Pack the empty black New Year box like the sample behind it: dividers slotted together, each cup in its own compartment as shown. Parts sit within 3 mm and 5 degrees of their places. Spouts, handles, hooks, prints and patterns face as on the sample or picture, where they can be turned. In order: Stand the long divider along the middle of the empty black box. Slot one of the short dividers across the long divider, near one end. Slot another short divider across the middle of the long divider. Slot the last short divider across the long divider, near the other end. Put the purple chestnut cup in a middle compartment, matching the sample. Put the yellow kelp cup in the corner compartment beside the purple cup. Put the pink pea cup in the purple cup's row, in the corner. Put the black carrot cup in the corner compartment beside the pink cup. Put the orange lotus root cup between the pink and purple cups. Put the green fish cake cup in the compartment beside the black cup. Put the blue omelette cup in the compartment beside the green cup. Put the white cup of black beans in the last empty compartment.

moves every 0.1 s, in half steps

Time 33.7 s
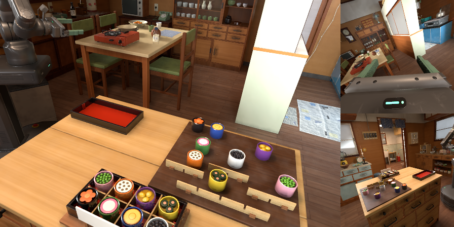C533 R387564542571509570567526430110e321473531

R500500502
B501501498
B504504492
B509509483
B514514474
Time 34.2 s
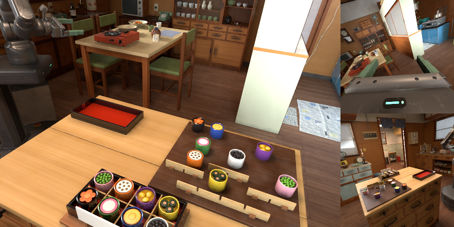C533 R388564542573508568564526428110e322473532

B519518465
B523522457
B528526450
B531529444
B535532437
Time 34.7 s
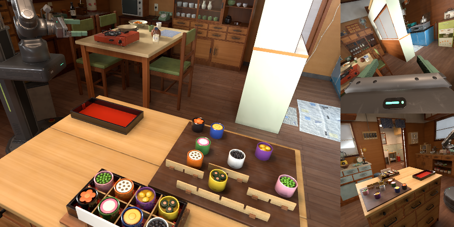C533 R397564538584509554551526418110e329473539

B538534431
B541536426
B543538423
B545540420
B546541417
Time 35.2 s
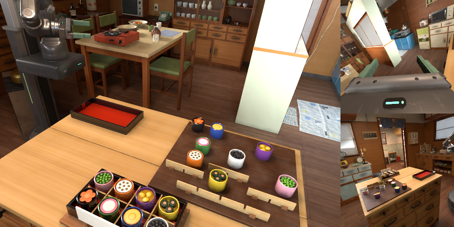C533 R408564528595508529526526407110e342473548

B547541415
B548541415
B547541416
B546540418
B545539420
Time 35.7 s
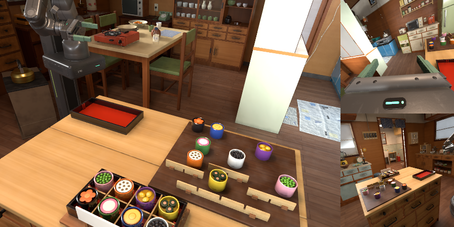C533 R417564514600509498496526403110e360473553

B543538423
B540536427
B537534432
B534531438
B531528444
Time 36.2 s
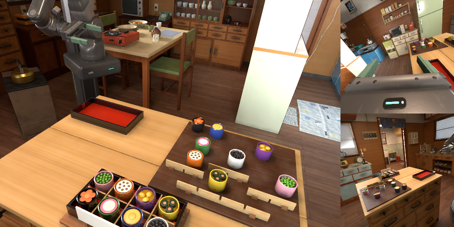C533 R420564501596509473472526408110e376473553

B527525451
B522521459
B518517467
B513513475
B509509484
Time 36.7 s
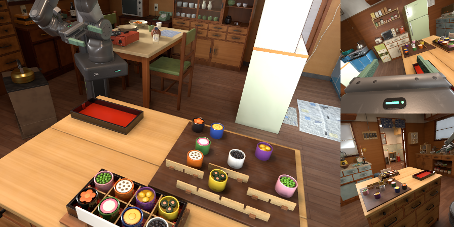C533 R421564494592509461460526412110e385473551

B504504493
B502503496
B503508493
B507515487
B510522481
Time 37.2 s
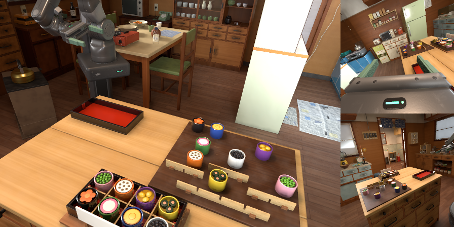C533 R422564494590508458457526413110e388473552

B514529476
B517535470
B520541465
B522546461
B525551457
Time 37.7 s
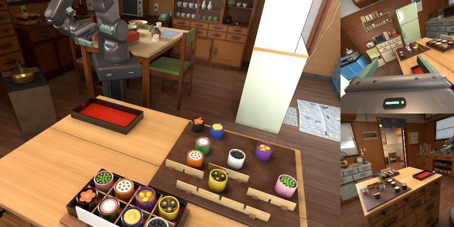C533 R433564492584508447447526419110e404473554

B527554453
R502500500 B529558449
B531561447
B532563445
B533564444
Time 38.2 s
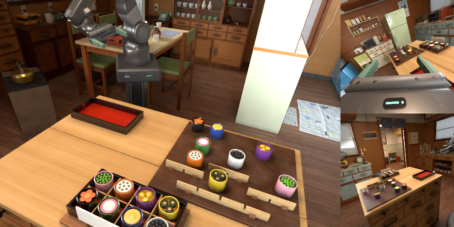C533 R447564487573509432432526431110e431473553

B534565443
B534566443
B533565444
B532563445
B531561447
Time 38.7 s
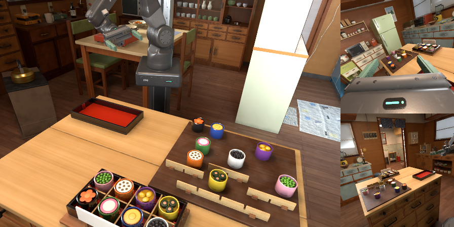C533 R462564478557509418419526447110e460473547

B530559449
B528556452
B526551455
B523546459
B520541464
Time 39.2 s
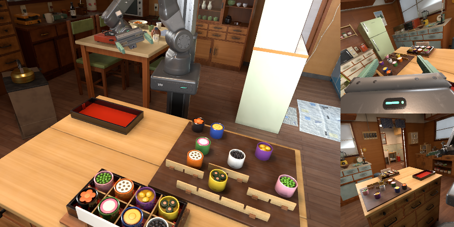C533 R472564469542509410412526461110e482473537

B517536469
B514530474
B511524480
B508517486
B505510491
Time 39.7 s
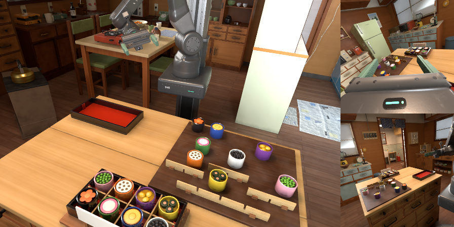C533 R477564464535509407409526468110e493473530

hold
hold
hold
hold
hold
B499501500
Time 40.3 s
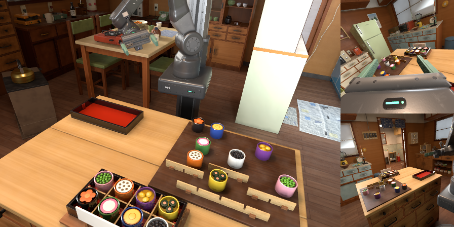C533 R476564464535509407409526468110e493473530

B493503502
B487505503
B487505503
hold
hold
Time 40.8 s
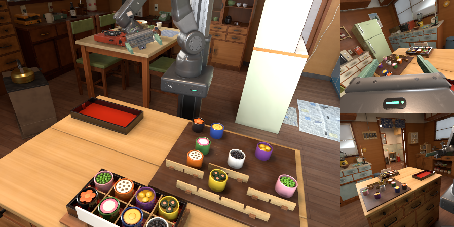C533 R480564468536508407409525468110e496473533

hold
hold
hold
hold
R512504484500492500460
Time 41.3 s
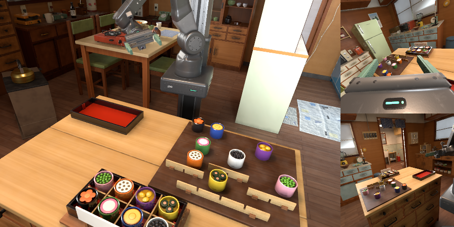C533 R480564467536508407409526467110e496473533

R524510464502484500460
R538518442504472502460
R549524428506464504500
R555528416508460504500
R557530414510458506460
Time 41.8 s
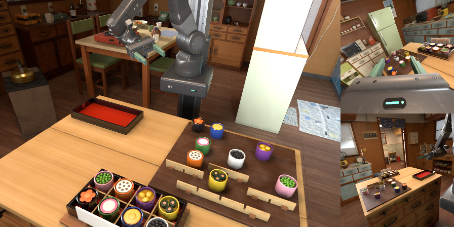C533 R491570450561514422422526443070e492477520

R557530414510460510460
R555530414508462512460
R555528414508466512460
R553528414508468514500
R551528416506470516460
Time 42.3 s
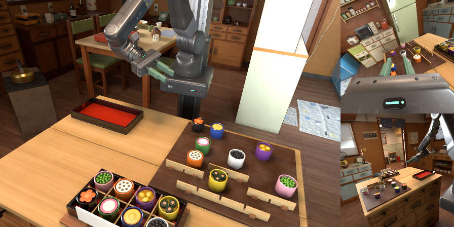C533 R505578427581527448442524422030e494484499

R551530416504472516481
R551530414504474516500
R549530414504478518500
R549530414504480520500
R547530414504482520500
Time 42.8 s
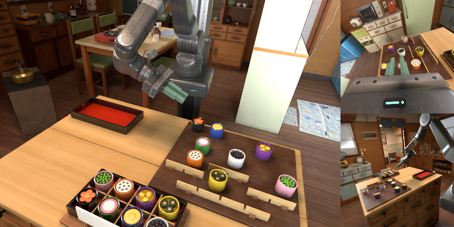C533 R518587403585543469458519411013e501493481

R547530412504484522500
R545530412504486524500
R545530412502488524500
R545530410502492526500
R545530410502494528500
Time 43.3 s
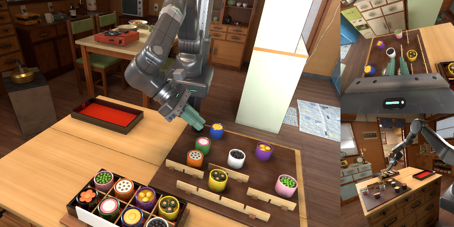C533 R529594382578560480465514408013e511504465

R543530408500498528500
R541532408498502528500
R541532408498504530500
R539532412496504528500
R535534418494506522500
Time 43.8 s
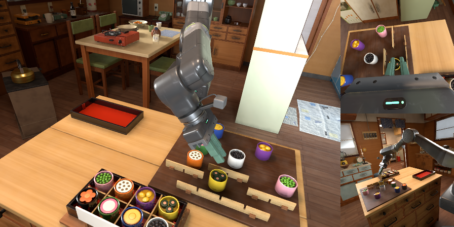C533 R541604355558579479462503407013e524518453

R527540438496504514500
R518542460
R508536480498500502500
R502526492
R500512500
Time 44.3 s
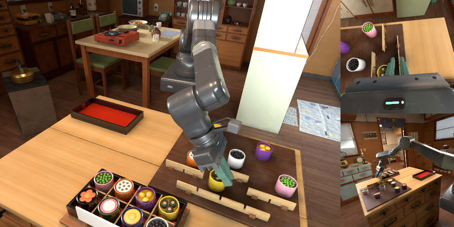C533 R545613346554581477461500408013e529530446

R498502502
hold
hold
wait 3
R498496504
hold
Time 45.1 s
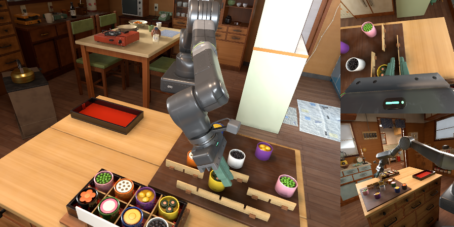C533 R545613347554581477461500408013e528530446

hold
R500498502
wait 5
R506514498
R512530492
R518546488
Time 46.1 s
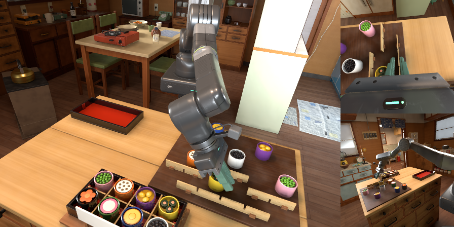C533 R547618345554581477461500408013e529532445

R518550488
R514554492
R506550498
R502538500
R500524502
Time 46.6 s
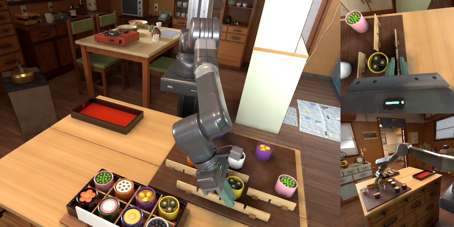C533 R549630344554581477461500408013e531542441

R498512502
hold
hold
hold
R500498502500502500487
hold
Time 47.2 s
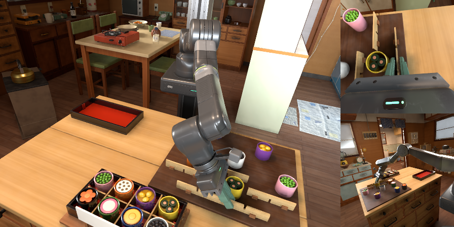C533 R549632344554581477461500408013e531543441

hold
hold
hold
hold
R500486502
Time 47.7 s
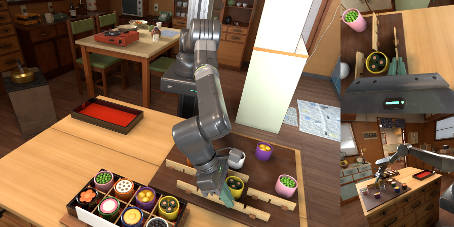C533 R549632344554581477460500408003e531543441

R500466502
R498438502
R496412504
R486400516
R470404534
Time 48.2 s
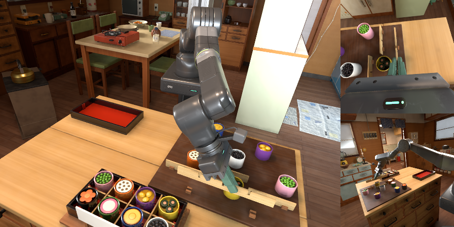C533 R548615345554581476460500408003e530532445

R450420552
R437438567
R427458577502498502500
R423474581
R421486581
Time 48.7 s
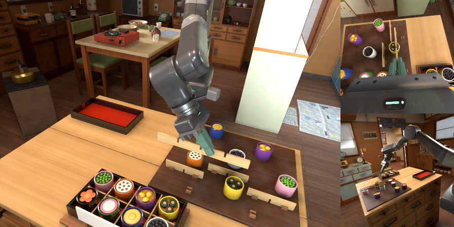C533 R532600362554581477461500408003e522511457

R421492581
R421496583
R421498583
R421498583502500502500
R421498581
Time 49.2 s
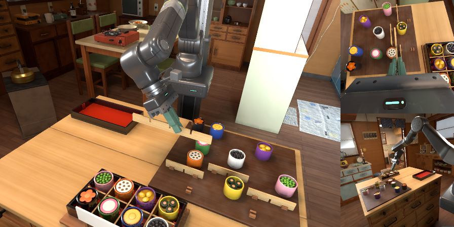C533 R510599383553581477461500408003e511500469

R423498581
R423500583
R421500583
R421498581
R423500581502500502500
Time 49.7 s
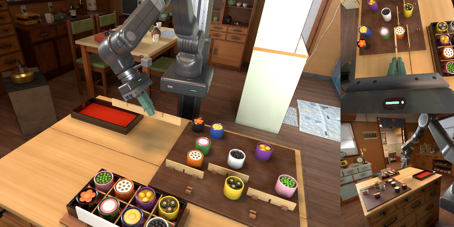C533 R489599405553582477461500408003e501494479

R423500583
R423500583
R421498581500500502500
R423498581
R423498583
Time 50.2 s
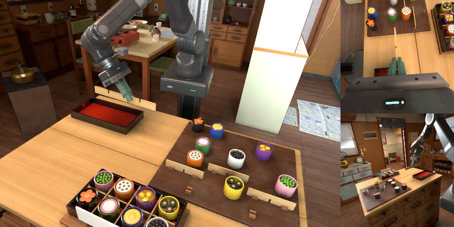C533 R468599426552582477460500408003e491491489

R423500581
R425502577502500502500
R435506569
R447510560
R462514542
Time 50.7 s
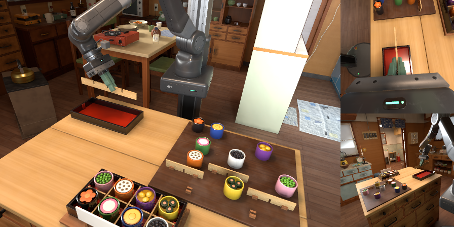C533 R450601446552583478460500408003e480491497

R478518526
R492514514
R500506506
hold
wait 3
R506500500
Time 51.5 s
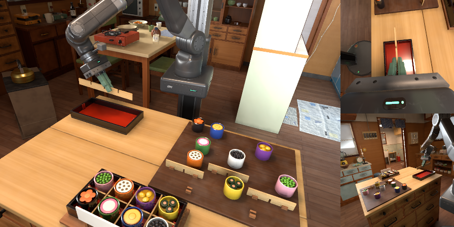C533 R446604449551583478461500408003e478493497

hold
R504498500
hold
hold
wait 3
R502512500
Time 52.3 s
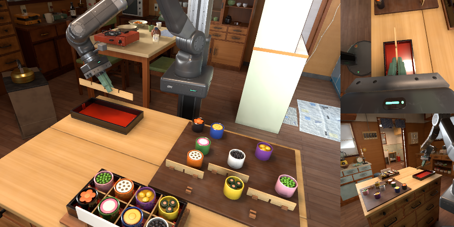C533 R447604449551583478460500408003e478493497

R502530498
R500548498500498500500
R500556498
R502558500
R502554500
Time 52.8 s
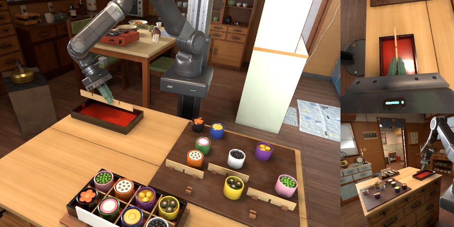C533 R447618448552583479461501408003e473500492

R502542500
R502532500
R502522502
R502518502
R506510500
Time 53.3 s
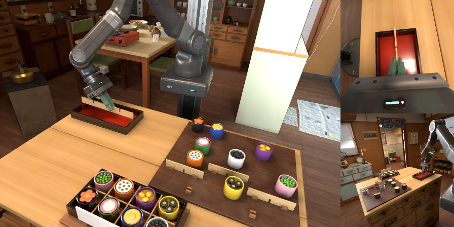C533 R447626448552583479461500408003e469504489

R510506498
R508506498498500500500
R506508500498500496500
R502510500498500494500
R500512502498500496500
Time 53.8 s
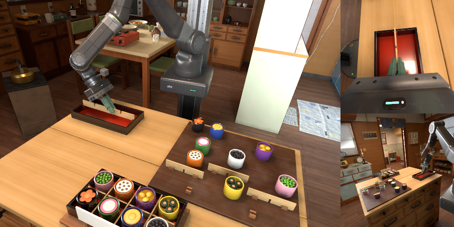C533 R448628447554581478461500408003e468506489

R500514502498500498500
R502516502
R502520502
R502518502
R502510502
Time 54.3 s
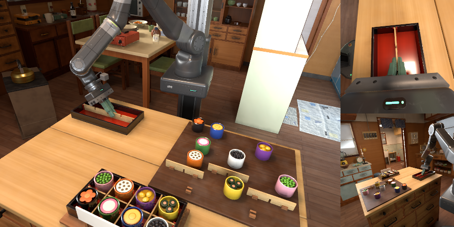C533 R448632448555581477461500408003e466510487

R502502500
hold
hold
R502500500500500500510
hold
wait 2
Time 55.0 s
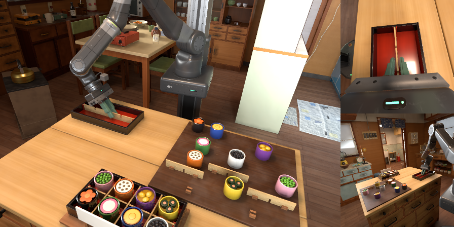C533 R447633448555581477461500408013e466510487

hold
R502498502
R502486502
R502466502
R510442496
R522420486
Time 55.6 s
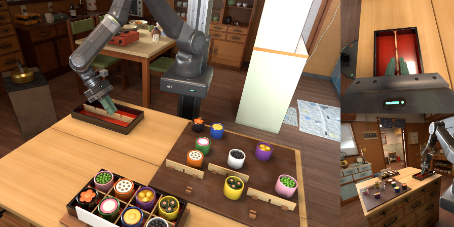C533 R448627447555581477461500408013e468506489

R544424468
R568446449
R587472437
R593488433
R593496431
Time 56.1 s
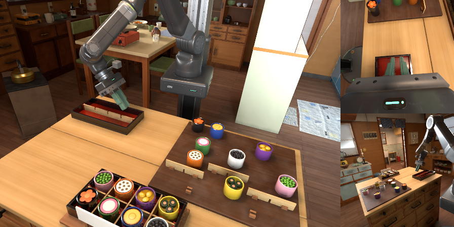C533 R466615434554581477462500408013e483497486

R593498431
R593498431
R593498431
R593498431
R593498433
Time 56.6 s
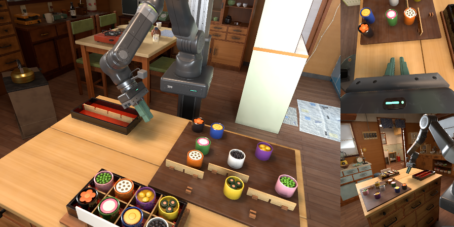C533 R490615415555581478462500408013e497497477

R593498433
R593498431
R593498431
R591498431
R591498433
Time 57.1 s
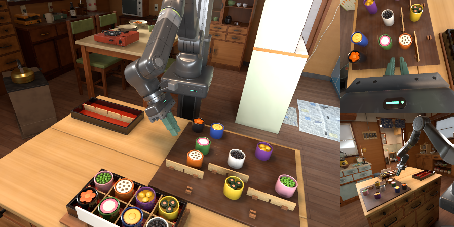C533 R514615396554581478462500408013e511500469

R591498433
R591498431
R591498431
R591500433498502498500
R591498433
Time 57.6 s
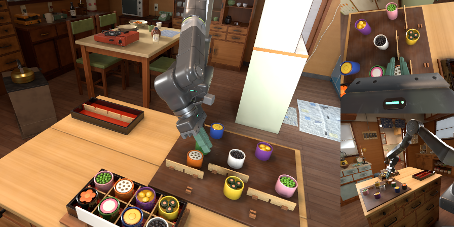C533 R539615378555581477461500408013e524506461

R591498431
R591498431
R589500433
R589500435
R578504443
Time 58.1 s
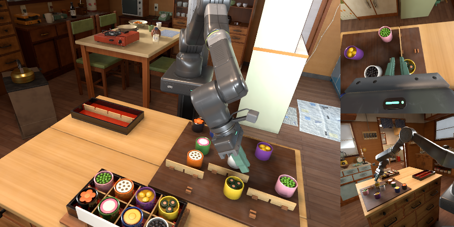C533 R563615359555580477461500408013e538518452

R564510453
R544516466
R526520480
R510516492
hold
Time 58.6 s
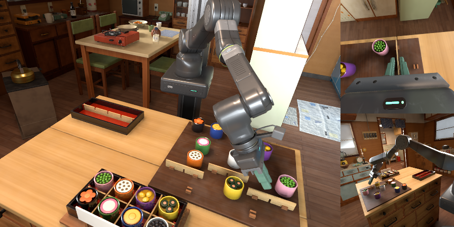C533 R574620351555580477461500408013e544528448

hold
hold
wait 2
R496496504
hold
R496498502
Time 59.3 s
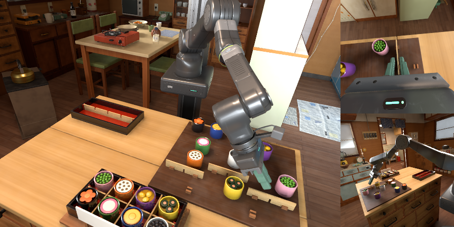C533 R574620351555580477461500408013e544528448

hold
R498498502
hold
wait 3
R502514500
R506530500
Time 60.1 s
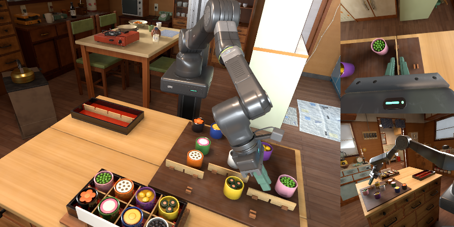C533 R574621351555580476461500408013e544529447

R506542500
R502542500
R500538502
R500524502
hold
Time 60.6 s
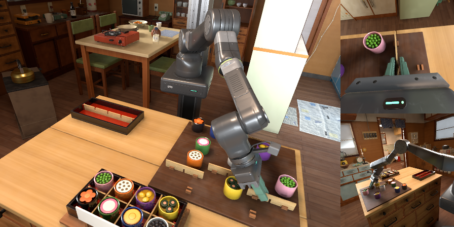C533 R575631350555580477461500408013e544535445

R498500502
R498498502
hold
R500498502500500500487
hold
hold
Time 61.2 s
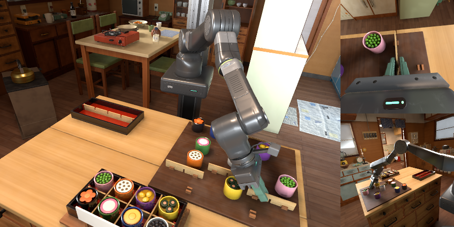C533 R575632350555580477461500408010e544535445

hold
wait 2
R498494502
R498476502
R498452504
R496424504500504500500
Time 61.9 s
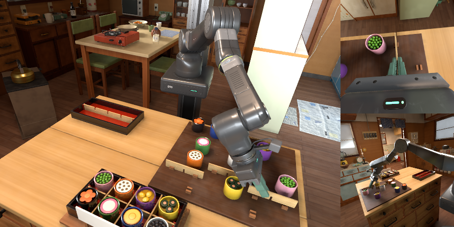C533 R574627350555580477461500408003e544532446

R490406508500508500500
R470408526502518500500
R446422546502528500500
R427444559502534502500
R417466567502534502500
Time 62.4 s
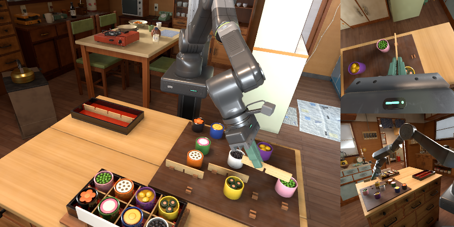C533 R564606358549581467444501417003e540510458

R413486571502534500500
R409494573502534500500
R409496573504534502500
R411498573504534502500
R411500575502534502500
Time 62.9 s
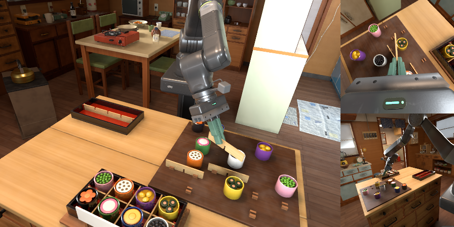C533 R541604377536582455421502439003e532494472

R409500575502534502500
R411498575504534502500
R411498573504534500500
R411500573502534500500
R409500575502536502500
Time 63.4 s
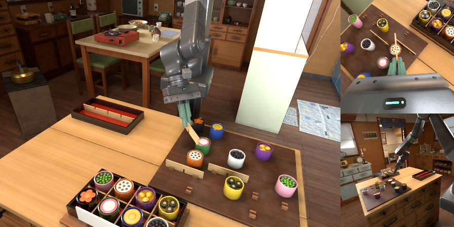C533 R517605397521583448406503466003e525484485

R409500575502536502500
R411500575502534502500
R411500575502534502500
R411500577504534502500
R409498577504534502500
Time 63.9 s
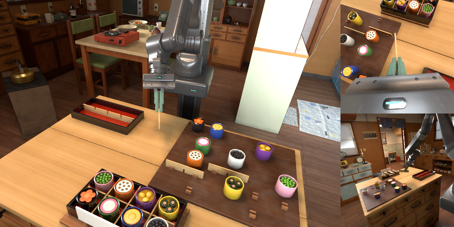C533 R493605416503584446400502498003e518479496

R409500577502534502500
R411500577502536502500
R411500577502536502500
R413500575502532502500
R415504573502528502500
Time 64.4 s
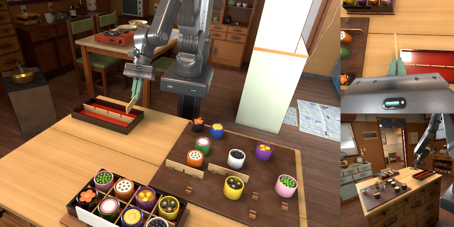C533 R470605437485585449404501529003e512476504

R429508563502520500500
R444512550502512500500
R462514532
R480516518
R494510508
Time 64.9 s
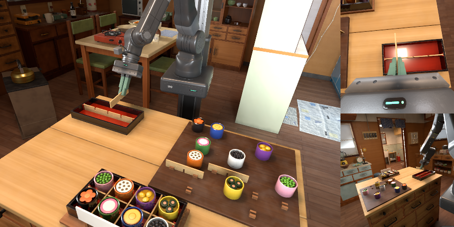C533 R457608448480585452408500538003e505477506

hold
hold
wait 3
R504500502
hold
hold
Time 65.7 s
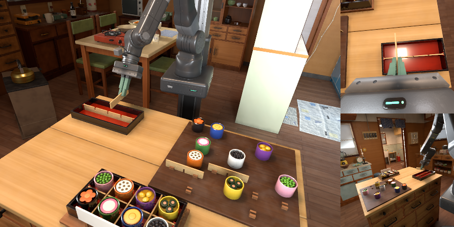C533 R457609448480585452408500538003e505477505

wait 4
R502516500
R502534500
R502548500
R502552500
R502546500
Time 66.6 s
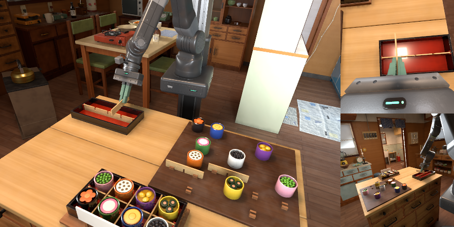C533 R457618448480585452408500538003e499481499

R502536502
R502526502
R500518500
R500512496
R500508494
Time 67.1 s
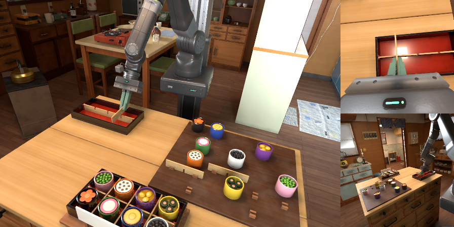C533 R457625448480585452408500538003e494486495

R502510498496500502500
R502512502492500504500
R506514504490500502500
R502512504488500504500
R498514502
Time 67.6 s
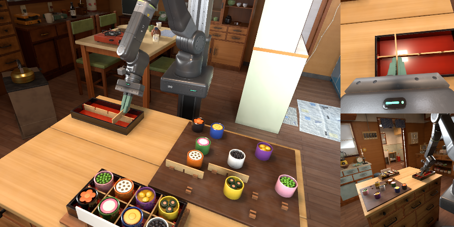C533 R457628447478581446408500539003e485488497

R496518502
R500520500
R502520500
R502518500
R502514502
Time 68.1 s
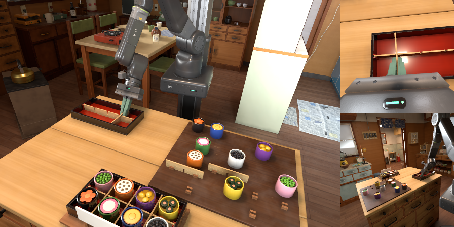C533 R457632447477580445408500539003e479493496

hold
R502508502500500500500
hold
hold
R500500500500500500500
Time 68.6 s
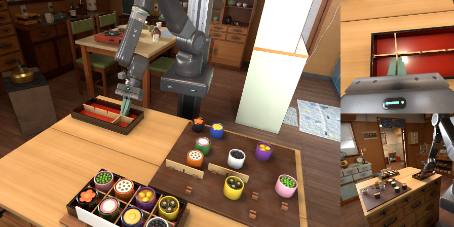C533 R457633447477580445408500539003e479493496

hold
hold
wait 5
R502498500500500500510
hold
hold
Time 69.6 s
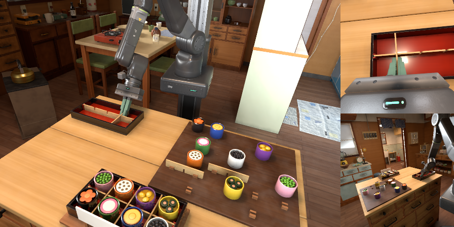C533 R456633447477580445408500539003e479493496

hold
hold
hold
hold
R502488502
R504472504
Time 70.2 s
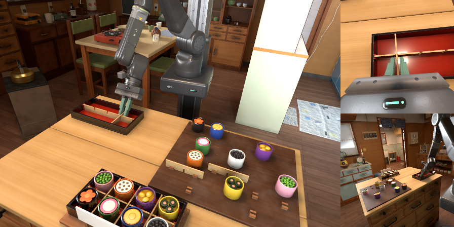C533 R456631447477580445408500539013e480492497

R510450498500496500500
R520434490500490500500
R530428476500482502500
R548444460502472502500
R566464445502466500500
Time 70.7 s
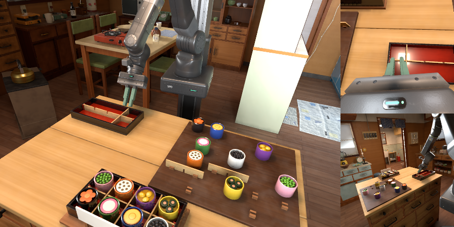C533 R465616441486581442403500523013e497482500

R577482437500462500500
R581494437500460500500
R581498437500460500500
R579498437500460500500
R579498439500460500500
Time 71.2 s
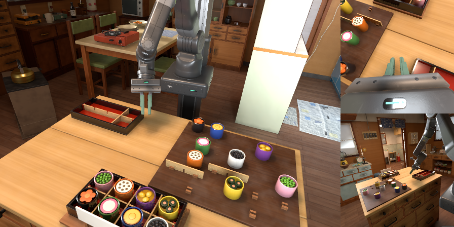C533 R483615425505581441400500491013e506483493

R581498439500460500500
R581498439500462500500
R579498439500462500500
R579500441500460500500
R579498441500460500500
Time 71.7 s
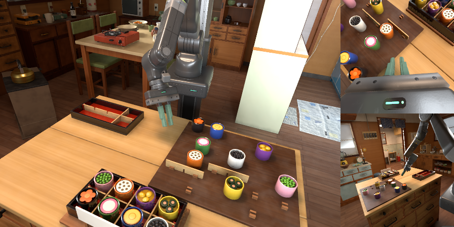C533 R506615407527581449412499453013e513487484

R579498441500460500500
R577498441500460500500
R576498443500460500500
R576498443500462498500
R576498443500462498500
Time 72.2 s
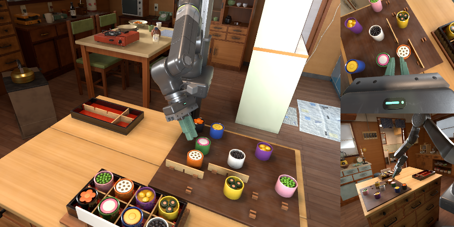C533 R527615391544582462435500424013e520494473

R576500443500462500500
R576500443500460500500
R572504445500464500500
R562510453498476500500
R548516462498486500500
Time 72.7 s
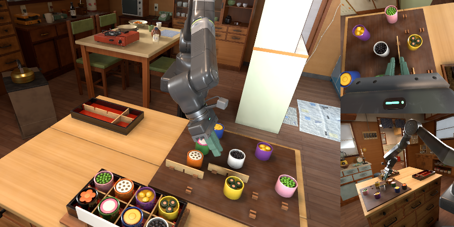C533 R546617376552582477459500409013e528506461

R530518476
R514518488500498498500
R504508496
hold
hold
hold
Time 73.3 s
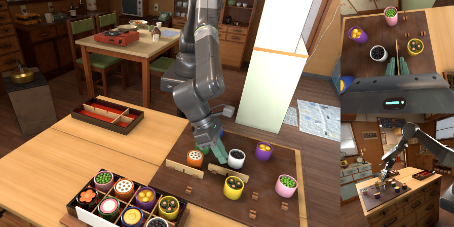C533 R549620374553582478461500408013e530510457

hold
hold
R498498504
hold
hold
R498498502
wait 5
R502514500
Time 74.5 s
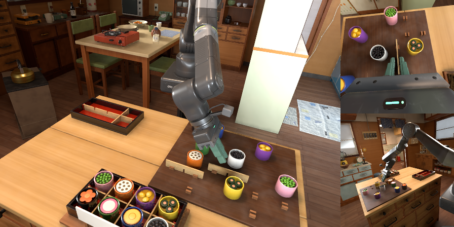C533 R548620374553582478461500408013e530510457

R504530498
R504544498
R502544500
R502536502
R500522502
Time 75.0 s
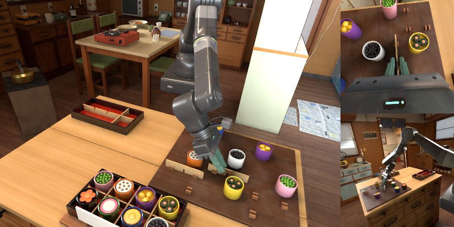C533 R549630373553582478461500408013e530516453

R500512502
hold
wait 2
R498496502500500500487
hold
hold
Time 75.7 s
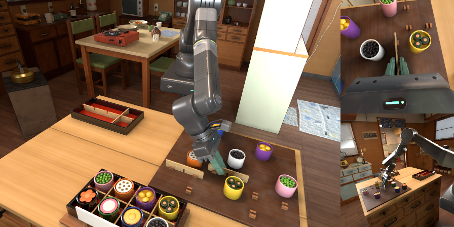C533 R549632373553582478461500408013e530517453

hold
hold
hold
R500488502
R500470502
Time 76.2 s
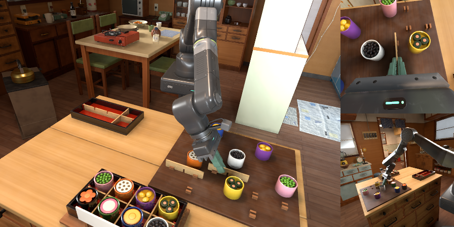C533 R549630373553582478461500408003e530517453

R500444502498502500500
R498418504500506500500
R484406512502516500500
R462412528502526500500
R438432545502534502500
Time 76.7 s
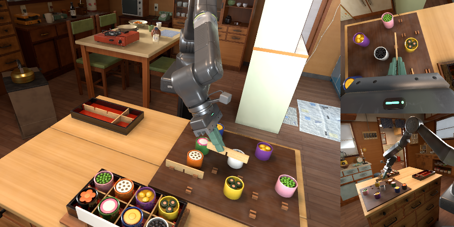C533 R544610377549582471448501414003e529503463

R424454557502536502500
R415474563502538500500
R411488565502538500500
R411494565502538502500
R411498567504536502500
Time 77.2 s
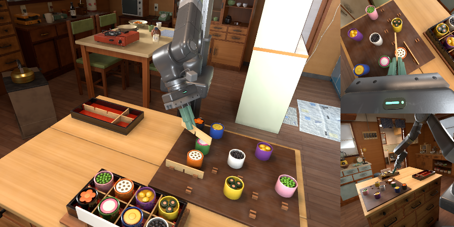C533 R521605393536583457422501437003e522489479

R411498567504536502500
R411500567502538502500
R411500567502538502500
R409500569502538502500
R409500569502538502500
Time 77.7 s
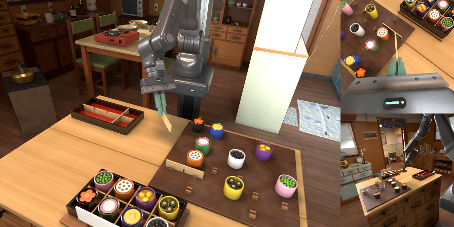C533 R497605411519584449405502467003e515482491

R411500569502538502500
R411500569504536502500
R411498569504536500500
R411498569502538502500
R411500569502538502500
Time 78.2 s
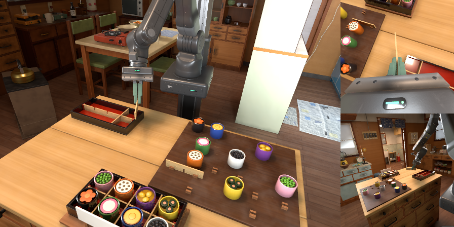C533 R473605429501585448400502501003e509478500

R411500569502538502500
R409500571504538502500
R413500571504536502500
R415502567502534502500
R425506559502528502500
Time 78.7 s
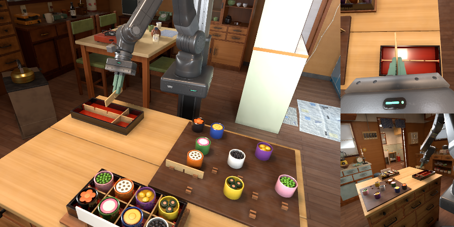C533 R450605448484586452406501533003e503477507

R440510549502518500500
R458514536
R474516522500502502500
R490514510
R498506504
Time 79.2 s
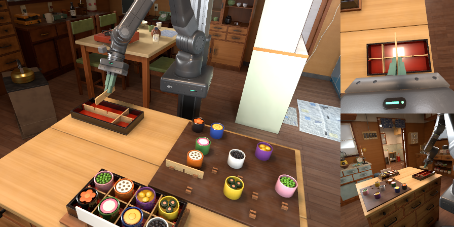C533 R441609454480586453408500539003e496479508

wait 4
R502498500
R504498500
hold
R504498500
hold
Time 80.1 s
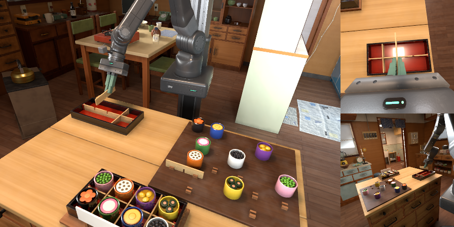C533 R442609454480586453408500538003e496479507

hold
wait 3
R502516500
R502534500
R502550500500502500500
R502554502
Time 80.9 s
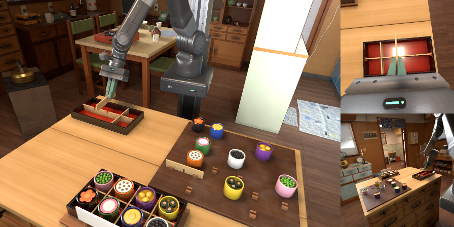C533 R442617454480586454408500539003e492482504

R502546502
R500534502
R502524500
R502518500
R500512496
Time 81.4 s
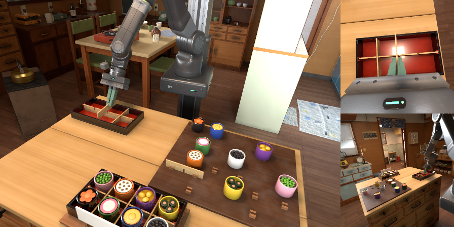C533 R442625454480586454408500539003e486487499

R498508494
R502508496496500500500
R502512498492500502500
R502514502490500504500
R502514504490500504500
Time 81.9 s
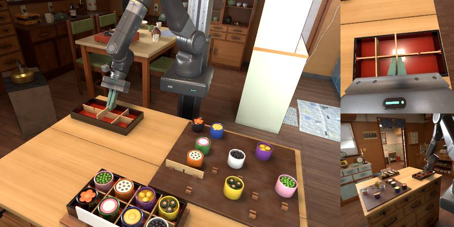C533 R441628453478583449408500540003e482489499

R502518502492500504500
R502520502
R502520502
R502520502
R504518502
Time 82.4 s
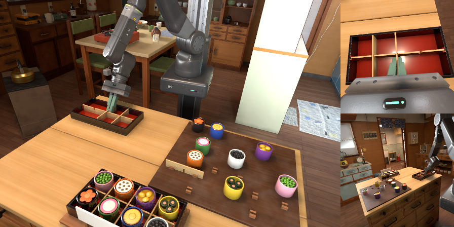C533 R441632453477581446408500540003e475493500

R504514500
hold
R504510502
hold
hold
R502500500500500500500
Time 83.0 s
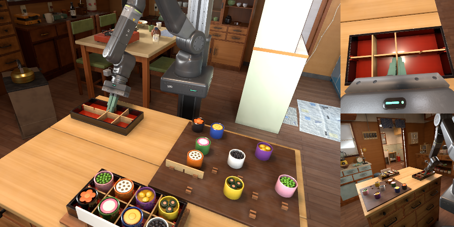C533 R441633453477581446408500540003e474494500

hold
hold
hold
R502498500
hold
hold
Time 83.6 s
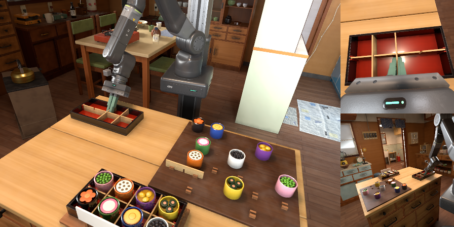C533 R441633453477581446408500540003e475493500

hold
R502498500500500500510
hold
hold
hold
hold
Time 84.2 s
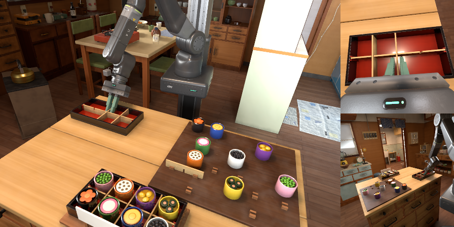C533 R441632453477581446408500540013e475493500

R504490502
R504476502502498500500
R508450496502494500500
R516424488500486500500
R536424466500474500500
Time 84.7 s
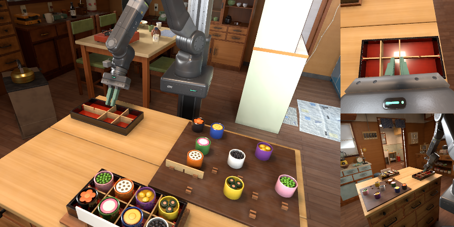C533 R443623452480581446406500535013e484487502

R557444440500462500500
R573470423500454500500
R579486417500450500500
R581494415500450500500
R581498417500450500500
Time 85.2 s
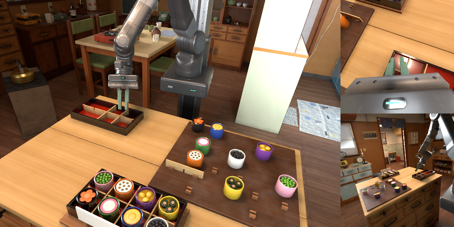C533 R463615430506582443400500490013e494485497

R581498419500450500500
R579498419500450500500
R579498419498450500500
R581498419498450500500
R579498421500450500500
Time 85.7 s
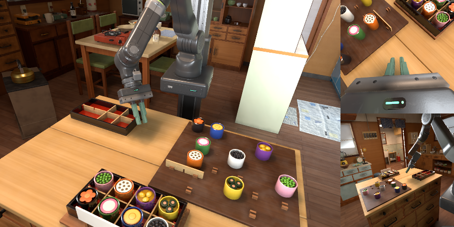C533 R484615408530582451415500447013e500491483

R579498421500450500500
R577498423498452498500
R577498423498452498500
R575500425500452500500
R573502427500454500500
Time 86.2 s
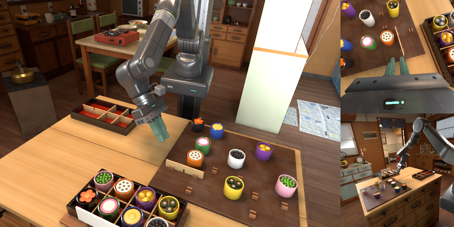C533 R504615387549582470447500415013e506502468

R565506437498462500500
R550512446498476500500
R534516464498488500500
R520520480
R508514492
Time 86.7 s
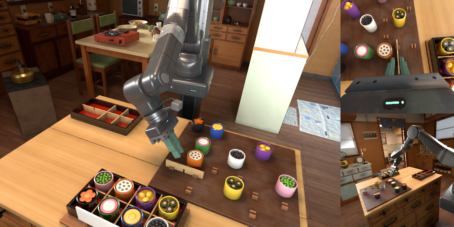C533 R514619376553582478461500408013e511512458

R502506498
hold
hold
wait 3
R498498502
hold
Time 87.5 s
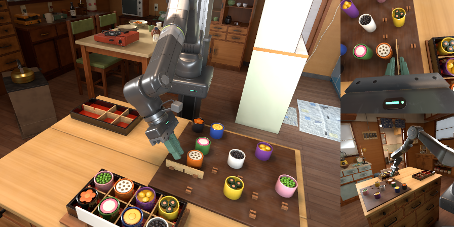C533 R514620376553582477461500408013e511513458

hold
R500498502
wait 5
R504514500
R506530498
R506544498
R504544500
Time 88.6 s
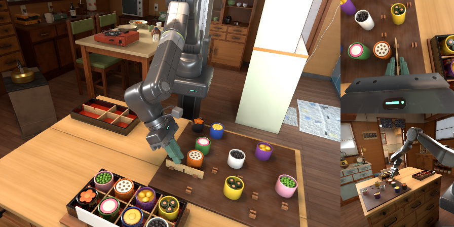C533 R515625376553582477461500408013e511516455

R502536502
R500524502500500500500
R500512502
hold
hold
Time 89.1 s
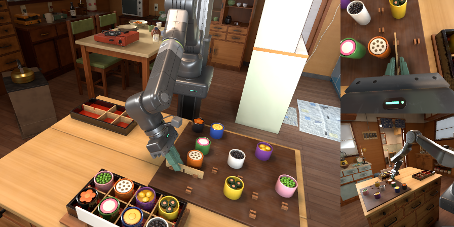C533 R515632376553582478461500408013e511520453

hold
R500498502500500500487
hold
hold
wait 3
R500488502
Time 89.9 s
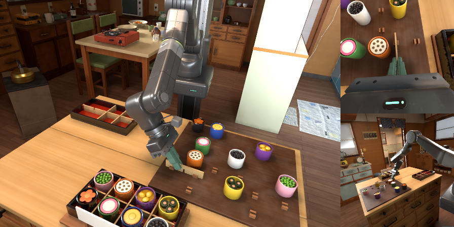C533 R515632376553582478461500408003e511520453

R500468502
R500442502500502500500
R498420502500506500500
R488410512502516500500
R470416528502528500500
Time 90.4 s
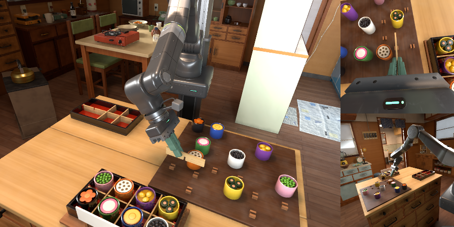C533 R514616376551582475456500410003e512510460

R452432546502534500500
R440454557502536500500
R431472563502538502500
R429486567502538502500
R429492569502536502500
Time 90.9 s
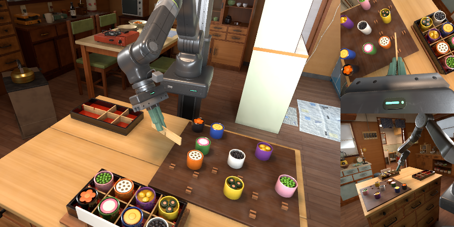C533 R498605391540583461429501430003e508494476

R427498569504536502500
R427498569504538500500
R427500571502538500500
R427498571502536502500
R427500571502536502500
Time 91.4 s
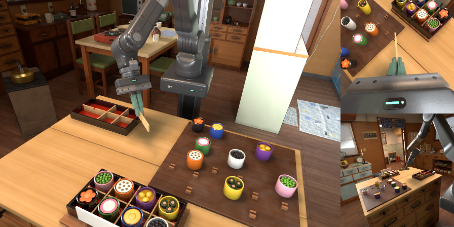C533 R480605408526584452411502455003e503486489

R429500571504536502500
R429500571504538502500
R427500571502538502500
R427498571502538502500
R427500571504536502500
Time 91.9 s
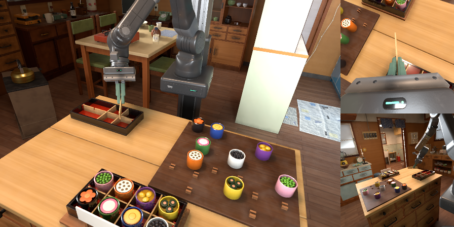C533 R459605428506585448400502491003e499482499

R427498571504536502500
R427500573502538502500
R427500575502538502500
R429500573502536502500
R431500571502534500500
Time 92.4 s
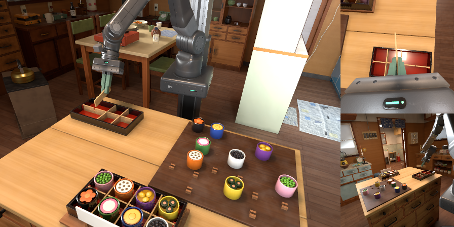C533 R439605447488586450403501525003e494480507

R437504565502528500500
R448510556502518502500
R464514540502510502500
R480516524
R492512512
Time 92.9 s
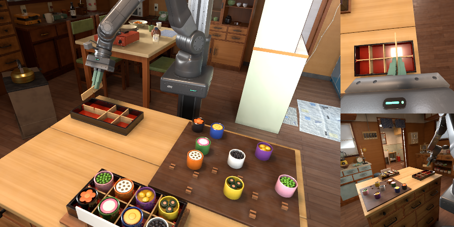C533 R427608460481587454408500539003e488481510

hold
hold
R502498500
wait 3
R506498500
hold
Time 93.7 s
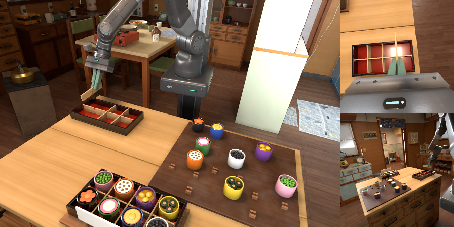C533 R426609460481587454408500539003e487482510

hold
hold
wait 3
R502516500
R502534498
R502548498
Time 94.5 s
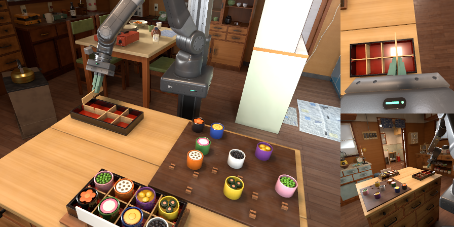C533 R426614460481587454408500539003e485483508

R500552500
R502546502
R502536500
R504526500
R502518500
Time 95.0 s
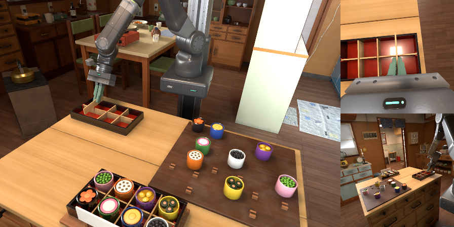C533 R426624460481587454408500539003e478489503

R500510498
R498506494
R500508496496500502500
R502510500492500504500
R504512502488500504500
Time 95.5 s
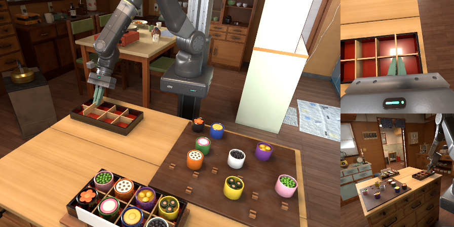C533 R426627459479584451408500539003e475491503

R502514504488500504500
R502518502
R502520502
R504520502
R504518502
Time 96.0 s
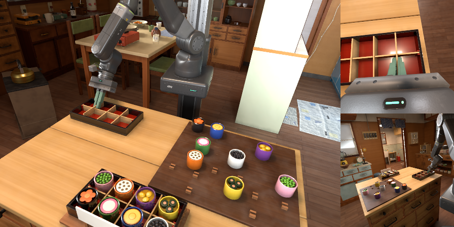C533 R426631459478582447408500539003e470495504

R504516500
R504514500
R502510502
hold
hold
R502500500500500500500
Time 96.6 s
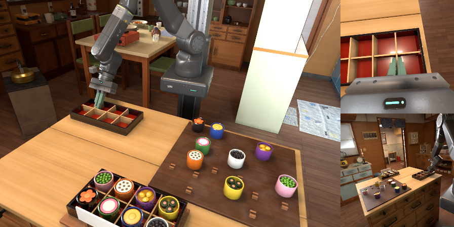C533 R426633459478582447408501539003e469496504

hold
hold
hold
R502498500
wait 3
R502498500500500500540
R502498502500500500540
R502498502500500500540
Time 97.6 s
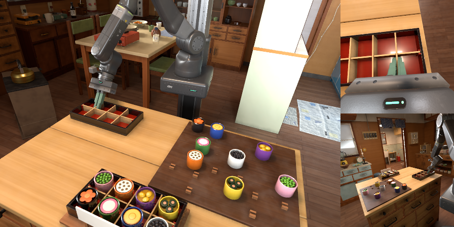C533 R426633459478582447408501540003e469496504

R502498502500500500540
R502498500500500500540
R502498500500500500527
hold
hold
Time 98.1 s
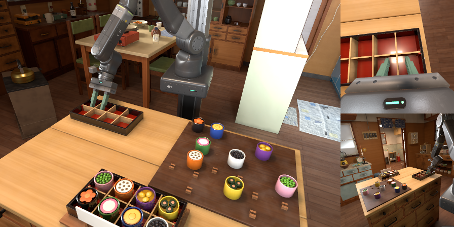C533 R426633459478582447408501540043e469496503

hold
hold
R502496502
R502482502500500502500
R506462500500498502500
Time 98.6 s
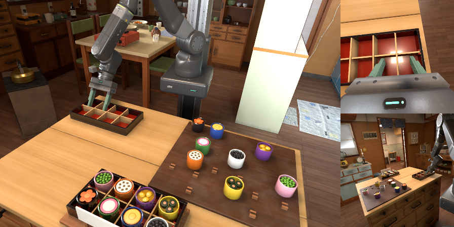C533 R426631459478582447408500540070e470495504

R518434496500494500500
R534418488500490500500
R566432475500480500500
R592458463502470500500
R606480457502466500500
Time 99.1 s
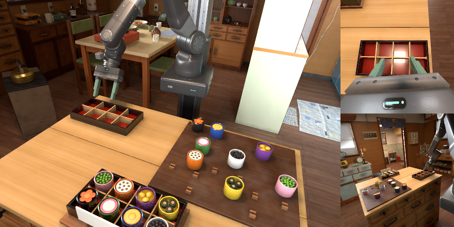C533 R439616454485582445403500526070e486484507

R612492455500464500500
R612498455500464500500
R612498457500464500500
R612498457500464500500
R612498457500464500500
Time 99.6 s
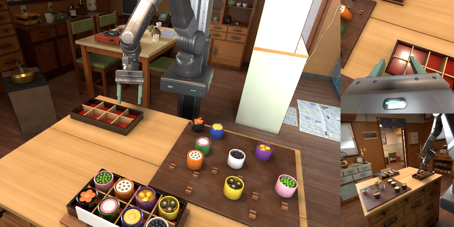C533 R468615442503582443400499493070e497481502

R612498457498464500500
R610498459498464500500
R610498459500464498500
R610498459500464498500
R610498459500464500500
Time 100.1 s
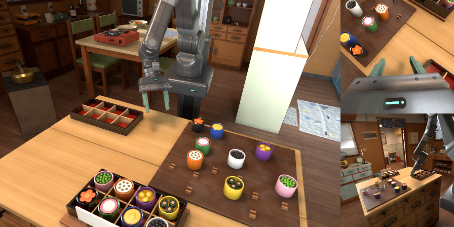C533 R497614430522582447408500461070e509481495

R610498459500464500500
R610498461500464500500
R610496461500464500500
R610496461500464498500
R608498461500464498500
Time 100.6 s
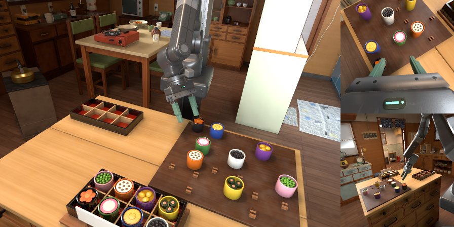C533 R527614419537583458425500433070e522483487

R608498461500464500500
R608496461500466500500
R608498463500466500500
R606498463500464498500
R606498463500464498500
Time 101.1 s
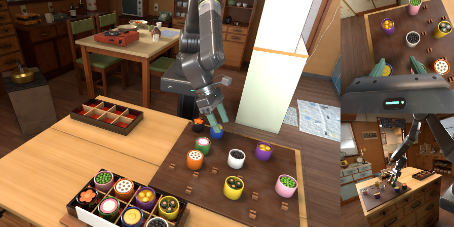C533 R555614409549583473451500413070e535489479

R606496463498464500500
R604498463498468500500
R596500465500472500500
R580504471500482498500
R564506477500490498500
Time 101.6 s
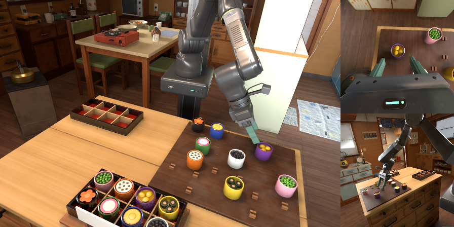C533 R582615399554583487476500403070e548497471

R542508484
R524510490
R508506496
R502502502498500500500
hold
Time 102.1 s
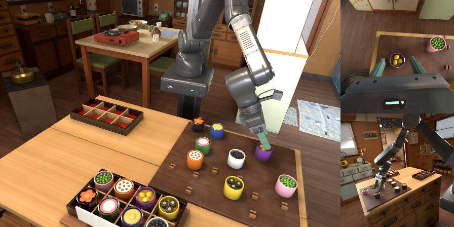C533 R588617396554583488477500403070e551500469

hold
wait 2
R496496502
R494496502
hold
hold
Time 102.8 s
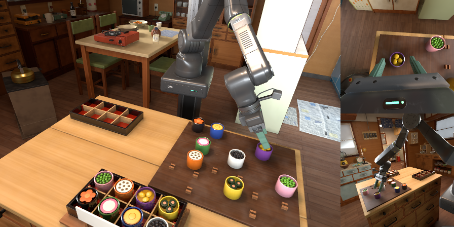C533 R588617396554583487477500403070e551500469

R500500502
R506510502
R510522500500498500500
R510532500
R506534500
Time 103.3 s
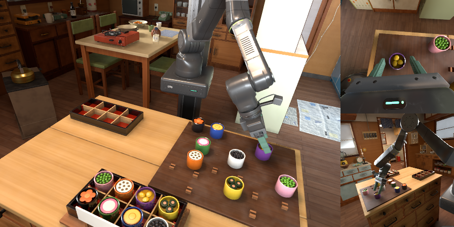C533 R590622396554583488478500402070e552503467

R502528502
R500518502
R498508502
hold
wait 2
R500498502500500500478
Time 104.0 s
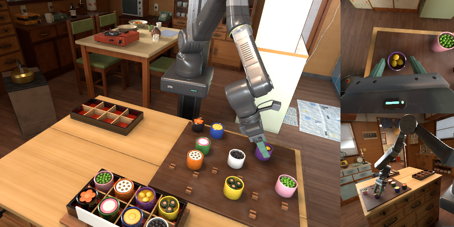C533 R590626396554583488478500402070e553505464

hold
hold
hold
hold
hold
R498486502
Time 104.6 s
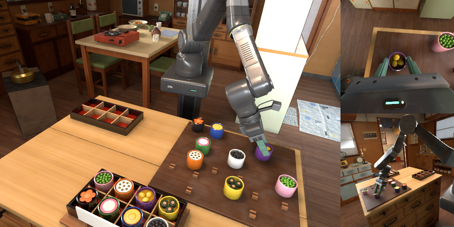C533 R590626396554583488478500402051e553505464

R498468502
R492442504
R484420510
R460420518500508500500
R430442529500516500500
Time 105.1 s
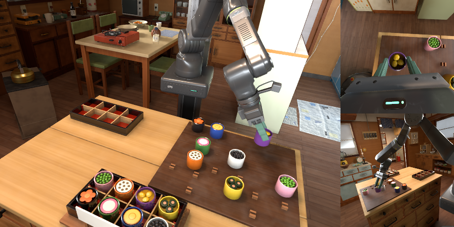C533 R584610398554583486475500403052e550496472

R408466537500524500500
R400484541500528500500
R398494543500530500500
R398498543500530500500
R398498543500532500500
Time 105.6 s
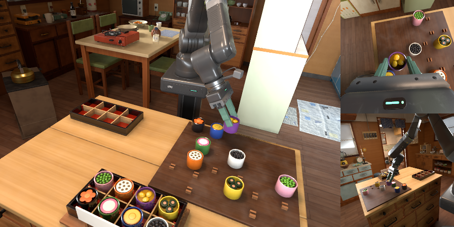C533 R558607409549583472450500413052e537486483

R396498541500532500500
R396498543500530500500
R396498543500530500500
R398500543500530502500
R398500543502532502500
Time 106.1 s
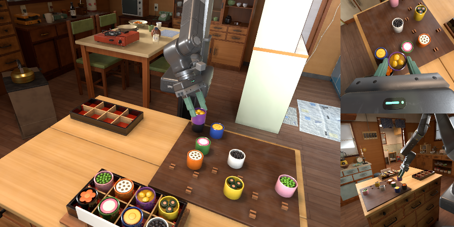C533 R530607420539583459428500431052e525480492

R398498541500532500500
R396498541500530500500
R396498543500530500500
R398498545500530500500
R398500545500532502500
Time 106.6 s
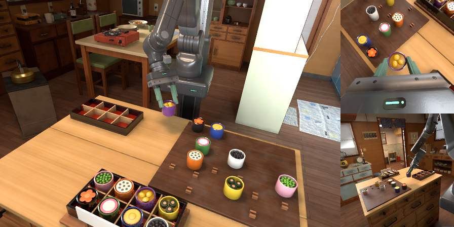C533 R502607431526583450411500454052e514477500

R396500543502532502500
R396498543500532500500
R398498543500530500500
R398498543500530502500
R396500543500532502500
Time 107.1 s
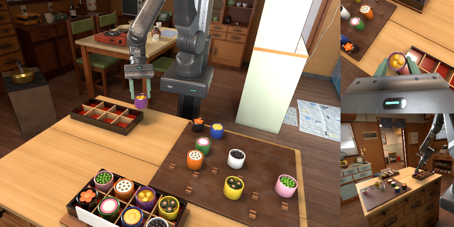C533 R474607442511583445402500481052e504477506

R398502543500530500500
R402506543500528500500
R416514537500522502500
R436524529502514502500
R458528520
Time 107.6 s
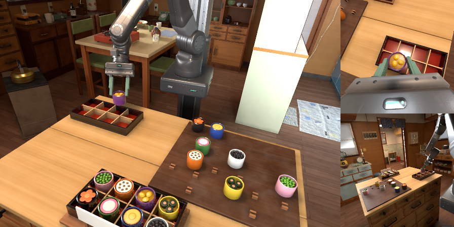C533 R452611452500583444400500500052e493480509

R480526510500502500500
R494518504
R500508502
hold
hold
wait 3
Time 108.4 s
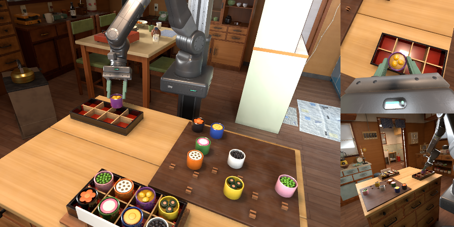C533 R450615453500583444400500501052e489482507

R506498500
hold
hold
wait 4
R502514502
R502530504
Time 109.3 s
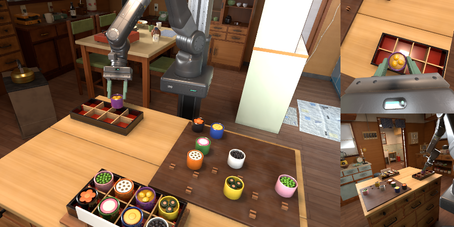C533 R451616453500583444400500501052e488483506

R502538504500498500500
R502538502
R502534502
R502526502
R502518502
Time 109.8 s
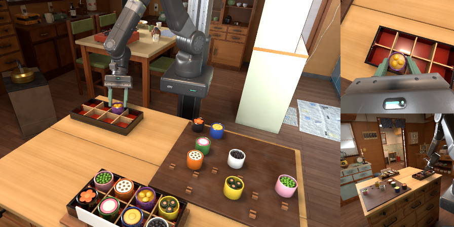C533 R451625453500583444400500500052e481488502

R502512500
hold
hold
R502500500500500500518
hold
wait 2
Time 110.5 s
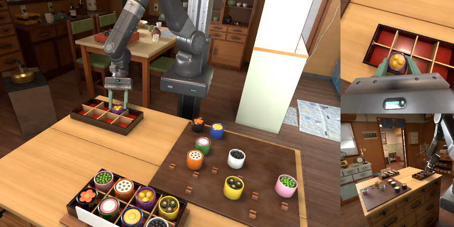C533 R451627453500583444400500500052e480490501

hold
hold
R502494502
R504476500
R508458494
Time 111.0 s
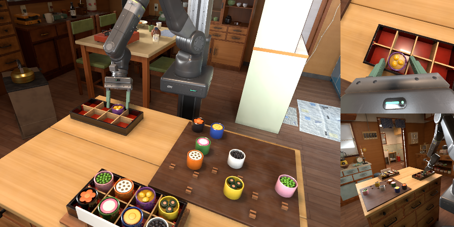C533 R451625453500583444400500500070e481489502

R530446474
R552446452500496500500
R573462435500492500500
R581480427498488500500
R585492423498488500500
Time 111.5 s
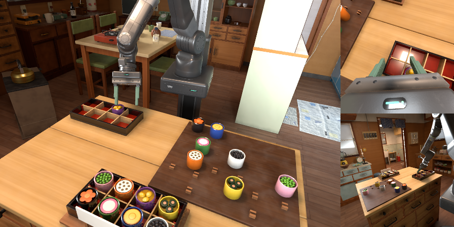C533 R465615439503583444400500495070e496482500

R585496423498488500500
R585498423500486500500
R585498423500486500500
R585498423498486500500
R583496423498486500500
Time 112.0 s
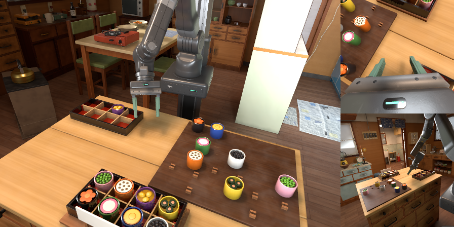C533 R487615418510583445402500483070e508484489

R583496425498488500500
R585496425498488500500
R585496423498486500500
R583496423498486498500
R583498423498488498500
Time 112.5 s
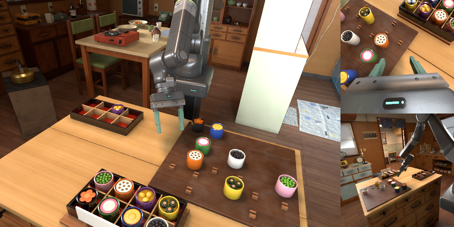C533 R509614398517582446404500471070e520489479

R583498425498488500500
R585496425498486500500
R583496425500486500500
R583496425500488500500
R583498425498488500500
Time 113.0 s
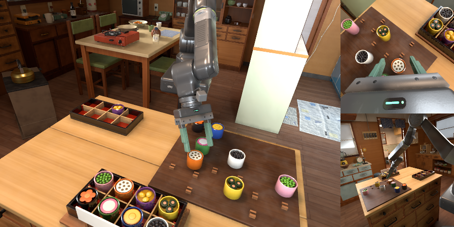C533 R531614377523582448408500460070e531496470

R581498427498488500500
R575500431498488498500
R565502439498492498500
R552506452498494500500
R534508468
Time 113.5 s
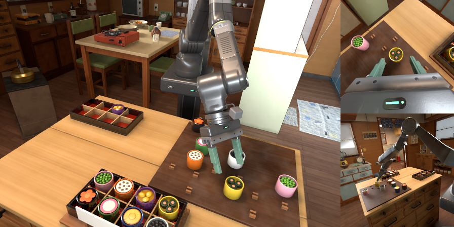C533 R549615360527582450412500452070e540507461

R520510482
R506506494
hold
R498498502
hold
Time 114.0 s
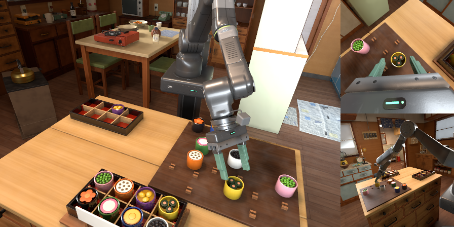C533 R553617357528582449413500452070e542509459

hold
hold
R498496504
R496496504
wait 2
R498498502
hold
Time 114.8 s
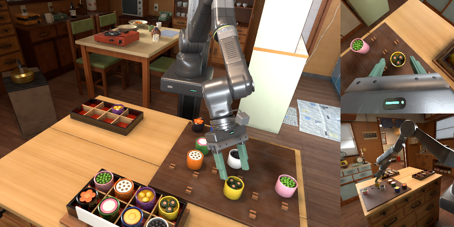C533 R552617357528582449413500452070e542509459

R500502498
R504512492
R504526488500502500500
R504534490
R502532494
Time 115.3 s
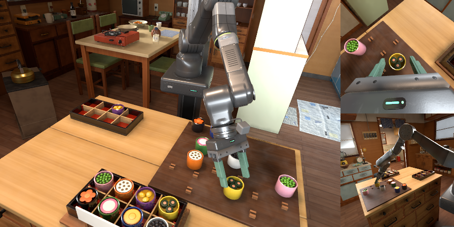C533 R553623354527582449412500452070e542513456

R500524498
R500514502
R500504502
hold
R498498502
hold
R498498502500500500478
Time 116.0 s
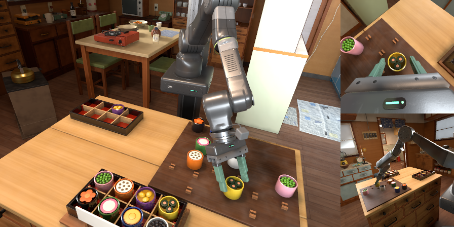C533 R553626354527582449412500452070e543516454

hold
hold
hold
hold
hold
R500490502
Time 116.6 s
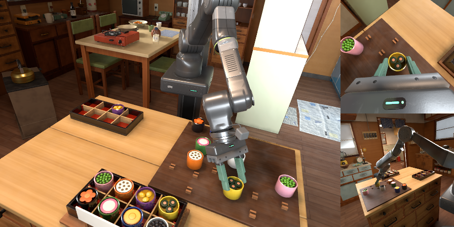C533 R553626354527582449412500452051e543516454

R500470502
R496444506
R486420516
R470420532500496498500
R450438556500490498500
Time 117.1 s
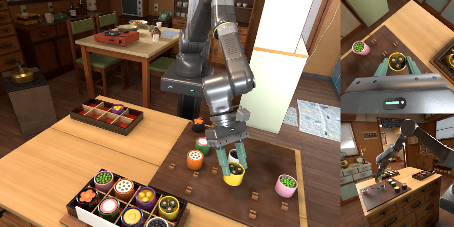C533 R550611357528582449413500451051e540506461

R431466573500486500500
R425482581500484500500
R425494581500482500500
R423498583500482500500
R423498583502482500500
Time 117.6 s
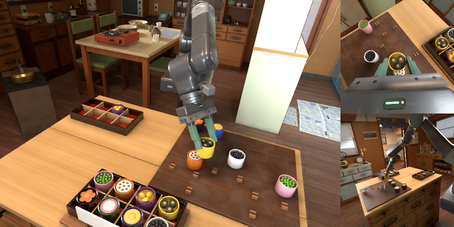C533 R531607377535581454421500439051e527495471

R423498583502482500500
R425500583500482500500
R425500583500484500500
R425498583500484500500
R425498583502482500500
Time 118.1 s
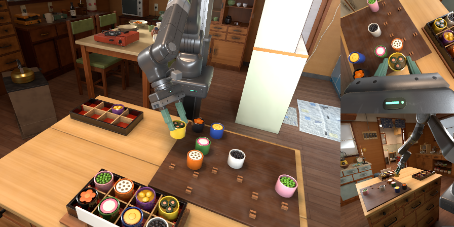C533 R511607399542581460431500428051e514489480

R423498581502482500500
R423500583500482500500
R425500583500482500500
R425498583500484500500
R425498581500484502500
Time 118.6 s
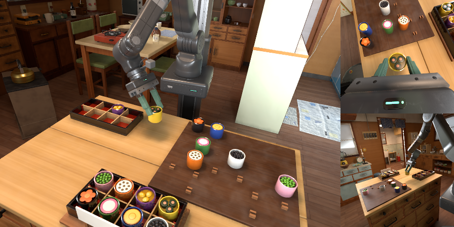C533 R493607419548581466442500418051e501487488

R425500583500482502500
R427502581502482500500
R429506577502484500500
R435512569502488500500
R450522558500492500500
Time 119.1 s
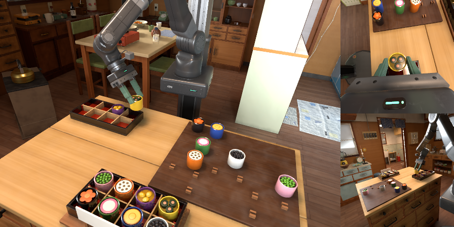C533 R472608441552581474456500410051e489489494

R466526540
R482526522500498502500
R494520510
hold
hold
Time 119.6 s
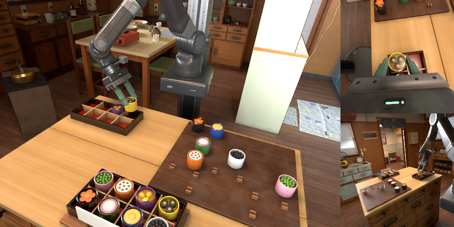C533 R467614447552582475458500409051e483492493

hold
hold
R502498500
R504498498
hold
R504498500
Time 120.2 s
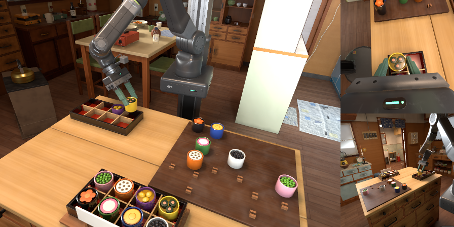C533 R467614447552582475458500409051e484492493

hold
hold
R502514502
R502532502
R502540502
R502538502
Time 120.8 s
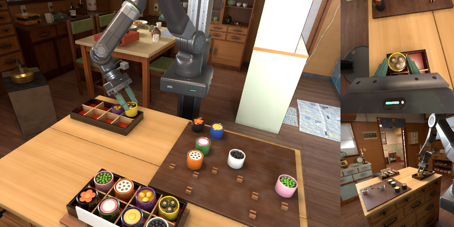C533 R467621447552582475458500409051e481495491

R502532502500500500500
R504526502
R502518502
R502512502
R502506500
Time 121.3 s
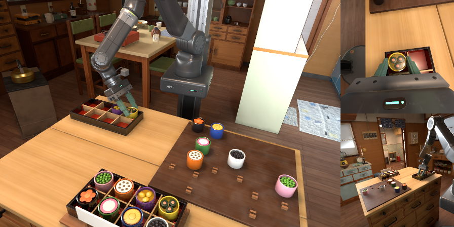C533 R467627447553581475458500409051e478499488

R502500500
hold
hold
R502500500500500500519
hold
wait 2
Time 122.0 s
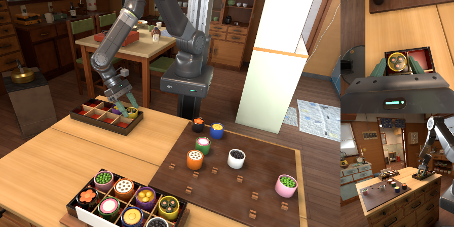C533 R467627447553581476458500409065e478499488

R502498502
hold
R502488502
R506468498
R522452488
R548446470500502500500
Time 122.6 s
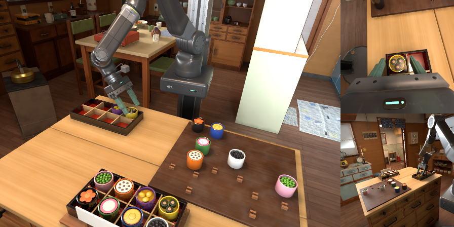C533 R469621446553581475458500409070e482495489

R572454453500504500500
R589470441500506500500
R595486437500508500500
R595494437500508500500
R595498435498508500500
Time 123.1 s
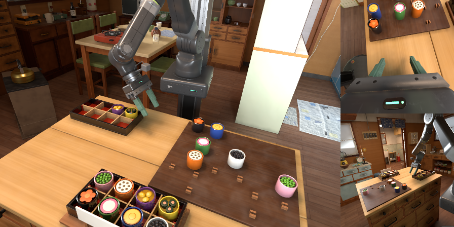C533 R491615430551582473453501412070e497490486

R595498435498508498500
R595496437498510498500
R593496437498510500500
R593496437498508500500
R595498437500508500500
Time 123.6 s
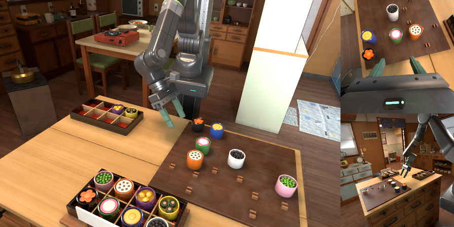C533 R516614413549581468446500416070e512490480

R595498437500508498500
R593498437498508498500
R591498437498510500500
R593498437498510500500
R595496437498508500500
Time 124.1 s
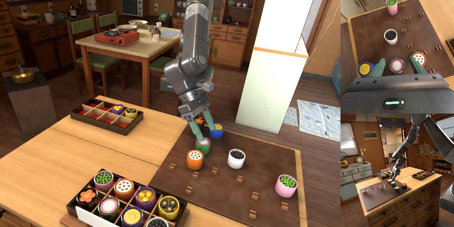C533 R540614395546581464439500421070e527493474

R593498437500508498500
R593496437500508498500
R593498437498508500500
R593496437498510500500
R593496437498510500500
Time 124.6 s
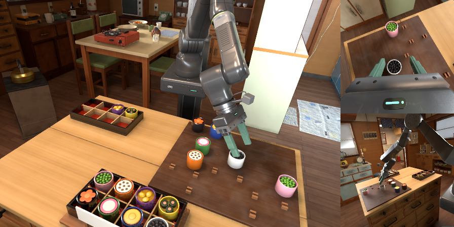C533 R565614378544581461433500426070e542500467

R591496437498508498500
R587500441498508498500
R578502447
R566504455498504500500
R548506466
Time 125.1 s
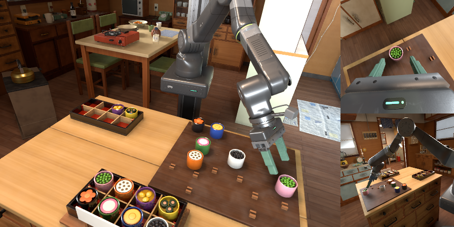C533 R588615363542581458429500430070e556510461

R528510480
R514508492
R504504498
hold
hold
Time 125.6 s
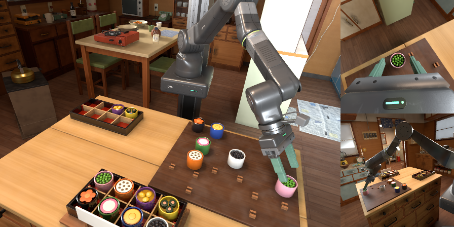C533 R592617360542580457429500430070e558514459

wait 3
R496496504
hold
R496496502
hold
R498498502
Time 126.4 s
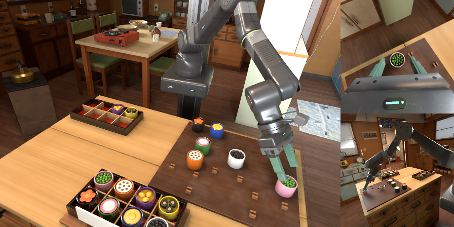C533 R591617360542580457429500430070e558513460

hold
R504508498
R508520492
R508530492
R506532494
R502528500
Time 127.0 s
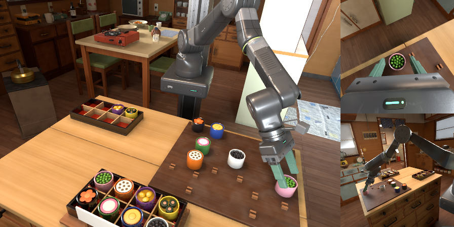C533 R593623358542580457429500430070e560518457

R500520502
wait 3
R500498502
hold
hold
R500498500
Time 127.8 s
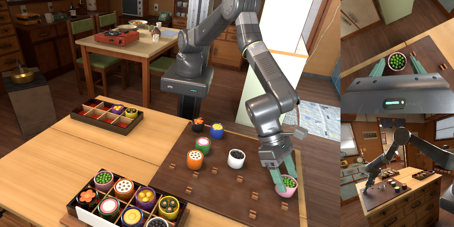C533 R593626358542580457429500430070e560520456

hold
R500498502
hold
R498496502500500500478
hold
hold
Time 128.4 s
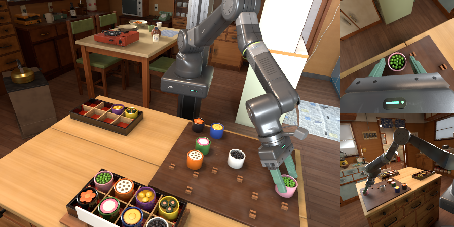C533 R593626358542580457429500430060e560520456

R500498502
R500496502
R500478502
R498456504
R488430510
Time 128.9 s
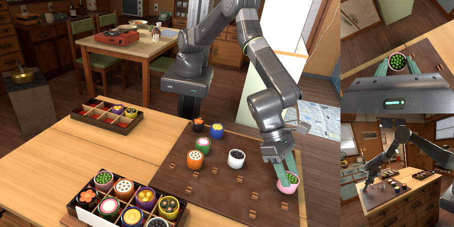C533 R593620358542580457429500430051e560518457

R474416518
R446426534500502500500
R422452549500504500500
R407478559500506500500
R403490561502508500500
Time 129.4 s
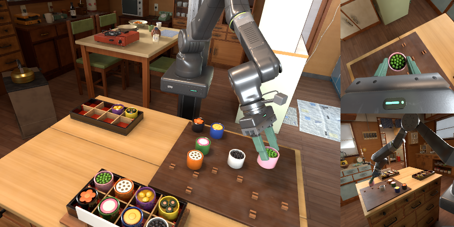C533 R578607367540580456427500432051e550502467

R401496561502510500500
R401498563500510500500
R401498563500508500500
R401498561500508500500
R401498561500508500500
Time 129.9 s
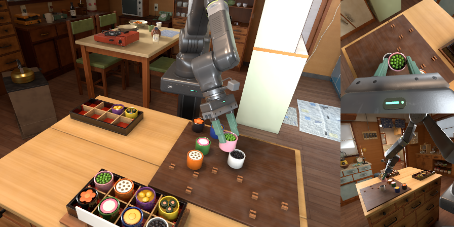C533 R550607385537580453421500439051e537492475

R403500561500510500500
R403500561502510500500
R403498561502508500500
R401498563500508502500
R401498563500510502500
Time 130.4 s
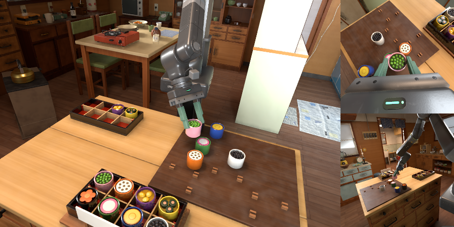C533 R526607399533580450416500445051e524485484

R403498561500510500500
R403500561500508500500
R403498561500508500500
R403498561500508500500
R403500561500508500500
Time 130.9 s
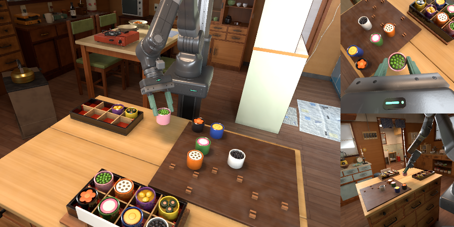C533 R498607417529580447412500453051e511482492

R403500561500510500500
R405498561502510500500
R405498561502510502500
R403498561500510502500
R403498561500508500500
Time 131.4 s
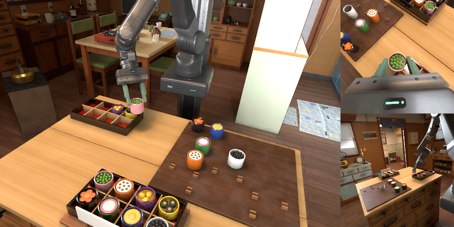C533 R472607433524580445408500461051e499481500

R403500561500508500500
R405500561500508502500
R405498561500510502500
R405498561500510500500
R403500561500510500500
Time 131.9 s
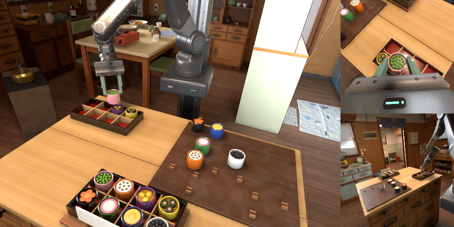C533 R446607449519580443405500468051e486484507

R405500561500508500500
R407502559500508500500
R414508557500508502500
R428518547
R446526536
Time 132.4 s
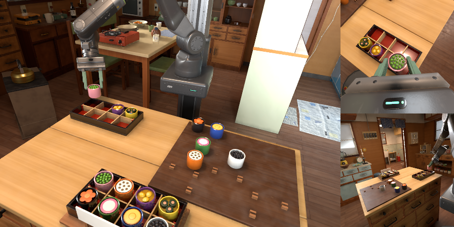C533 R423610463516580442404500474051e472489513

R468528522
R486524510
R498514504
hold
hold
hold
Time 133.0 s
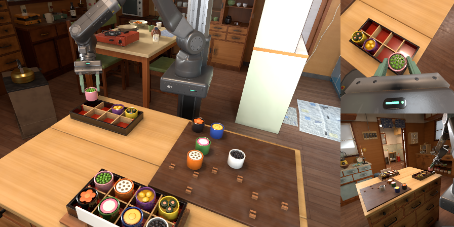C533 R420615465516580442404500474051e467493514

hold
hold
hold
R504498498
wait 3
R502514502
R502530504
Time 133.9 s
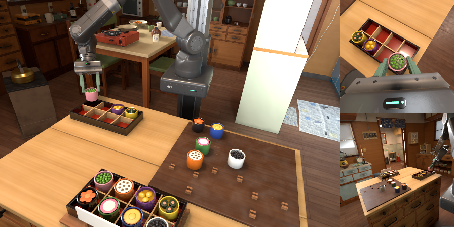C533 R420616465516580442404500474051e466493513

R502538502
R502536500500502500500
R502532500
R502526502
R502518502
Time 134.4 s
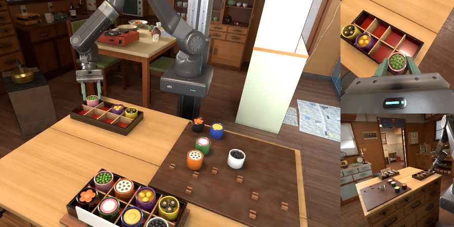C533 R420625465515580442403500474051e461499511

R502512502
hold
hold
R502500500500500500519
hold
hold
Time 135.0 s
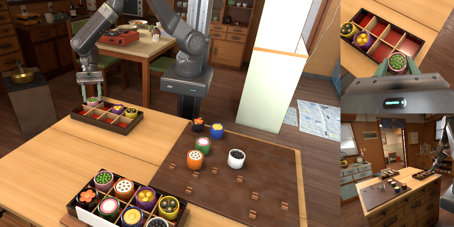C533 R420627465515580442403500475052e460500511

hold
hold
R502498502
R502496502
R504480502
R508460498
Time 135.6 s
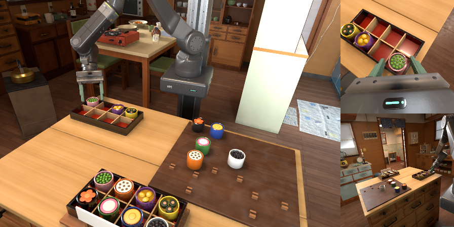C533 R421625465515580442403500474070e461499511

R532446492500496500500
R560444485502494500500
R584458477502488500500
R598476473502482502500
R604490471500480502500
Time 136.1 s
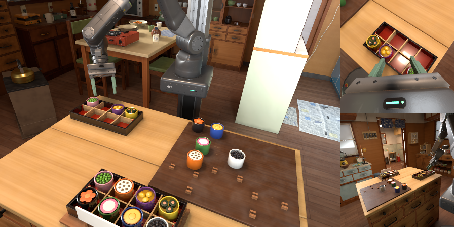C533 R439615460520581445406500465070e475489510

R606494471500480500500
R606498471502480500500
R606498471502480500500
R606498473500480500500
R606498473500480500500
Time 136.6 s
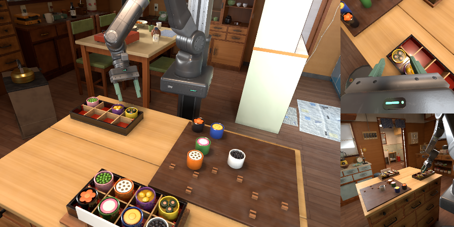C533 R467614452529582450414500448070e488484504

R606498473502480500500
R606496473502480500500
R606498473502480502500
R606498471500480502500
R606498473500480500500
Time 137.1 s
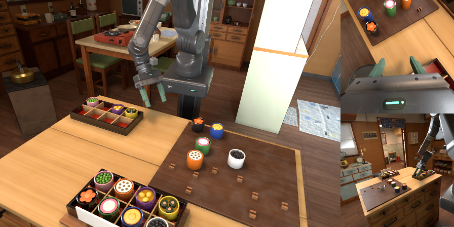C533 R495614444537583458425499434070e502481499

R604496473500480500500
R604498473502480500500
R604498473502480500500
R600500475500480500500
R592500477500482500500
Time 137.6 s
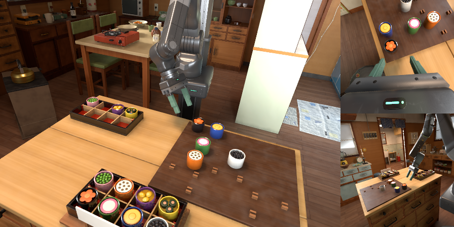C533 R522614437543584466439500421070e516480493

R578504479500488500500
R562506483500494500500
R542510490
R524510494
R510506498
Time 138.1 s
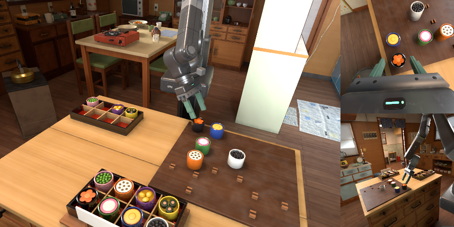C533 R535617433544584469442500419070e523482489

hold
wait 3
R498500502
hold
hold
hold
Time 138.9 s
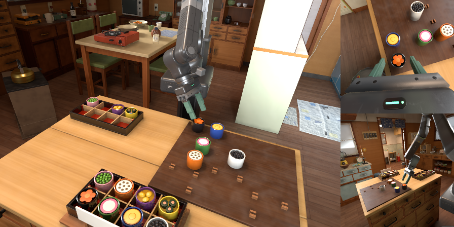C533 R535617433544584468442500419070e523482489

R502510498
R504524494500502500500
R504534494
R502534498500502500500
R500528500
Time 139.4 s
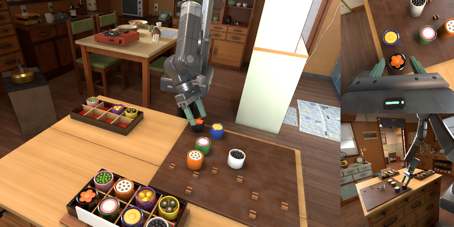C533 R535624432544584468441500419070e523486483

R500518502
R500508502
hold
hold
R502500502500500500478
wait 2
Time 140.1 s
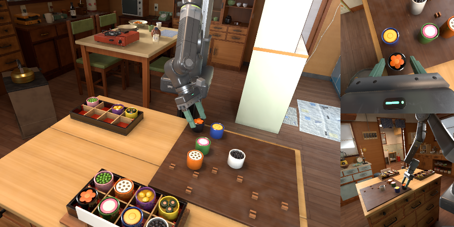C533 R536626432544584468441500420070e522488480

hold
hold
hold
R500494502
R500476502500500500496
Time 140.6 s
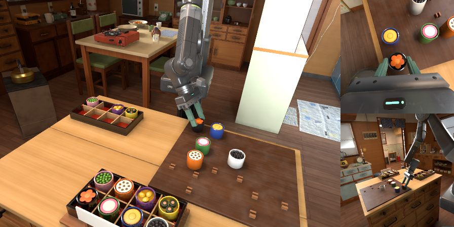C533 R535625432544584468441500420051e522488481

R498454502
R486430506500502500500
R466416508500506500500
R432430511500514500500
R404458513498524500500
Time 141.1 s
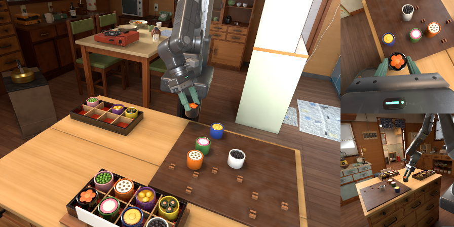C533 R525608433541584465435500424051e522478496

R388482515498530500500
R384494517500532500500
R384498517500534500500
R384500517500534500500
R384500517500532502500
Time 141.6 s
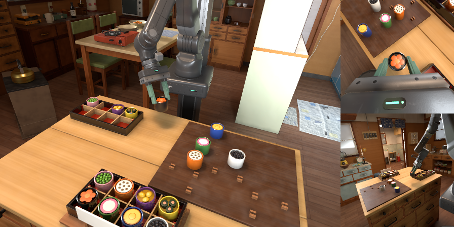C533 R494607437530583454415501447051e510477502

R384500519500532502500
R384500519500532502500
R384500517500534500500
R384498517500534500500
R384498519500532502500
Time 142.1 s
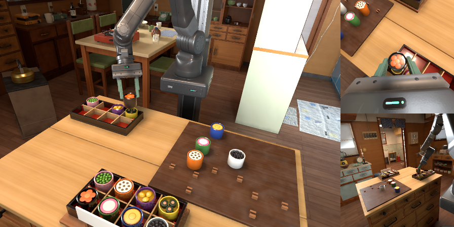C533 R463607442515584447403501474051e498479505

R384498521500532502500
R384498519500534500500
R384498519500534500500
R386500519500532502500
R388504519500530502500
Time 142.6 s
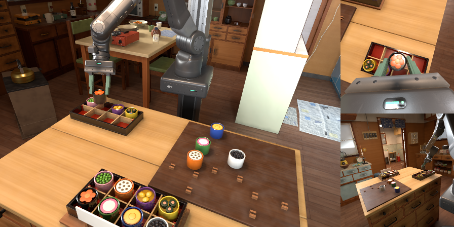C533 R432607447499584445400501503051e486484506

R394508519500530502500
R414516517500522500500
R436522513500512502500
R462526508500506502500
R484524504
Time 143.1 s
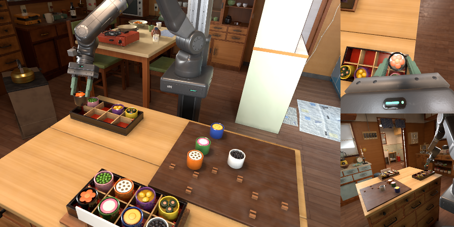C533 R413613450490584446402500518051e475491505

R498512500
R502502500
hold
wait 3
R504496500
hold
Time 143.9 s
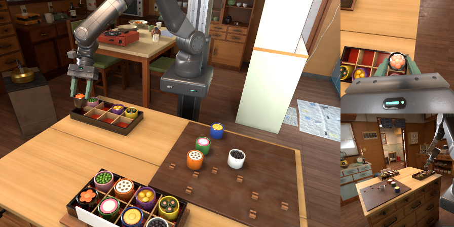C533 R413614450490584446402500518051e474492505

hold
hold
R504514502500498500500
R504530502500496500500
R502540502500496500500
R502538502
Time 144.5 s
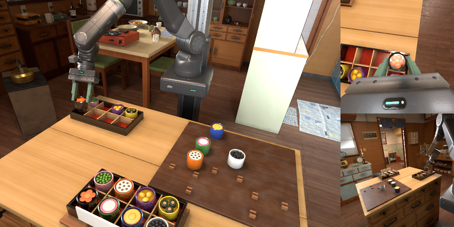C533 R414620450492584446401500515051e471495503

R502532502
R504526502
R502518502
R502512502
hold
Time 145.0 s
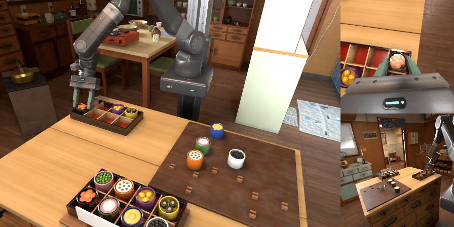C533 R414627450492584446401500515051e467499501

hold
hold
R502498500500500500519
hold
hold
hold
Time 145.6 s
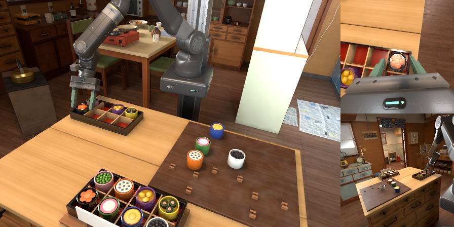C533 R414627450492584446401500515070e467499501

hold
R502498502
R504486502
R506468500
R522452488500496500500
R550446470500492500500
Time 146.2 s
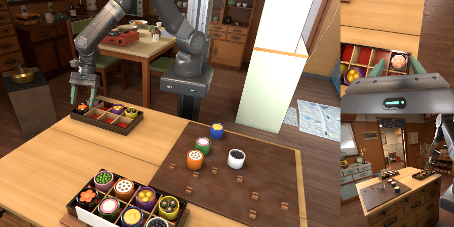C533 R415621449492584446401500514070e470495502

R578452453500484500500
R594470445500476500500
R601488441498470500500
R603496441498468500500
R603496441500466500500
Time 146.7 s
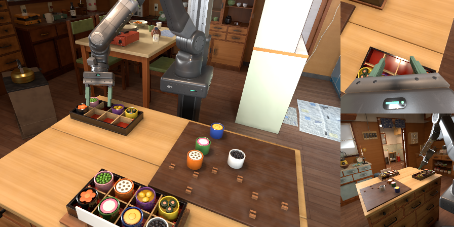C533 R439615435504584445400500493070e483490497

R605496441500466500500
R605498441498466498500
R605498441498468498500
R602496443498468500500
R602496443498468500500
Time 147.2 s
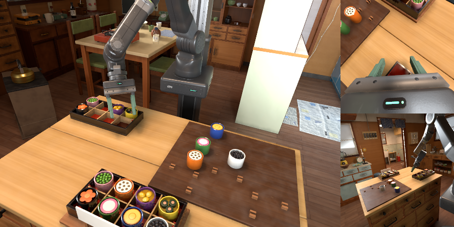C533 R463615420519583448406500466070e494490488

R600496443498466498500
R600498443500466498500
R602498443500468500500
R602496443498468500500
R600496443498468500500
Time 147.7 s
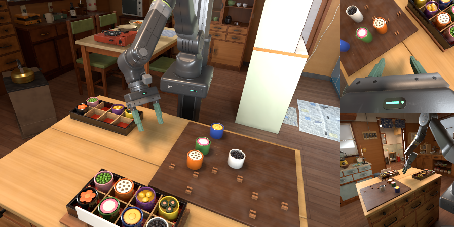C533 R493614403535583457422500437070e505493479

R600498445498468498500
R598498445498468498500
R596498447500468498500
R586502453500474500500
R572504461498484500500
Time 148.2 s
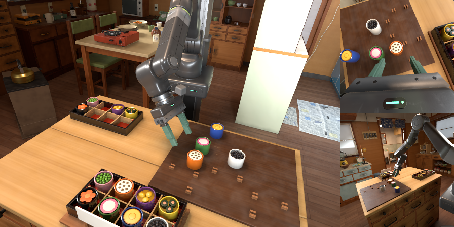C533 R518614388546583468443501418070e516499469

R552508470
R534512482
R516510490500500500500
hold
hold
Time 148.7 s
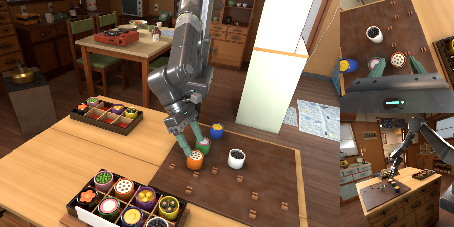C533 R527617383547583469445500416070e520502465

R500498502
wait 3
R498500504
R496500504
hold
hold
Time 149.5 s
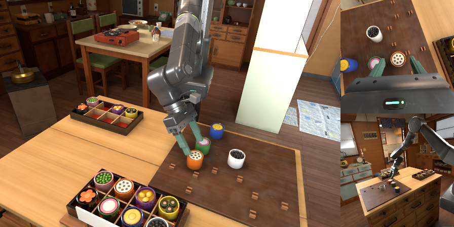C533 R526617384547583469445500416070e520502465

hold
R506510496500504500500
R510522492500508500500
R508532492500510500500
R504534496500508500500
R502528500
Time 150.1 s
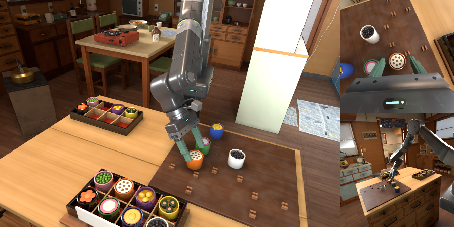C533 R528623382545583467440500420070e521505462

R500518502498502500500
R500508502
hold
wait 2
R500498502500500500478
hold
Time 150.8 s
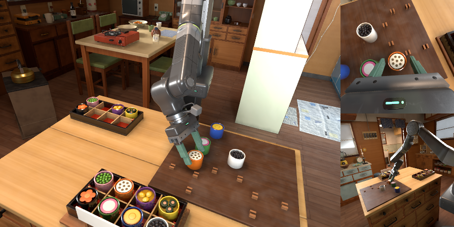C533 R528626382545582466440500420070e521506461

hold
hold
hold
hold
R500486502500500500496
R500466502
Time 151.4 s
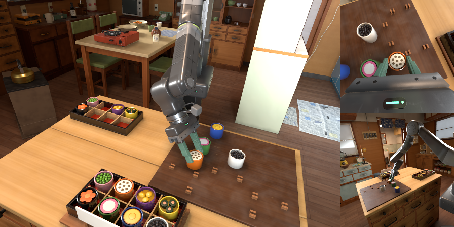C533 R528625382545583466440500420051e521506461

R494440506
R484420516
R462420534500504500500
R436442553500510500500
R419470569500512500500
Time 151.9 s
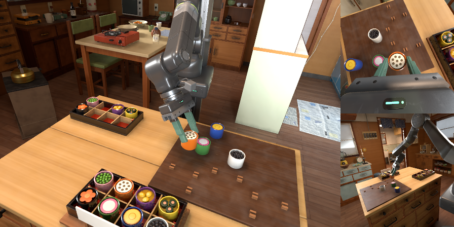C533 R520608388544583464437500422051e518494473

R413488573500514500500
R413496575500514500500
R411498575500514500500
R411498575502514500500
R413500575502514500500
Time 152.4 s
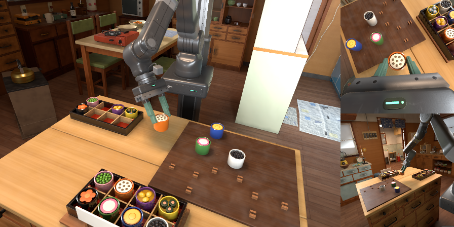C533 R496607408539582459427500431051e507488484

R413500575500514500500
R413498575500514500500
R413498575500514500500
R413498575500514500500
R413498573500514500500
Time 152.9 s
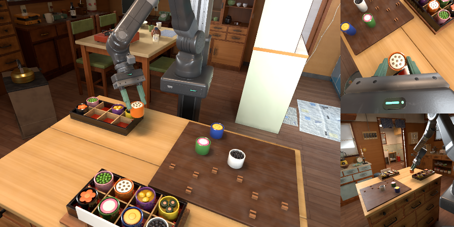C533 R473607428534582454419500441051e496485495

R413500575502514500500
R413500575502514502500
R413500575500514502500
R415500573500514500500
R417504571500514500500
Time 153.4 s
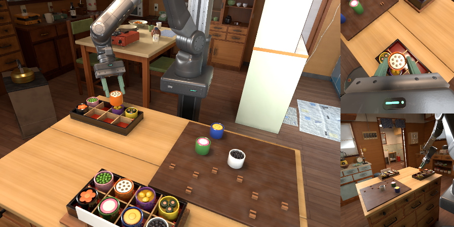C533 R449607447528582450412500452051e485485505

R427514563500512500500
R442522551500508502500
R462528536
R482526520
R496520508
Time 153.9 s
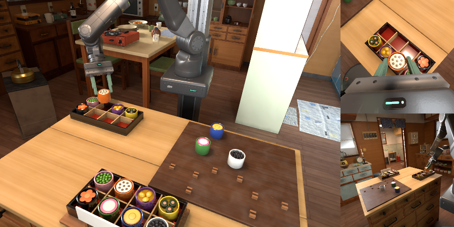C533 R436613459524582449409500458051e475489509

R500508502
hold
hold
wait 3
R504498500
hold
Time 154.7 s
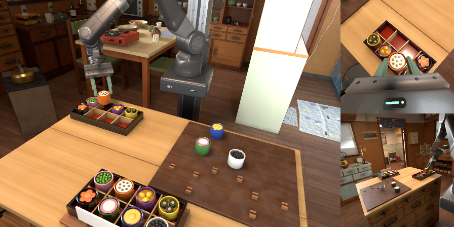C533 R436615459524582449409500458051e474490508

hold
hold
R502512502
R502530504
R502540504
R502538502
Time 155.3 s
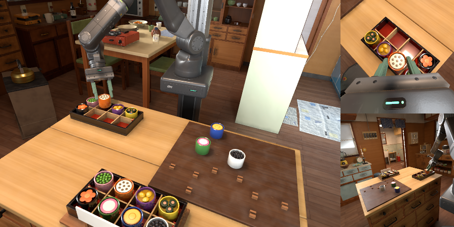C533 R436619459524582449409500457051e471493507

R502532502
R502526502
R502518502
R502512500
hold
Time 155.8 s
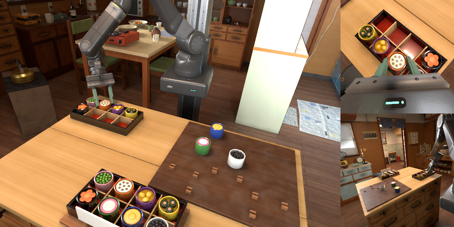C533 R436627459524582449409500458051e467497504

R502500502
hold
hold
R502500500500500500519
hold
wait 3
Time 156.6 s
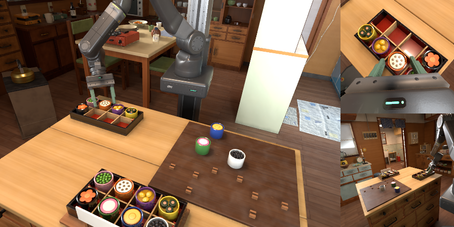C533 R436627459524582449409500458070e467497504

hold
R504486502
R506468500
R522450490
R548444474500498500500
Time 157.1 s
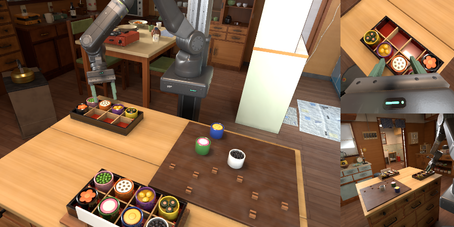C533 R439620458524582449409500458070e471493506

R574452459500496500500
R588470449500494500500
R596486445500494500500
R600494445500494500500
R600496445500494500500
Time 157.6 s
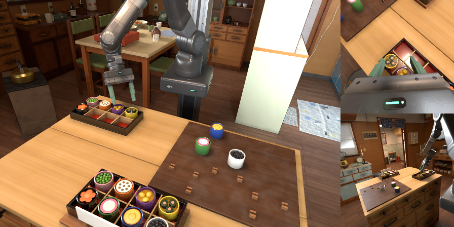C533 R463615444526583450412500453070e487486501

R600496445500492500500
R600496443500492500500
R600498445500492500500
R600498445498494500500
R598496445498494498500
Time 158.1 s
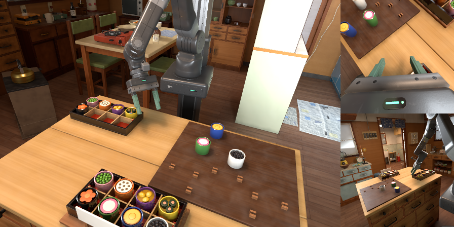C533 R489614428529583452415500448070e501484493

R598496445500492498500
R598498445500492500500
R600498445500494500500
R598496445498494500500
R596498447498492500500
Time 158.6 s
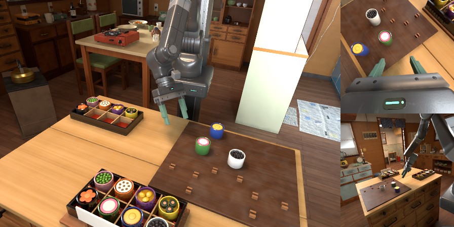C533 R515614413532583454418500442070e516485486

R594498449500492500500
R586502453
R572504461498498500500
R550508472498498498500
R532510482
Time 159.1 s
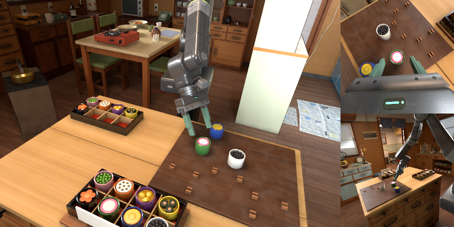C533 R534616402534583455421500439070e527488479

R516510492
R506504498
hold
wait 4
R498498502
hold
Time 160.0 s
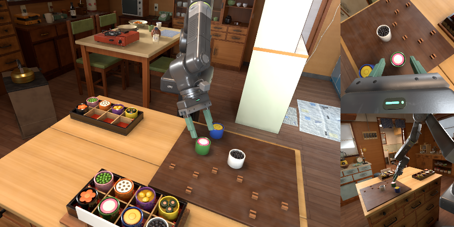C533 R535617402535582455421500439070e528489478

hold
hold
R504510494
R506522488
R506534490
R504536496
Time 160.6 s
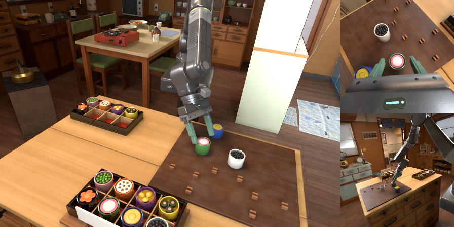C533 R536622400535582455421500439070e528492474

R502528498
R500518500500500502500
R500508502
hold
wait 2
R500498500500500500478
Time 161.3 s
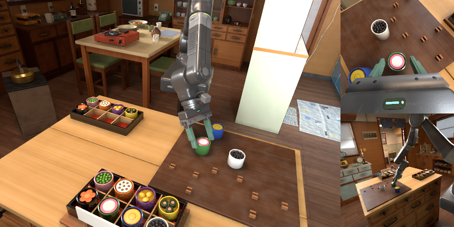C533 R536626399534583455421500439070e528495471

hold
hold
hold
hold
hold
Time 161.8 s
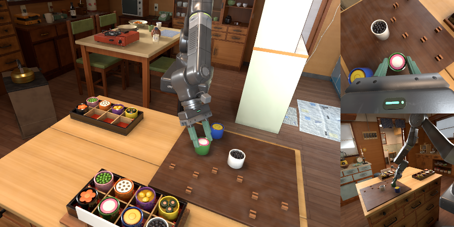C533 R536626399534583455421500439052e528495471

R500488502
R500468502500500500496
R494442506
R482420510
R458422520500502500500
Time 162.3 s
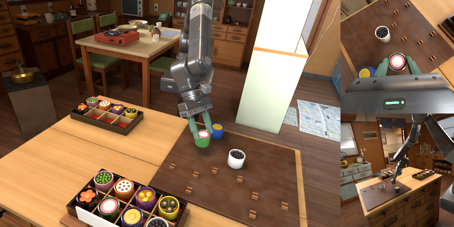C533 R535615400534583456421500439051e528489478

R428442531500504500500
R406468539500506498500
R398486543500508500500
R398496545500508500500
R398498545500508500500
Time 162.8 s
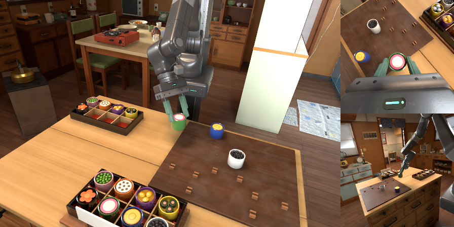C533 R511607410532583454417500444051e517483488

R396498543500508500500
R398498543500508502500
R398498545500508502500
R398500545500508500500
R398500543500508500500
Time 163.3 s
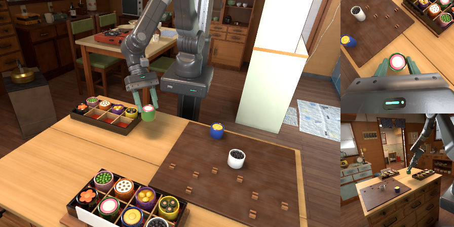C533 R484607421528583451413500450051e503483493

R398500543500508500500
R398498545500508500500
R398498545500508502500
R400498543500508502500
R400498543500508500500
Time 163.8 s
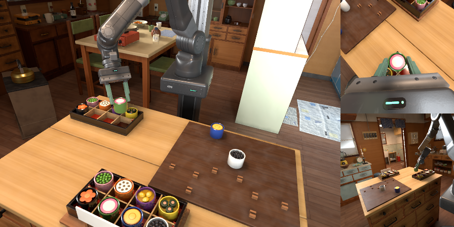C533 R456607432525583449410500456051e490486498

R400502543500508500500
R404506543500508500500
R416512537500506502500
R434520529500504502500
R458526520
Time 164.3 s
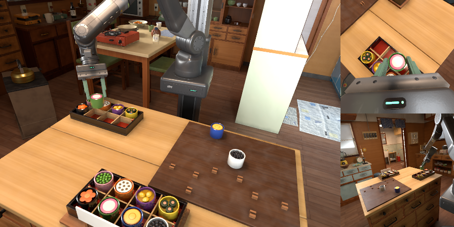C533 R434609442522583448408500461051e476492502

R480526512
R492518506
hold
hold
hold
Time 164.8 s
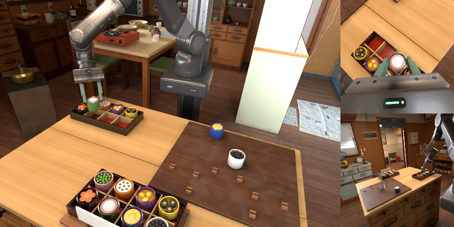C533 R429614444522583448408500462051e472495501

hold
R504498500
R506498500
hold
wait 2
R502514500
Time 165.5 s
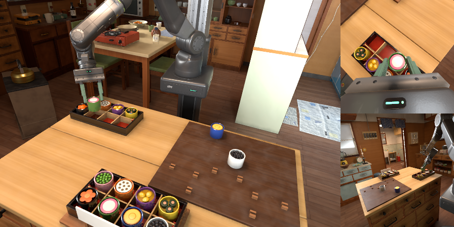C533 R429615444522583448408500462051e473494501

R502530500
R502540500
R502538502
R502532502
R502526502
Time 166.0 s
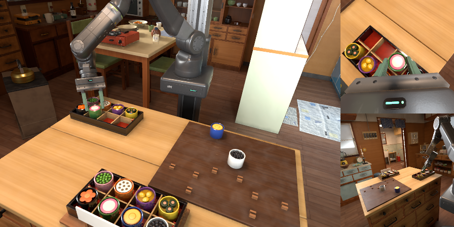C533 R430624444522583448408500462051e468500498

R502518500
R502512500
hold
R502500502
hold
hold
R502498502
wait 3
R502498500500500500518
hold
hold
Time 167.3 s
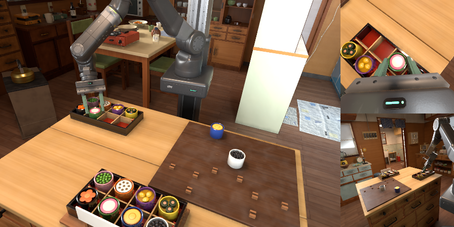C533 R429627443522583448408500462051e467501497

hold
hold
hold
R504492502
R506474502
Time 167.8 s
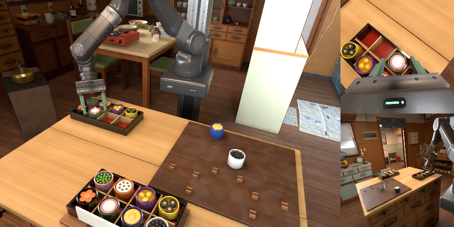C533 R430626443522583448408500462069e467501497

R518456500
R546446494500498500500
R576448489500496500500
R596466487500492500500
R608482485500490500500
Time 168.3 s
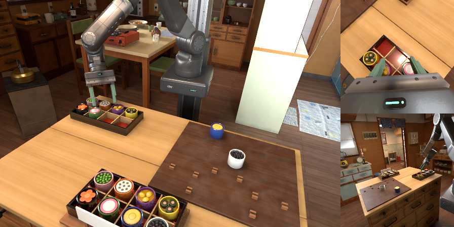C533 R444615441523583449409500459069e479491499

R612492483500488500500
R612496485500488500500
R612498485502488500500
R612498485502488500500
R612498485500488500500
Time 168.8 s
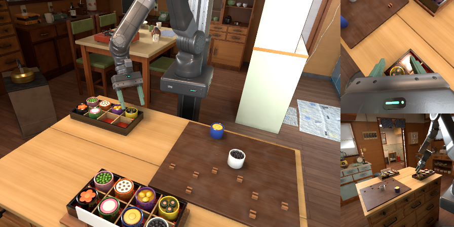C533 R473614437528583452414500449069e494485496

R610498485500490500500
R610498485500488500500
R612496485500488500500
R612498485500488500500
R612496485500490500500
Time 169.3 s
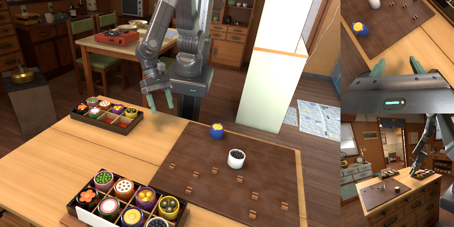C533 R503614432532584456419500441069e509481494

R610498485500490500500
R610498485500488500500
R610498485500488498500
R608496485500488498500
R604498485500488500500
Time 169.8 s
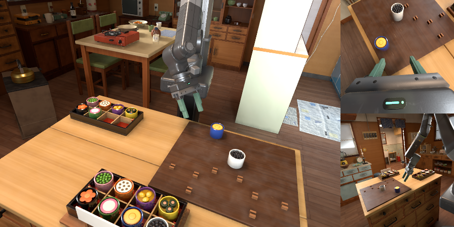C533 R532614428537584460426500433069e524480491

R596500487500490500500
R582504491
R562508493500498500500
R540512496
R520512498
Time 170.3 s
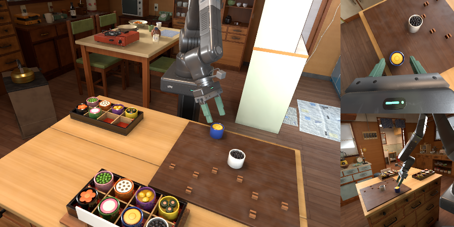C533 R551616425538584462429500430069e535482489

hold
hold
R500498502
hold
R502502500
R504514494
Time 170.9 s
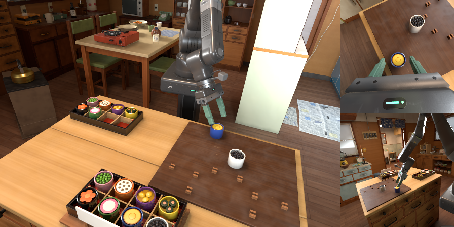C533 R552617425538584462429500430069e536483488

R506524490
R506532492
R504532496
R500526500
R498516502
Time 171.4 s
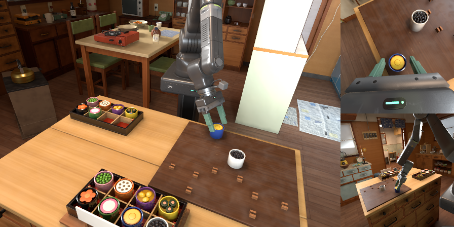C533 R554624423538584462429500430069e536488480

R500506502
hold
hold
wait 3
R496500504
hold
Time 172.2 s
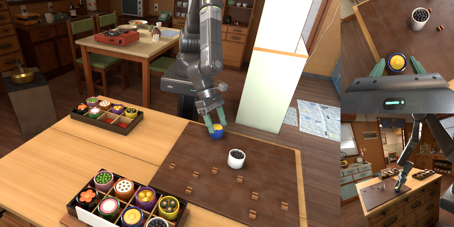C533 R553626423538584462429500430069e536488479

hold
R500498502
hold
R500498502500500500478
hold
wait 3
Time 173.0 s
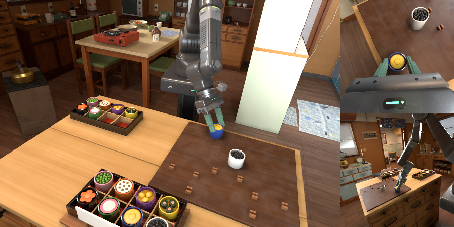C533 R553626423538584462429500430051e536488479

hold
hold
R500484502
R498464502
R492438504
R480420504
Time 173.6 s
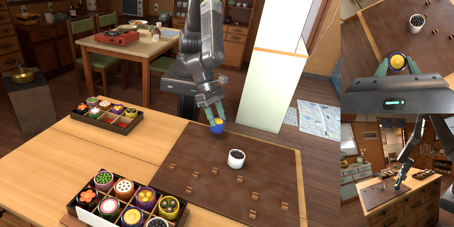C533 R552617423538584462429500430051e536484485

R452426508498504500500
R422448511500508500500
R402470513500510498500
R394486515500510500500
R392496517500512500500
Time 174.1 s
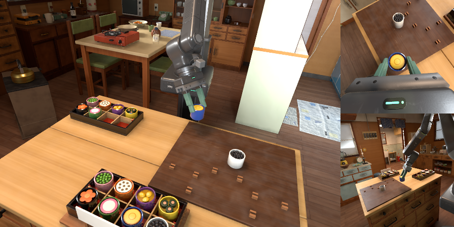C533 R529607426536584459424500435051e526478497

R394500515500512500500
R394500515500512502500
R394500515500512502500
R394498515500512500500
R394498515500512500500
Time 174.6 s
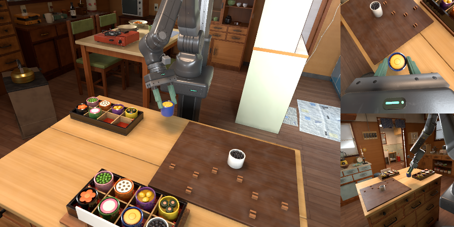C533 R501607430531584455417501444051e513478498

R394498517500512502500
R394500515500512502500
R394500515500512500500
R394498515500512500500
R394498517500512502500
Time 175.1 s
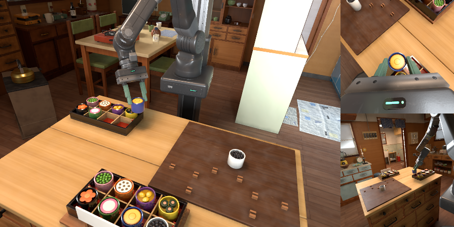C533 R472607434526584452412501453051e500481499

R396500515500512502500
R400504515500512500500
R406508515500512500500
R422516511
R440524509500504502500
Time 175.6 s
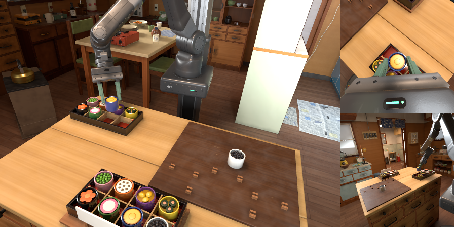C533 R448610437522584450408501461051e486487499

R466528506
R486522504
R498512502
hold
R502500502
hold
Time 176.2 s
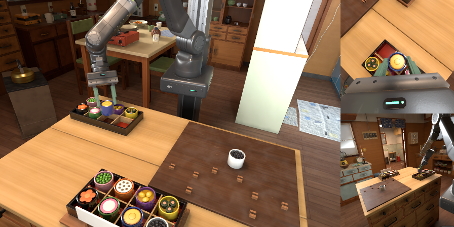C533 R444615438521584450408500461051e481491497

hold
hold
hold
R504496500
hold
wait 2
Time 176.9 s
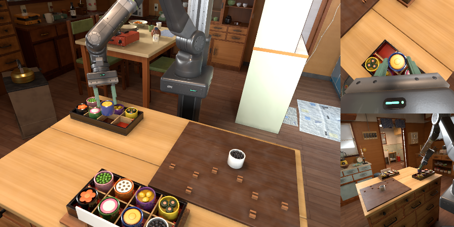C533 R444615437521584450408500461051e481491497

R504514502
R504530502
R504540500
R502538502498500500500
R502532502
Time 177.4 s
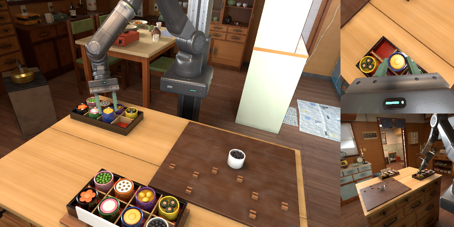C533 R445623437521584450408500461051e478495494

R502524502
R502518502
R502512502
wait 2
R502500500500500500519
hold
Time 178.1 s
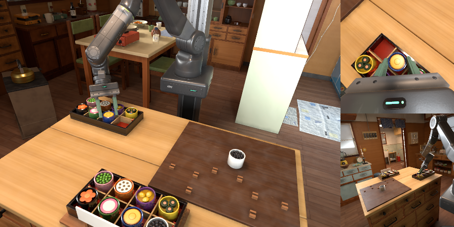C533 R445627437521584449408500462051e475498492

hold
hold
hold
hold
R502494502
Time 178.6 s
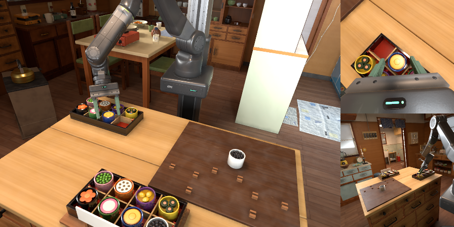C533 R445627437521584449408500461070e475498492

R504478502
R510458498
R536446486
R566446473500496500500
R590460463500492500500
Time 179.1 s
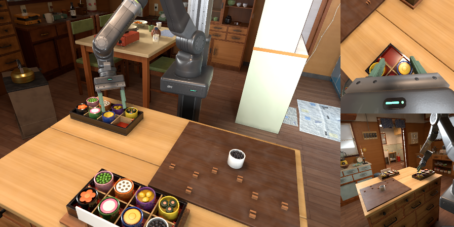C533 R454616433522584450408500460070e484491494

R602478457500490500500
R606492455500490500500
R606496455498488500500
R604496457498488500500
R606496457498488498500
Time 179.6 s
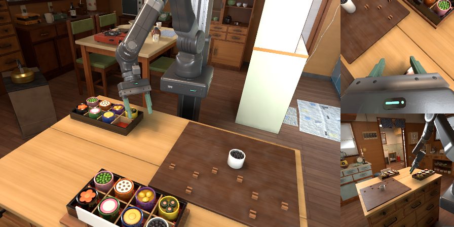C533 R482615421527584452413500451070e499487489

R606498457500490498500
R606498457500490500500
R604496457498488500500
R604496457498488498500
R604498455498488498500
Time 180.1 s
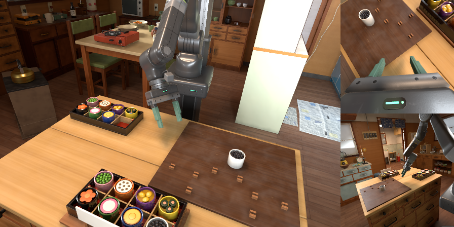C533 R510614409532583455418500442070e513487483

R606498455498488498500
R604496457498490500500
R604496457498490500500
R604498457500488498500
R602498457500488498500
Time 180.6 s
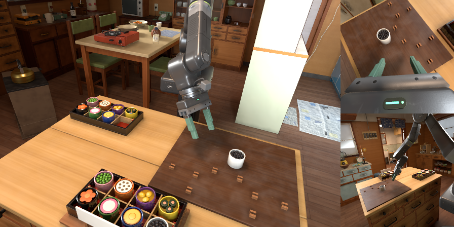C533 R538614397537583458425501434070e527490477

R600498459498490500500
R596500461498490500500
R582502467498492498500
R564504473
R542508482
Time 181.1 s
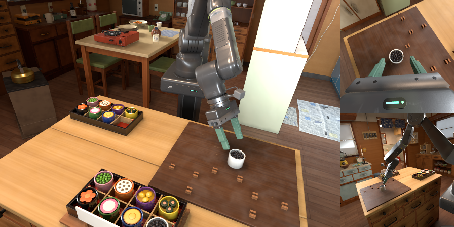C533 R559615387540582460429500429070e539494472

R526510490
R510508496
hold
hold
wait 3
R496498502
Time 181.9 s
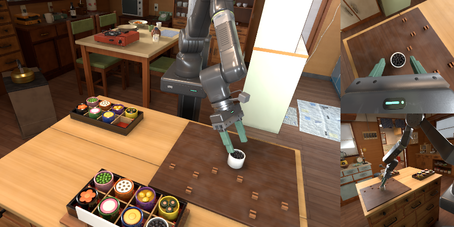C533 R562617386540582459429500430070e541496471

hold
hold
hold
R504508498
R506522492
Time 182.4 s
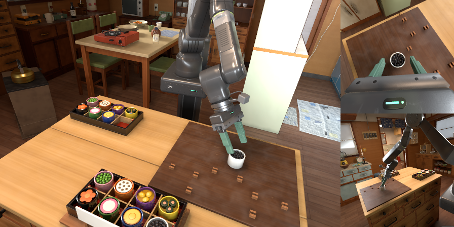C533 R562618386540582459429500430070e541497470

R506532492
R504534494
R502526498
R500520502
R498508502
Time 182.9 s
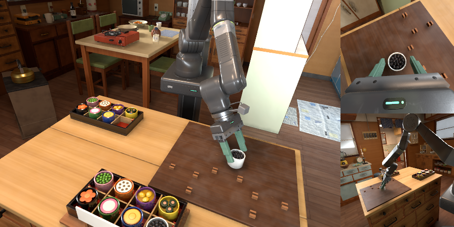C533 R563625384540582459429500430070e542502465

hold
hold
hold
R500498502500500500478
hold
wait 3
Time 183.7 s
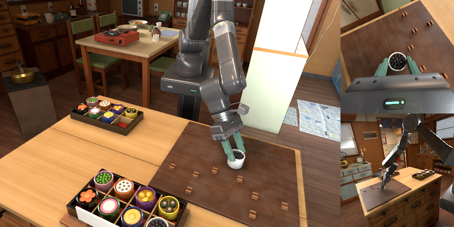C533 R563626384540582460429500430051e542502465

hold
R498488502
R498470502500500500496
R494444506
R486420510
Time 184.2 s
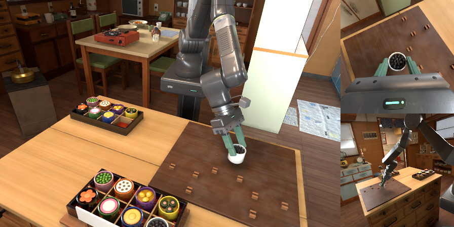C533 R562618385540582460429500430051e542499468

R462420520500502500500
R430442531500506500500
R408468541500510500500
R402484545500512500500
R402492547500512500500
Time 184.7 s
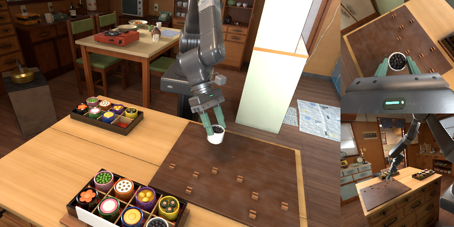C533 R542607394537582457424500435051e533488479

R400498547500512500500
R400498547500512500500
R400500547500510500500
R400498547500510502500
R400498545500512502500
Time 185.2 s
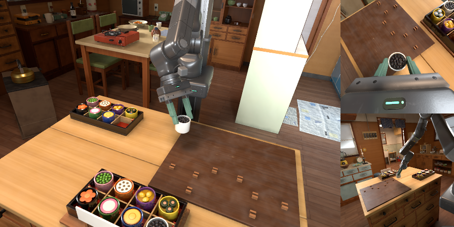C533 R515607406532582453418500443051e520484486

R402498545500512500500
R402500547502512500500
R400498547500512500500
R400498547500512500500
R402500547500512500500
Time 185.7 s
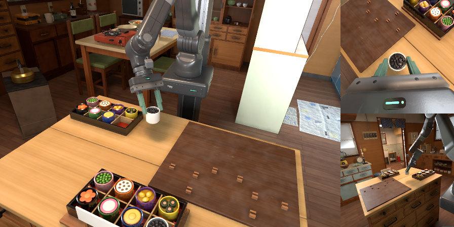C533 R488607418527582450412500453051e507483492

R402500545500512502500
R404502545500512502500
R406506545500510500500
R420512539500508500500
R436520529500506500500
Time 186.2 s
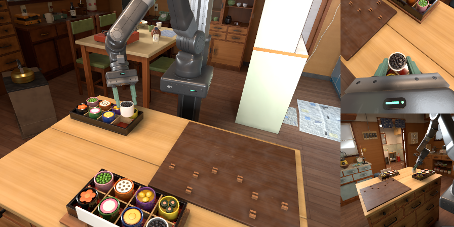C533 R464609429523582447408500461051e494485496

R460526522
R478526512
R494518506
R500506502
hold
hold
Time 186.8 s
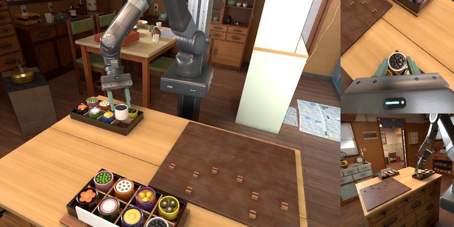C533 R459614431522582447408500461051e488488495

hold
R504498500
R506498500
R506498500
hold
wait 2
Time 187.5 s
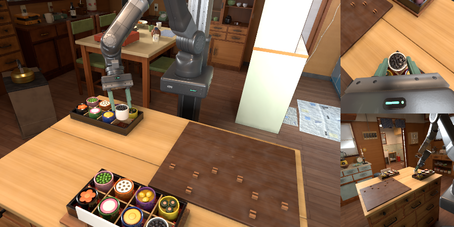C533 R460614431522582447408500461051e489488495

R502514502
R502530502
R502540502
R500538502500502502500
R502534502
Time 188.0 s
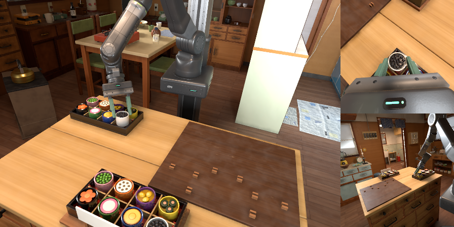C533 R460622431522582447408500462051e485492491

R502526502
R502518502
R502510502
R502504502
hold
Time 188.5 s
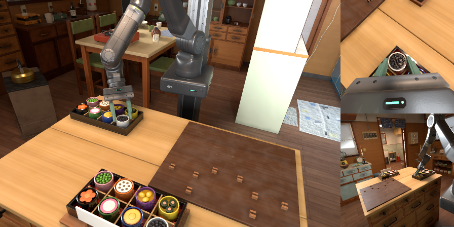C533 R460627431522582447408500462051e483495489

hold
hold
hold
R502500500500500500519
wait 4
R502498502
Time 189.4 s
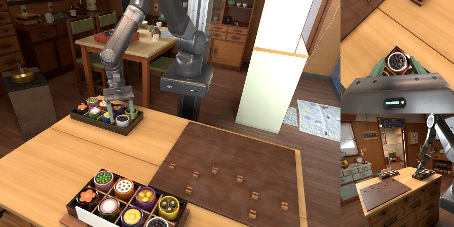C533 R460627431522582447407500462070e483495489

R502486502
R502468502
R500444508
R496420518
R484418542
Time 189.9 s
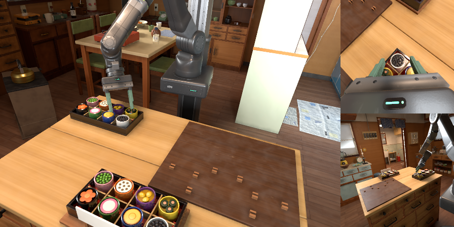C533 R459614433521582447408500462070e488489495

R473436570
R463454590
R461462598
R463466598
R463466594
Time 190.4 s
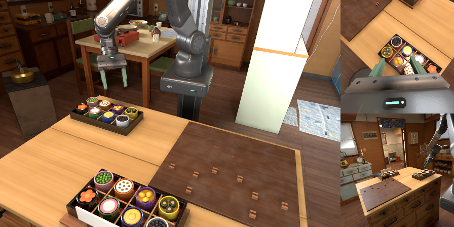C533 R449602457522582447407500462070e489480512

R467470584
R473474570
R482480554
R488486536
R494492520
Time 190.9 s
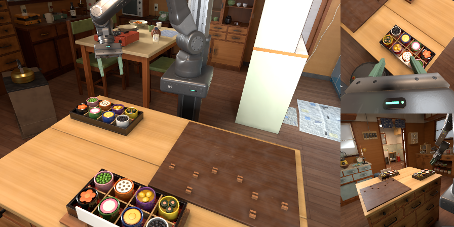C533 R443597472522582447407500462070e489477521

R498496508
hold
hold
hold
hold
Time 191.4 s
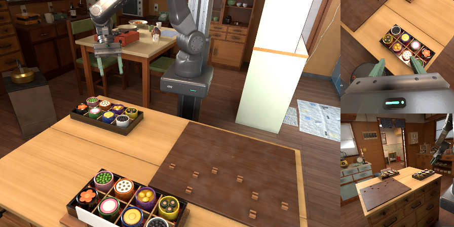C533 R443597473522582447407500462070e489477522

hold
hold
hold
hold
hold
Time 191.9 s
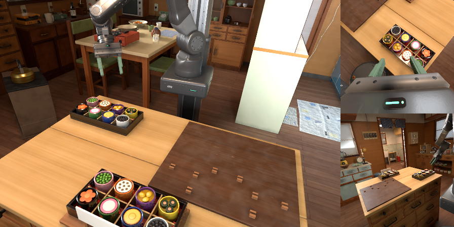C533 R443597473522582447407500462070e489477522

done
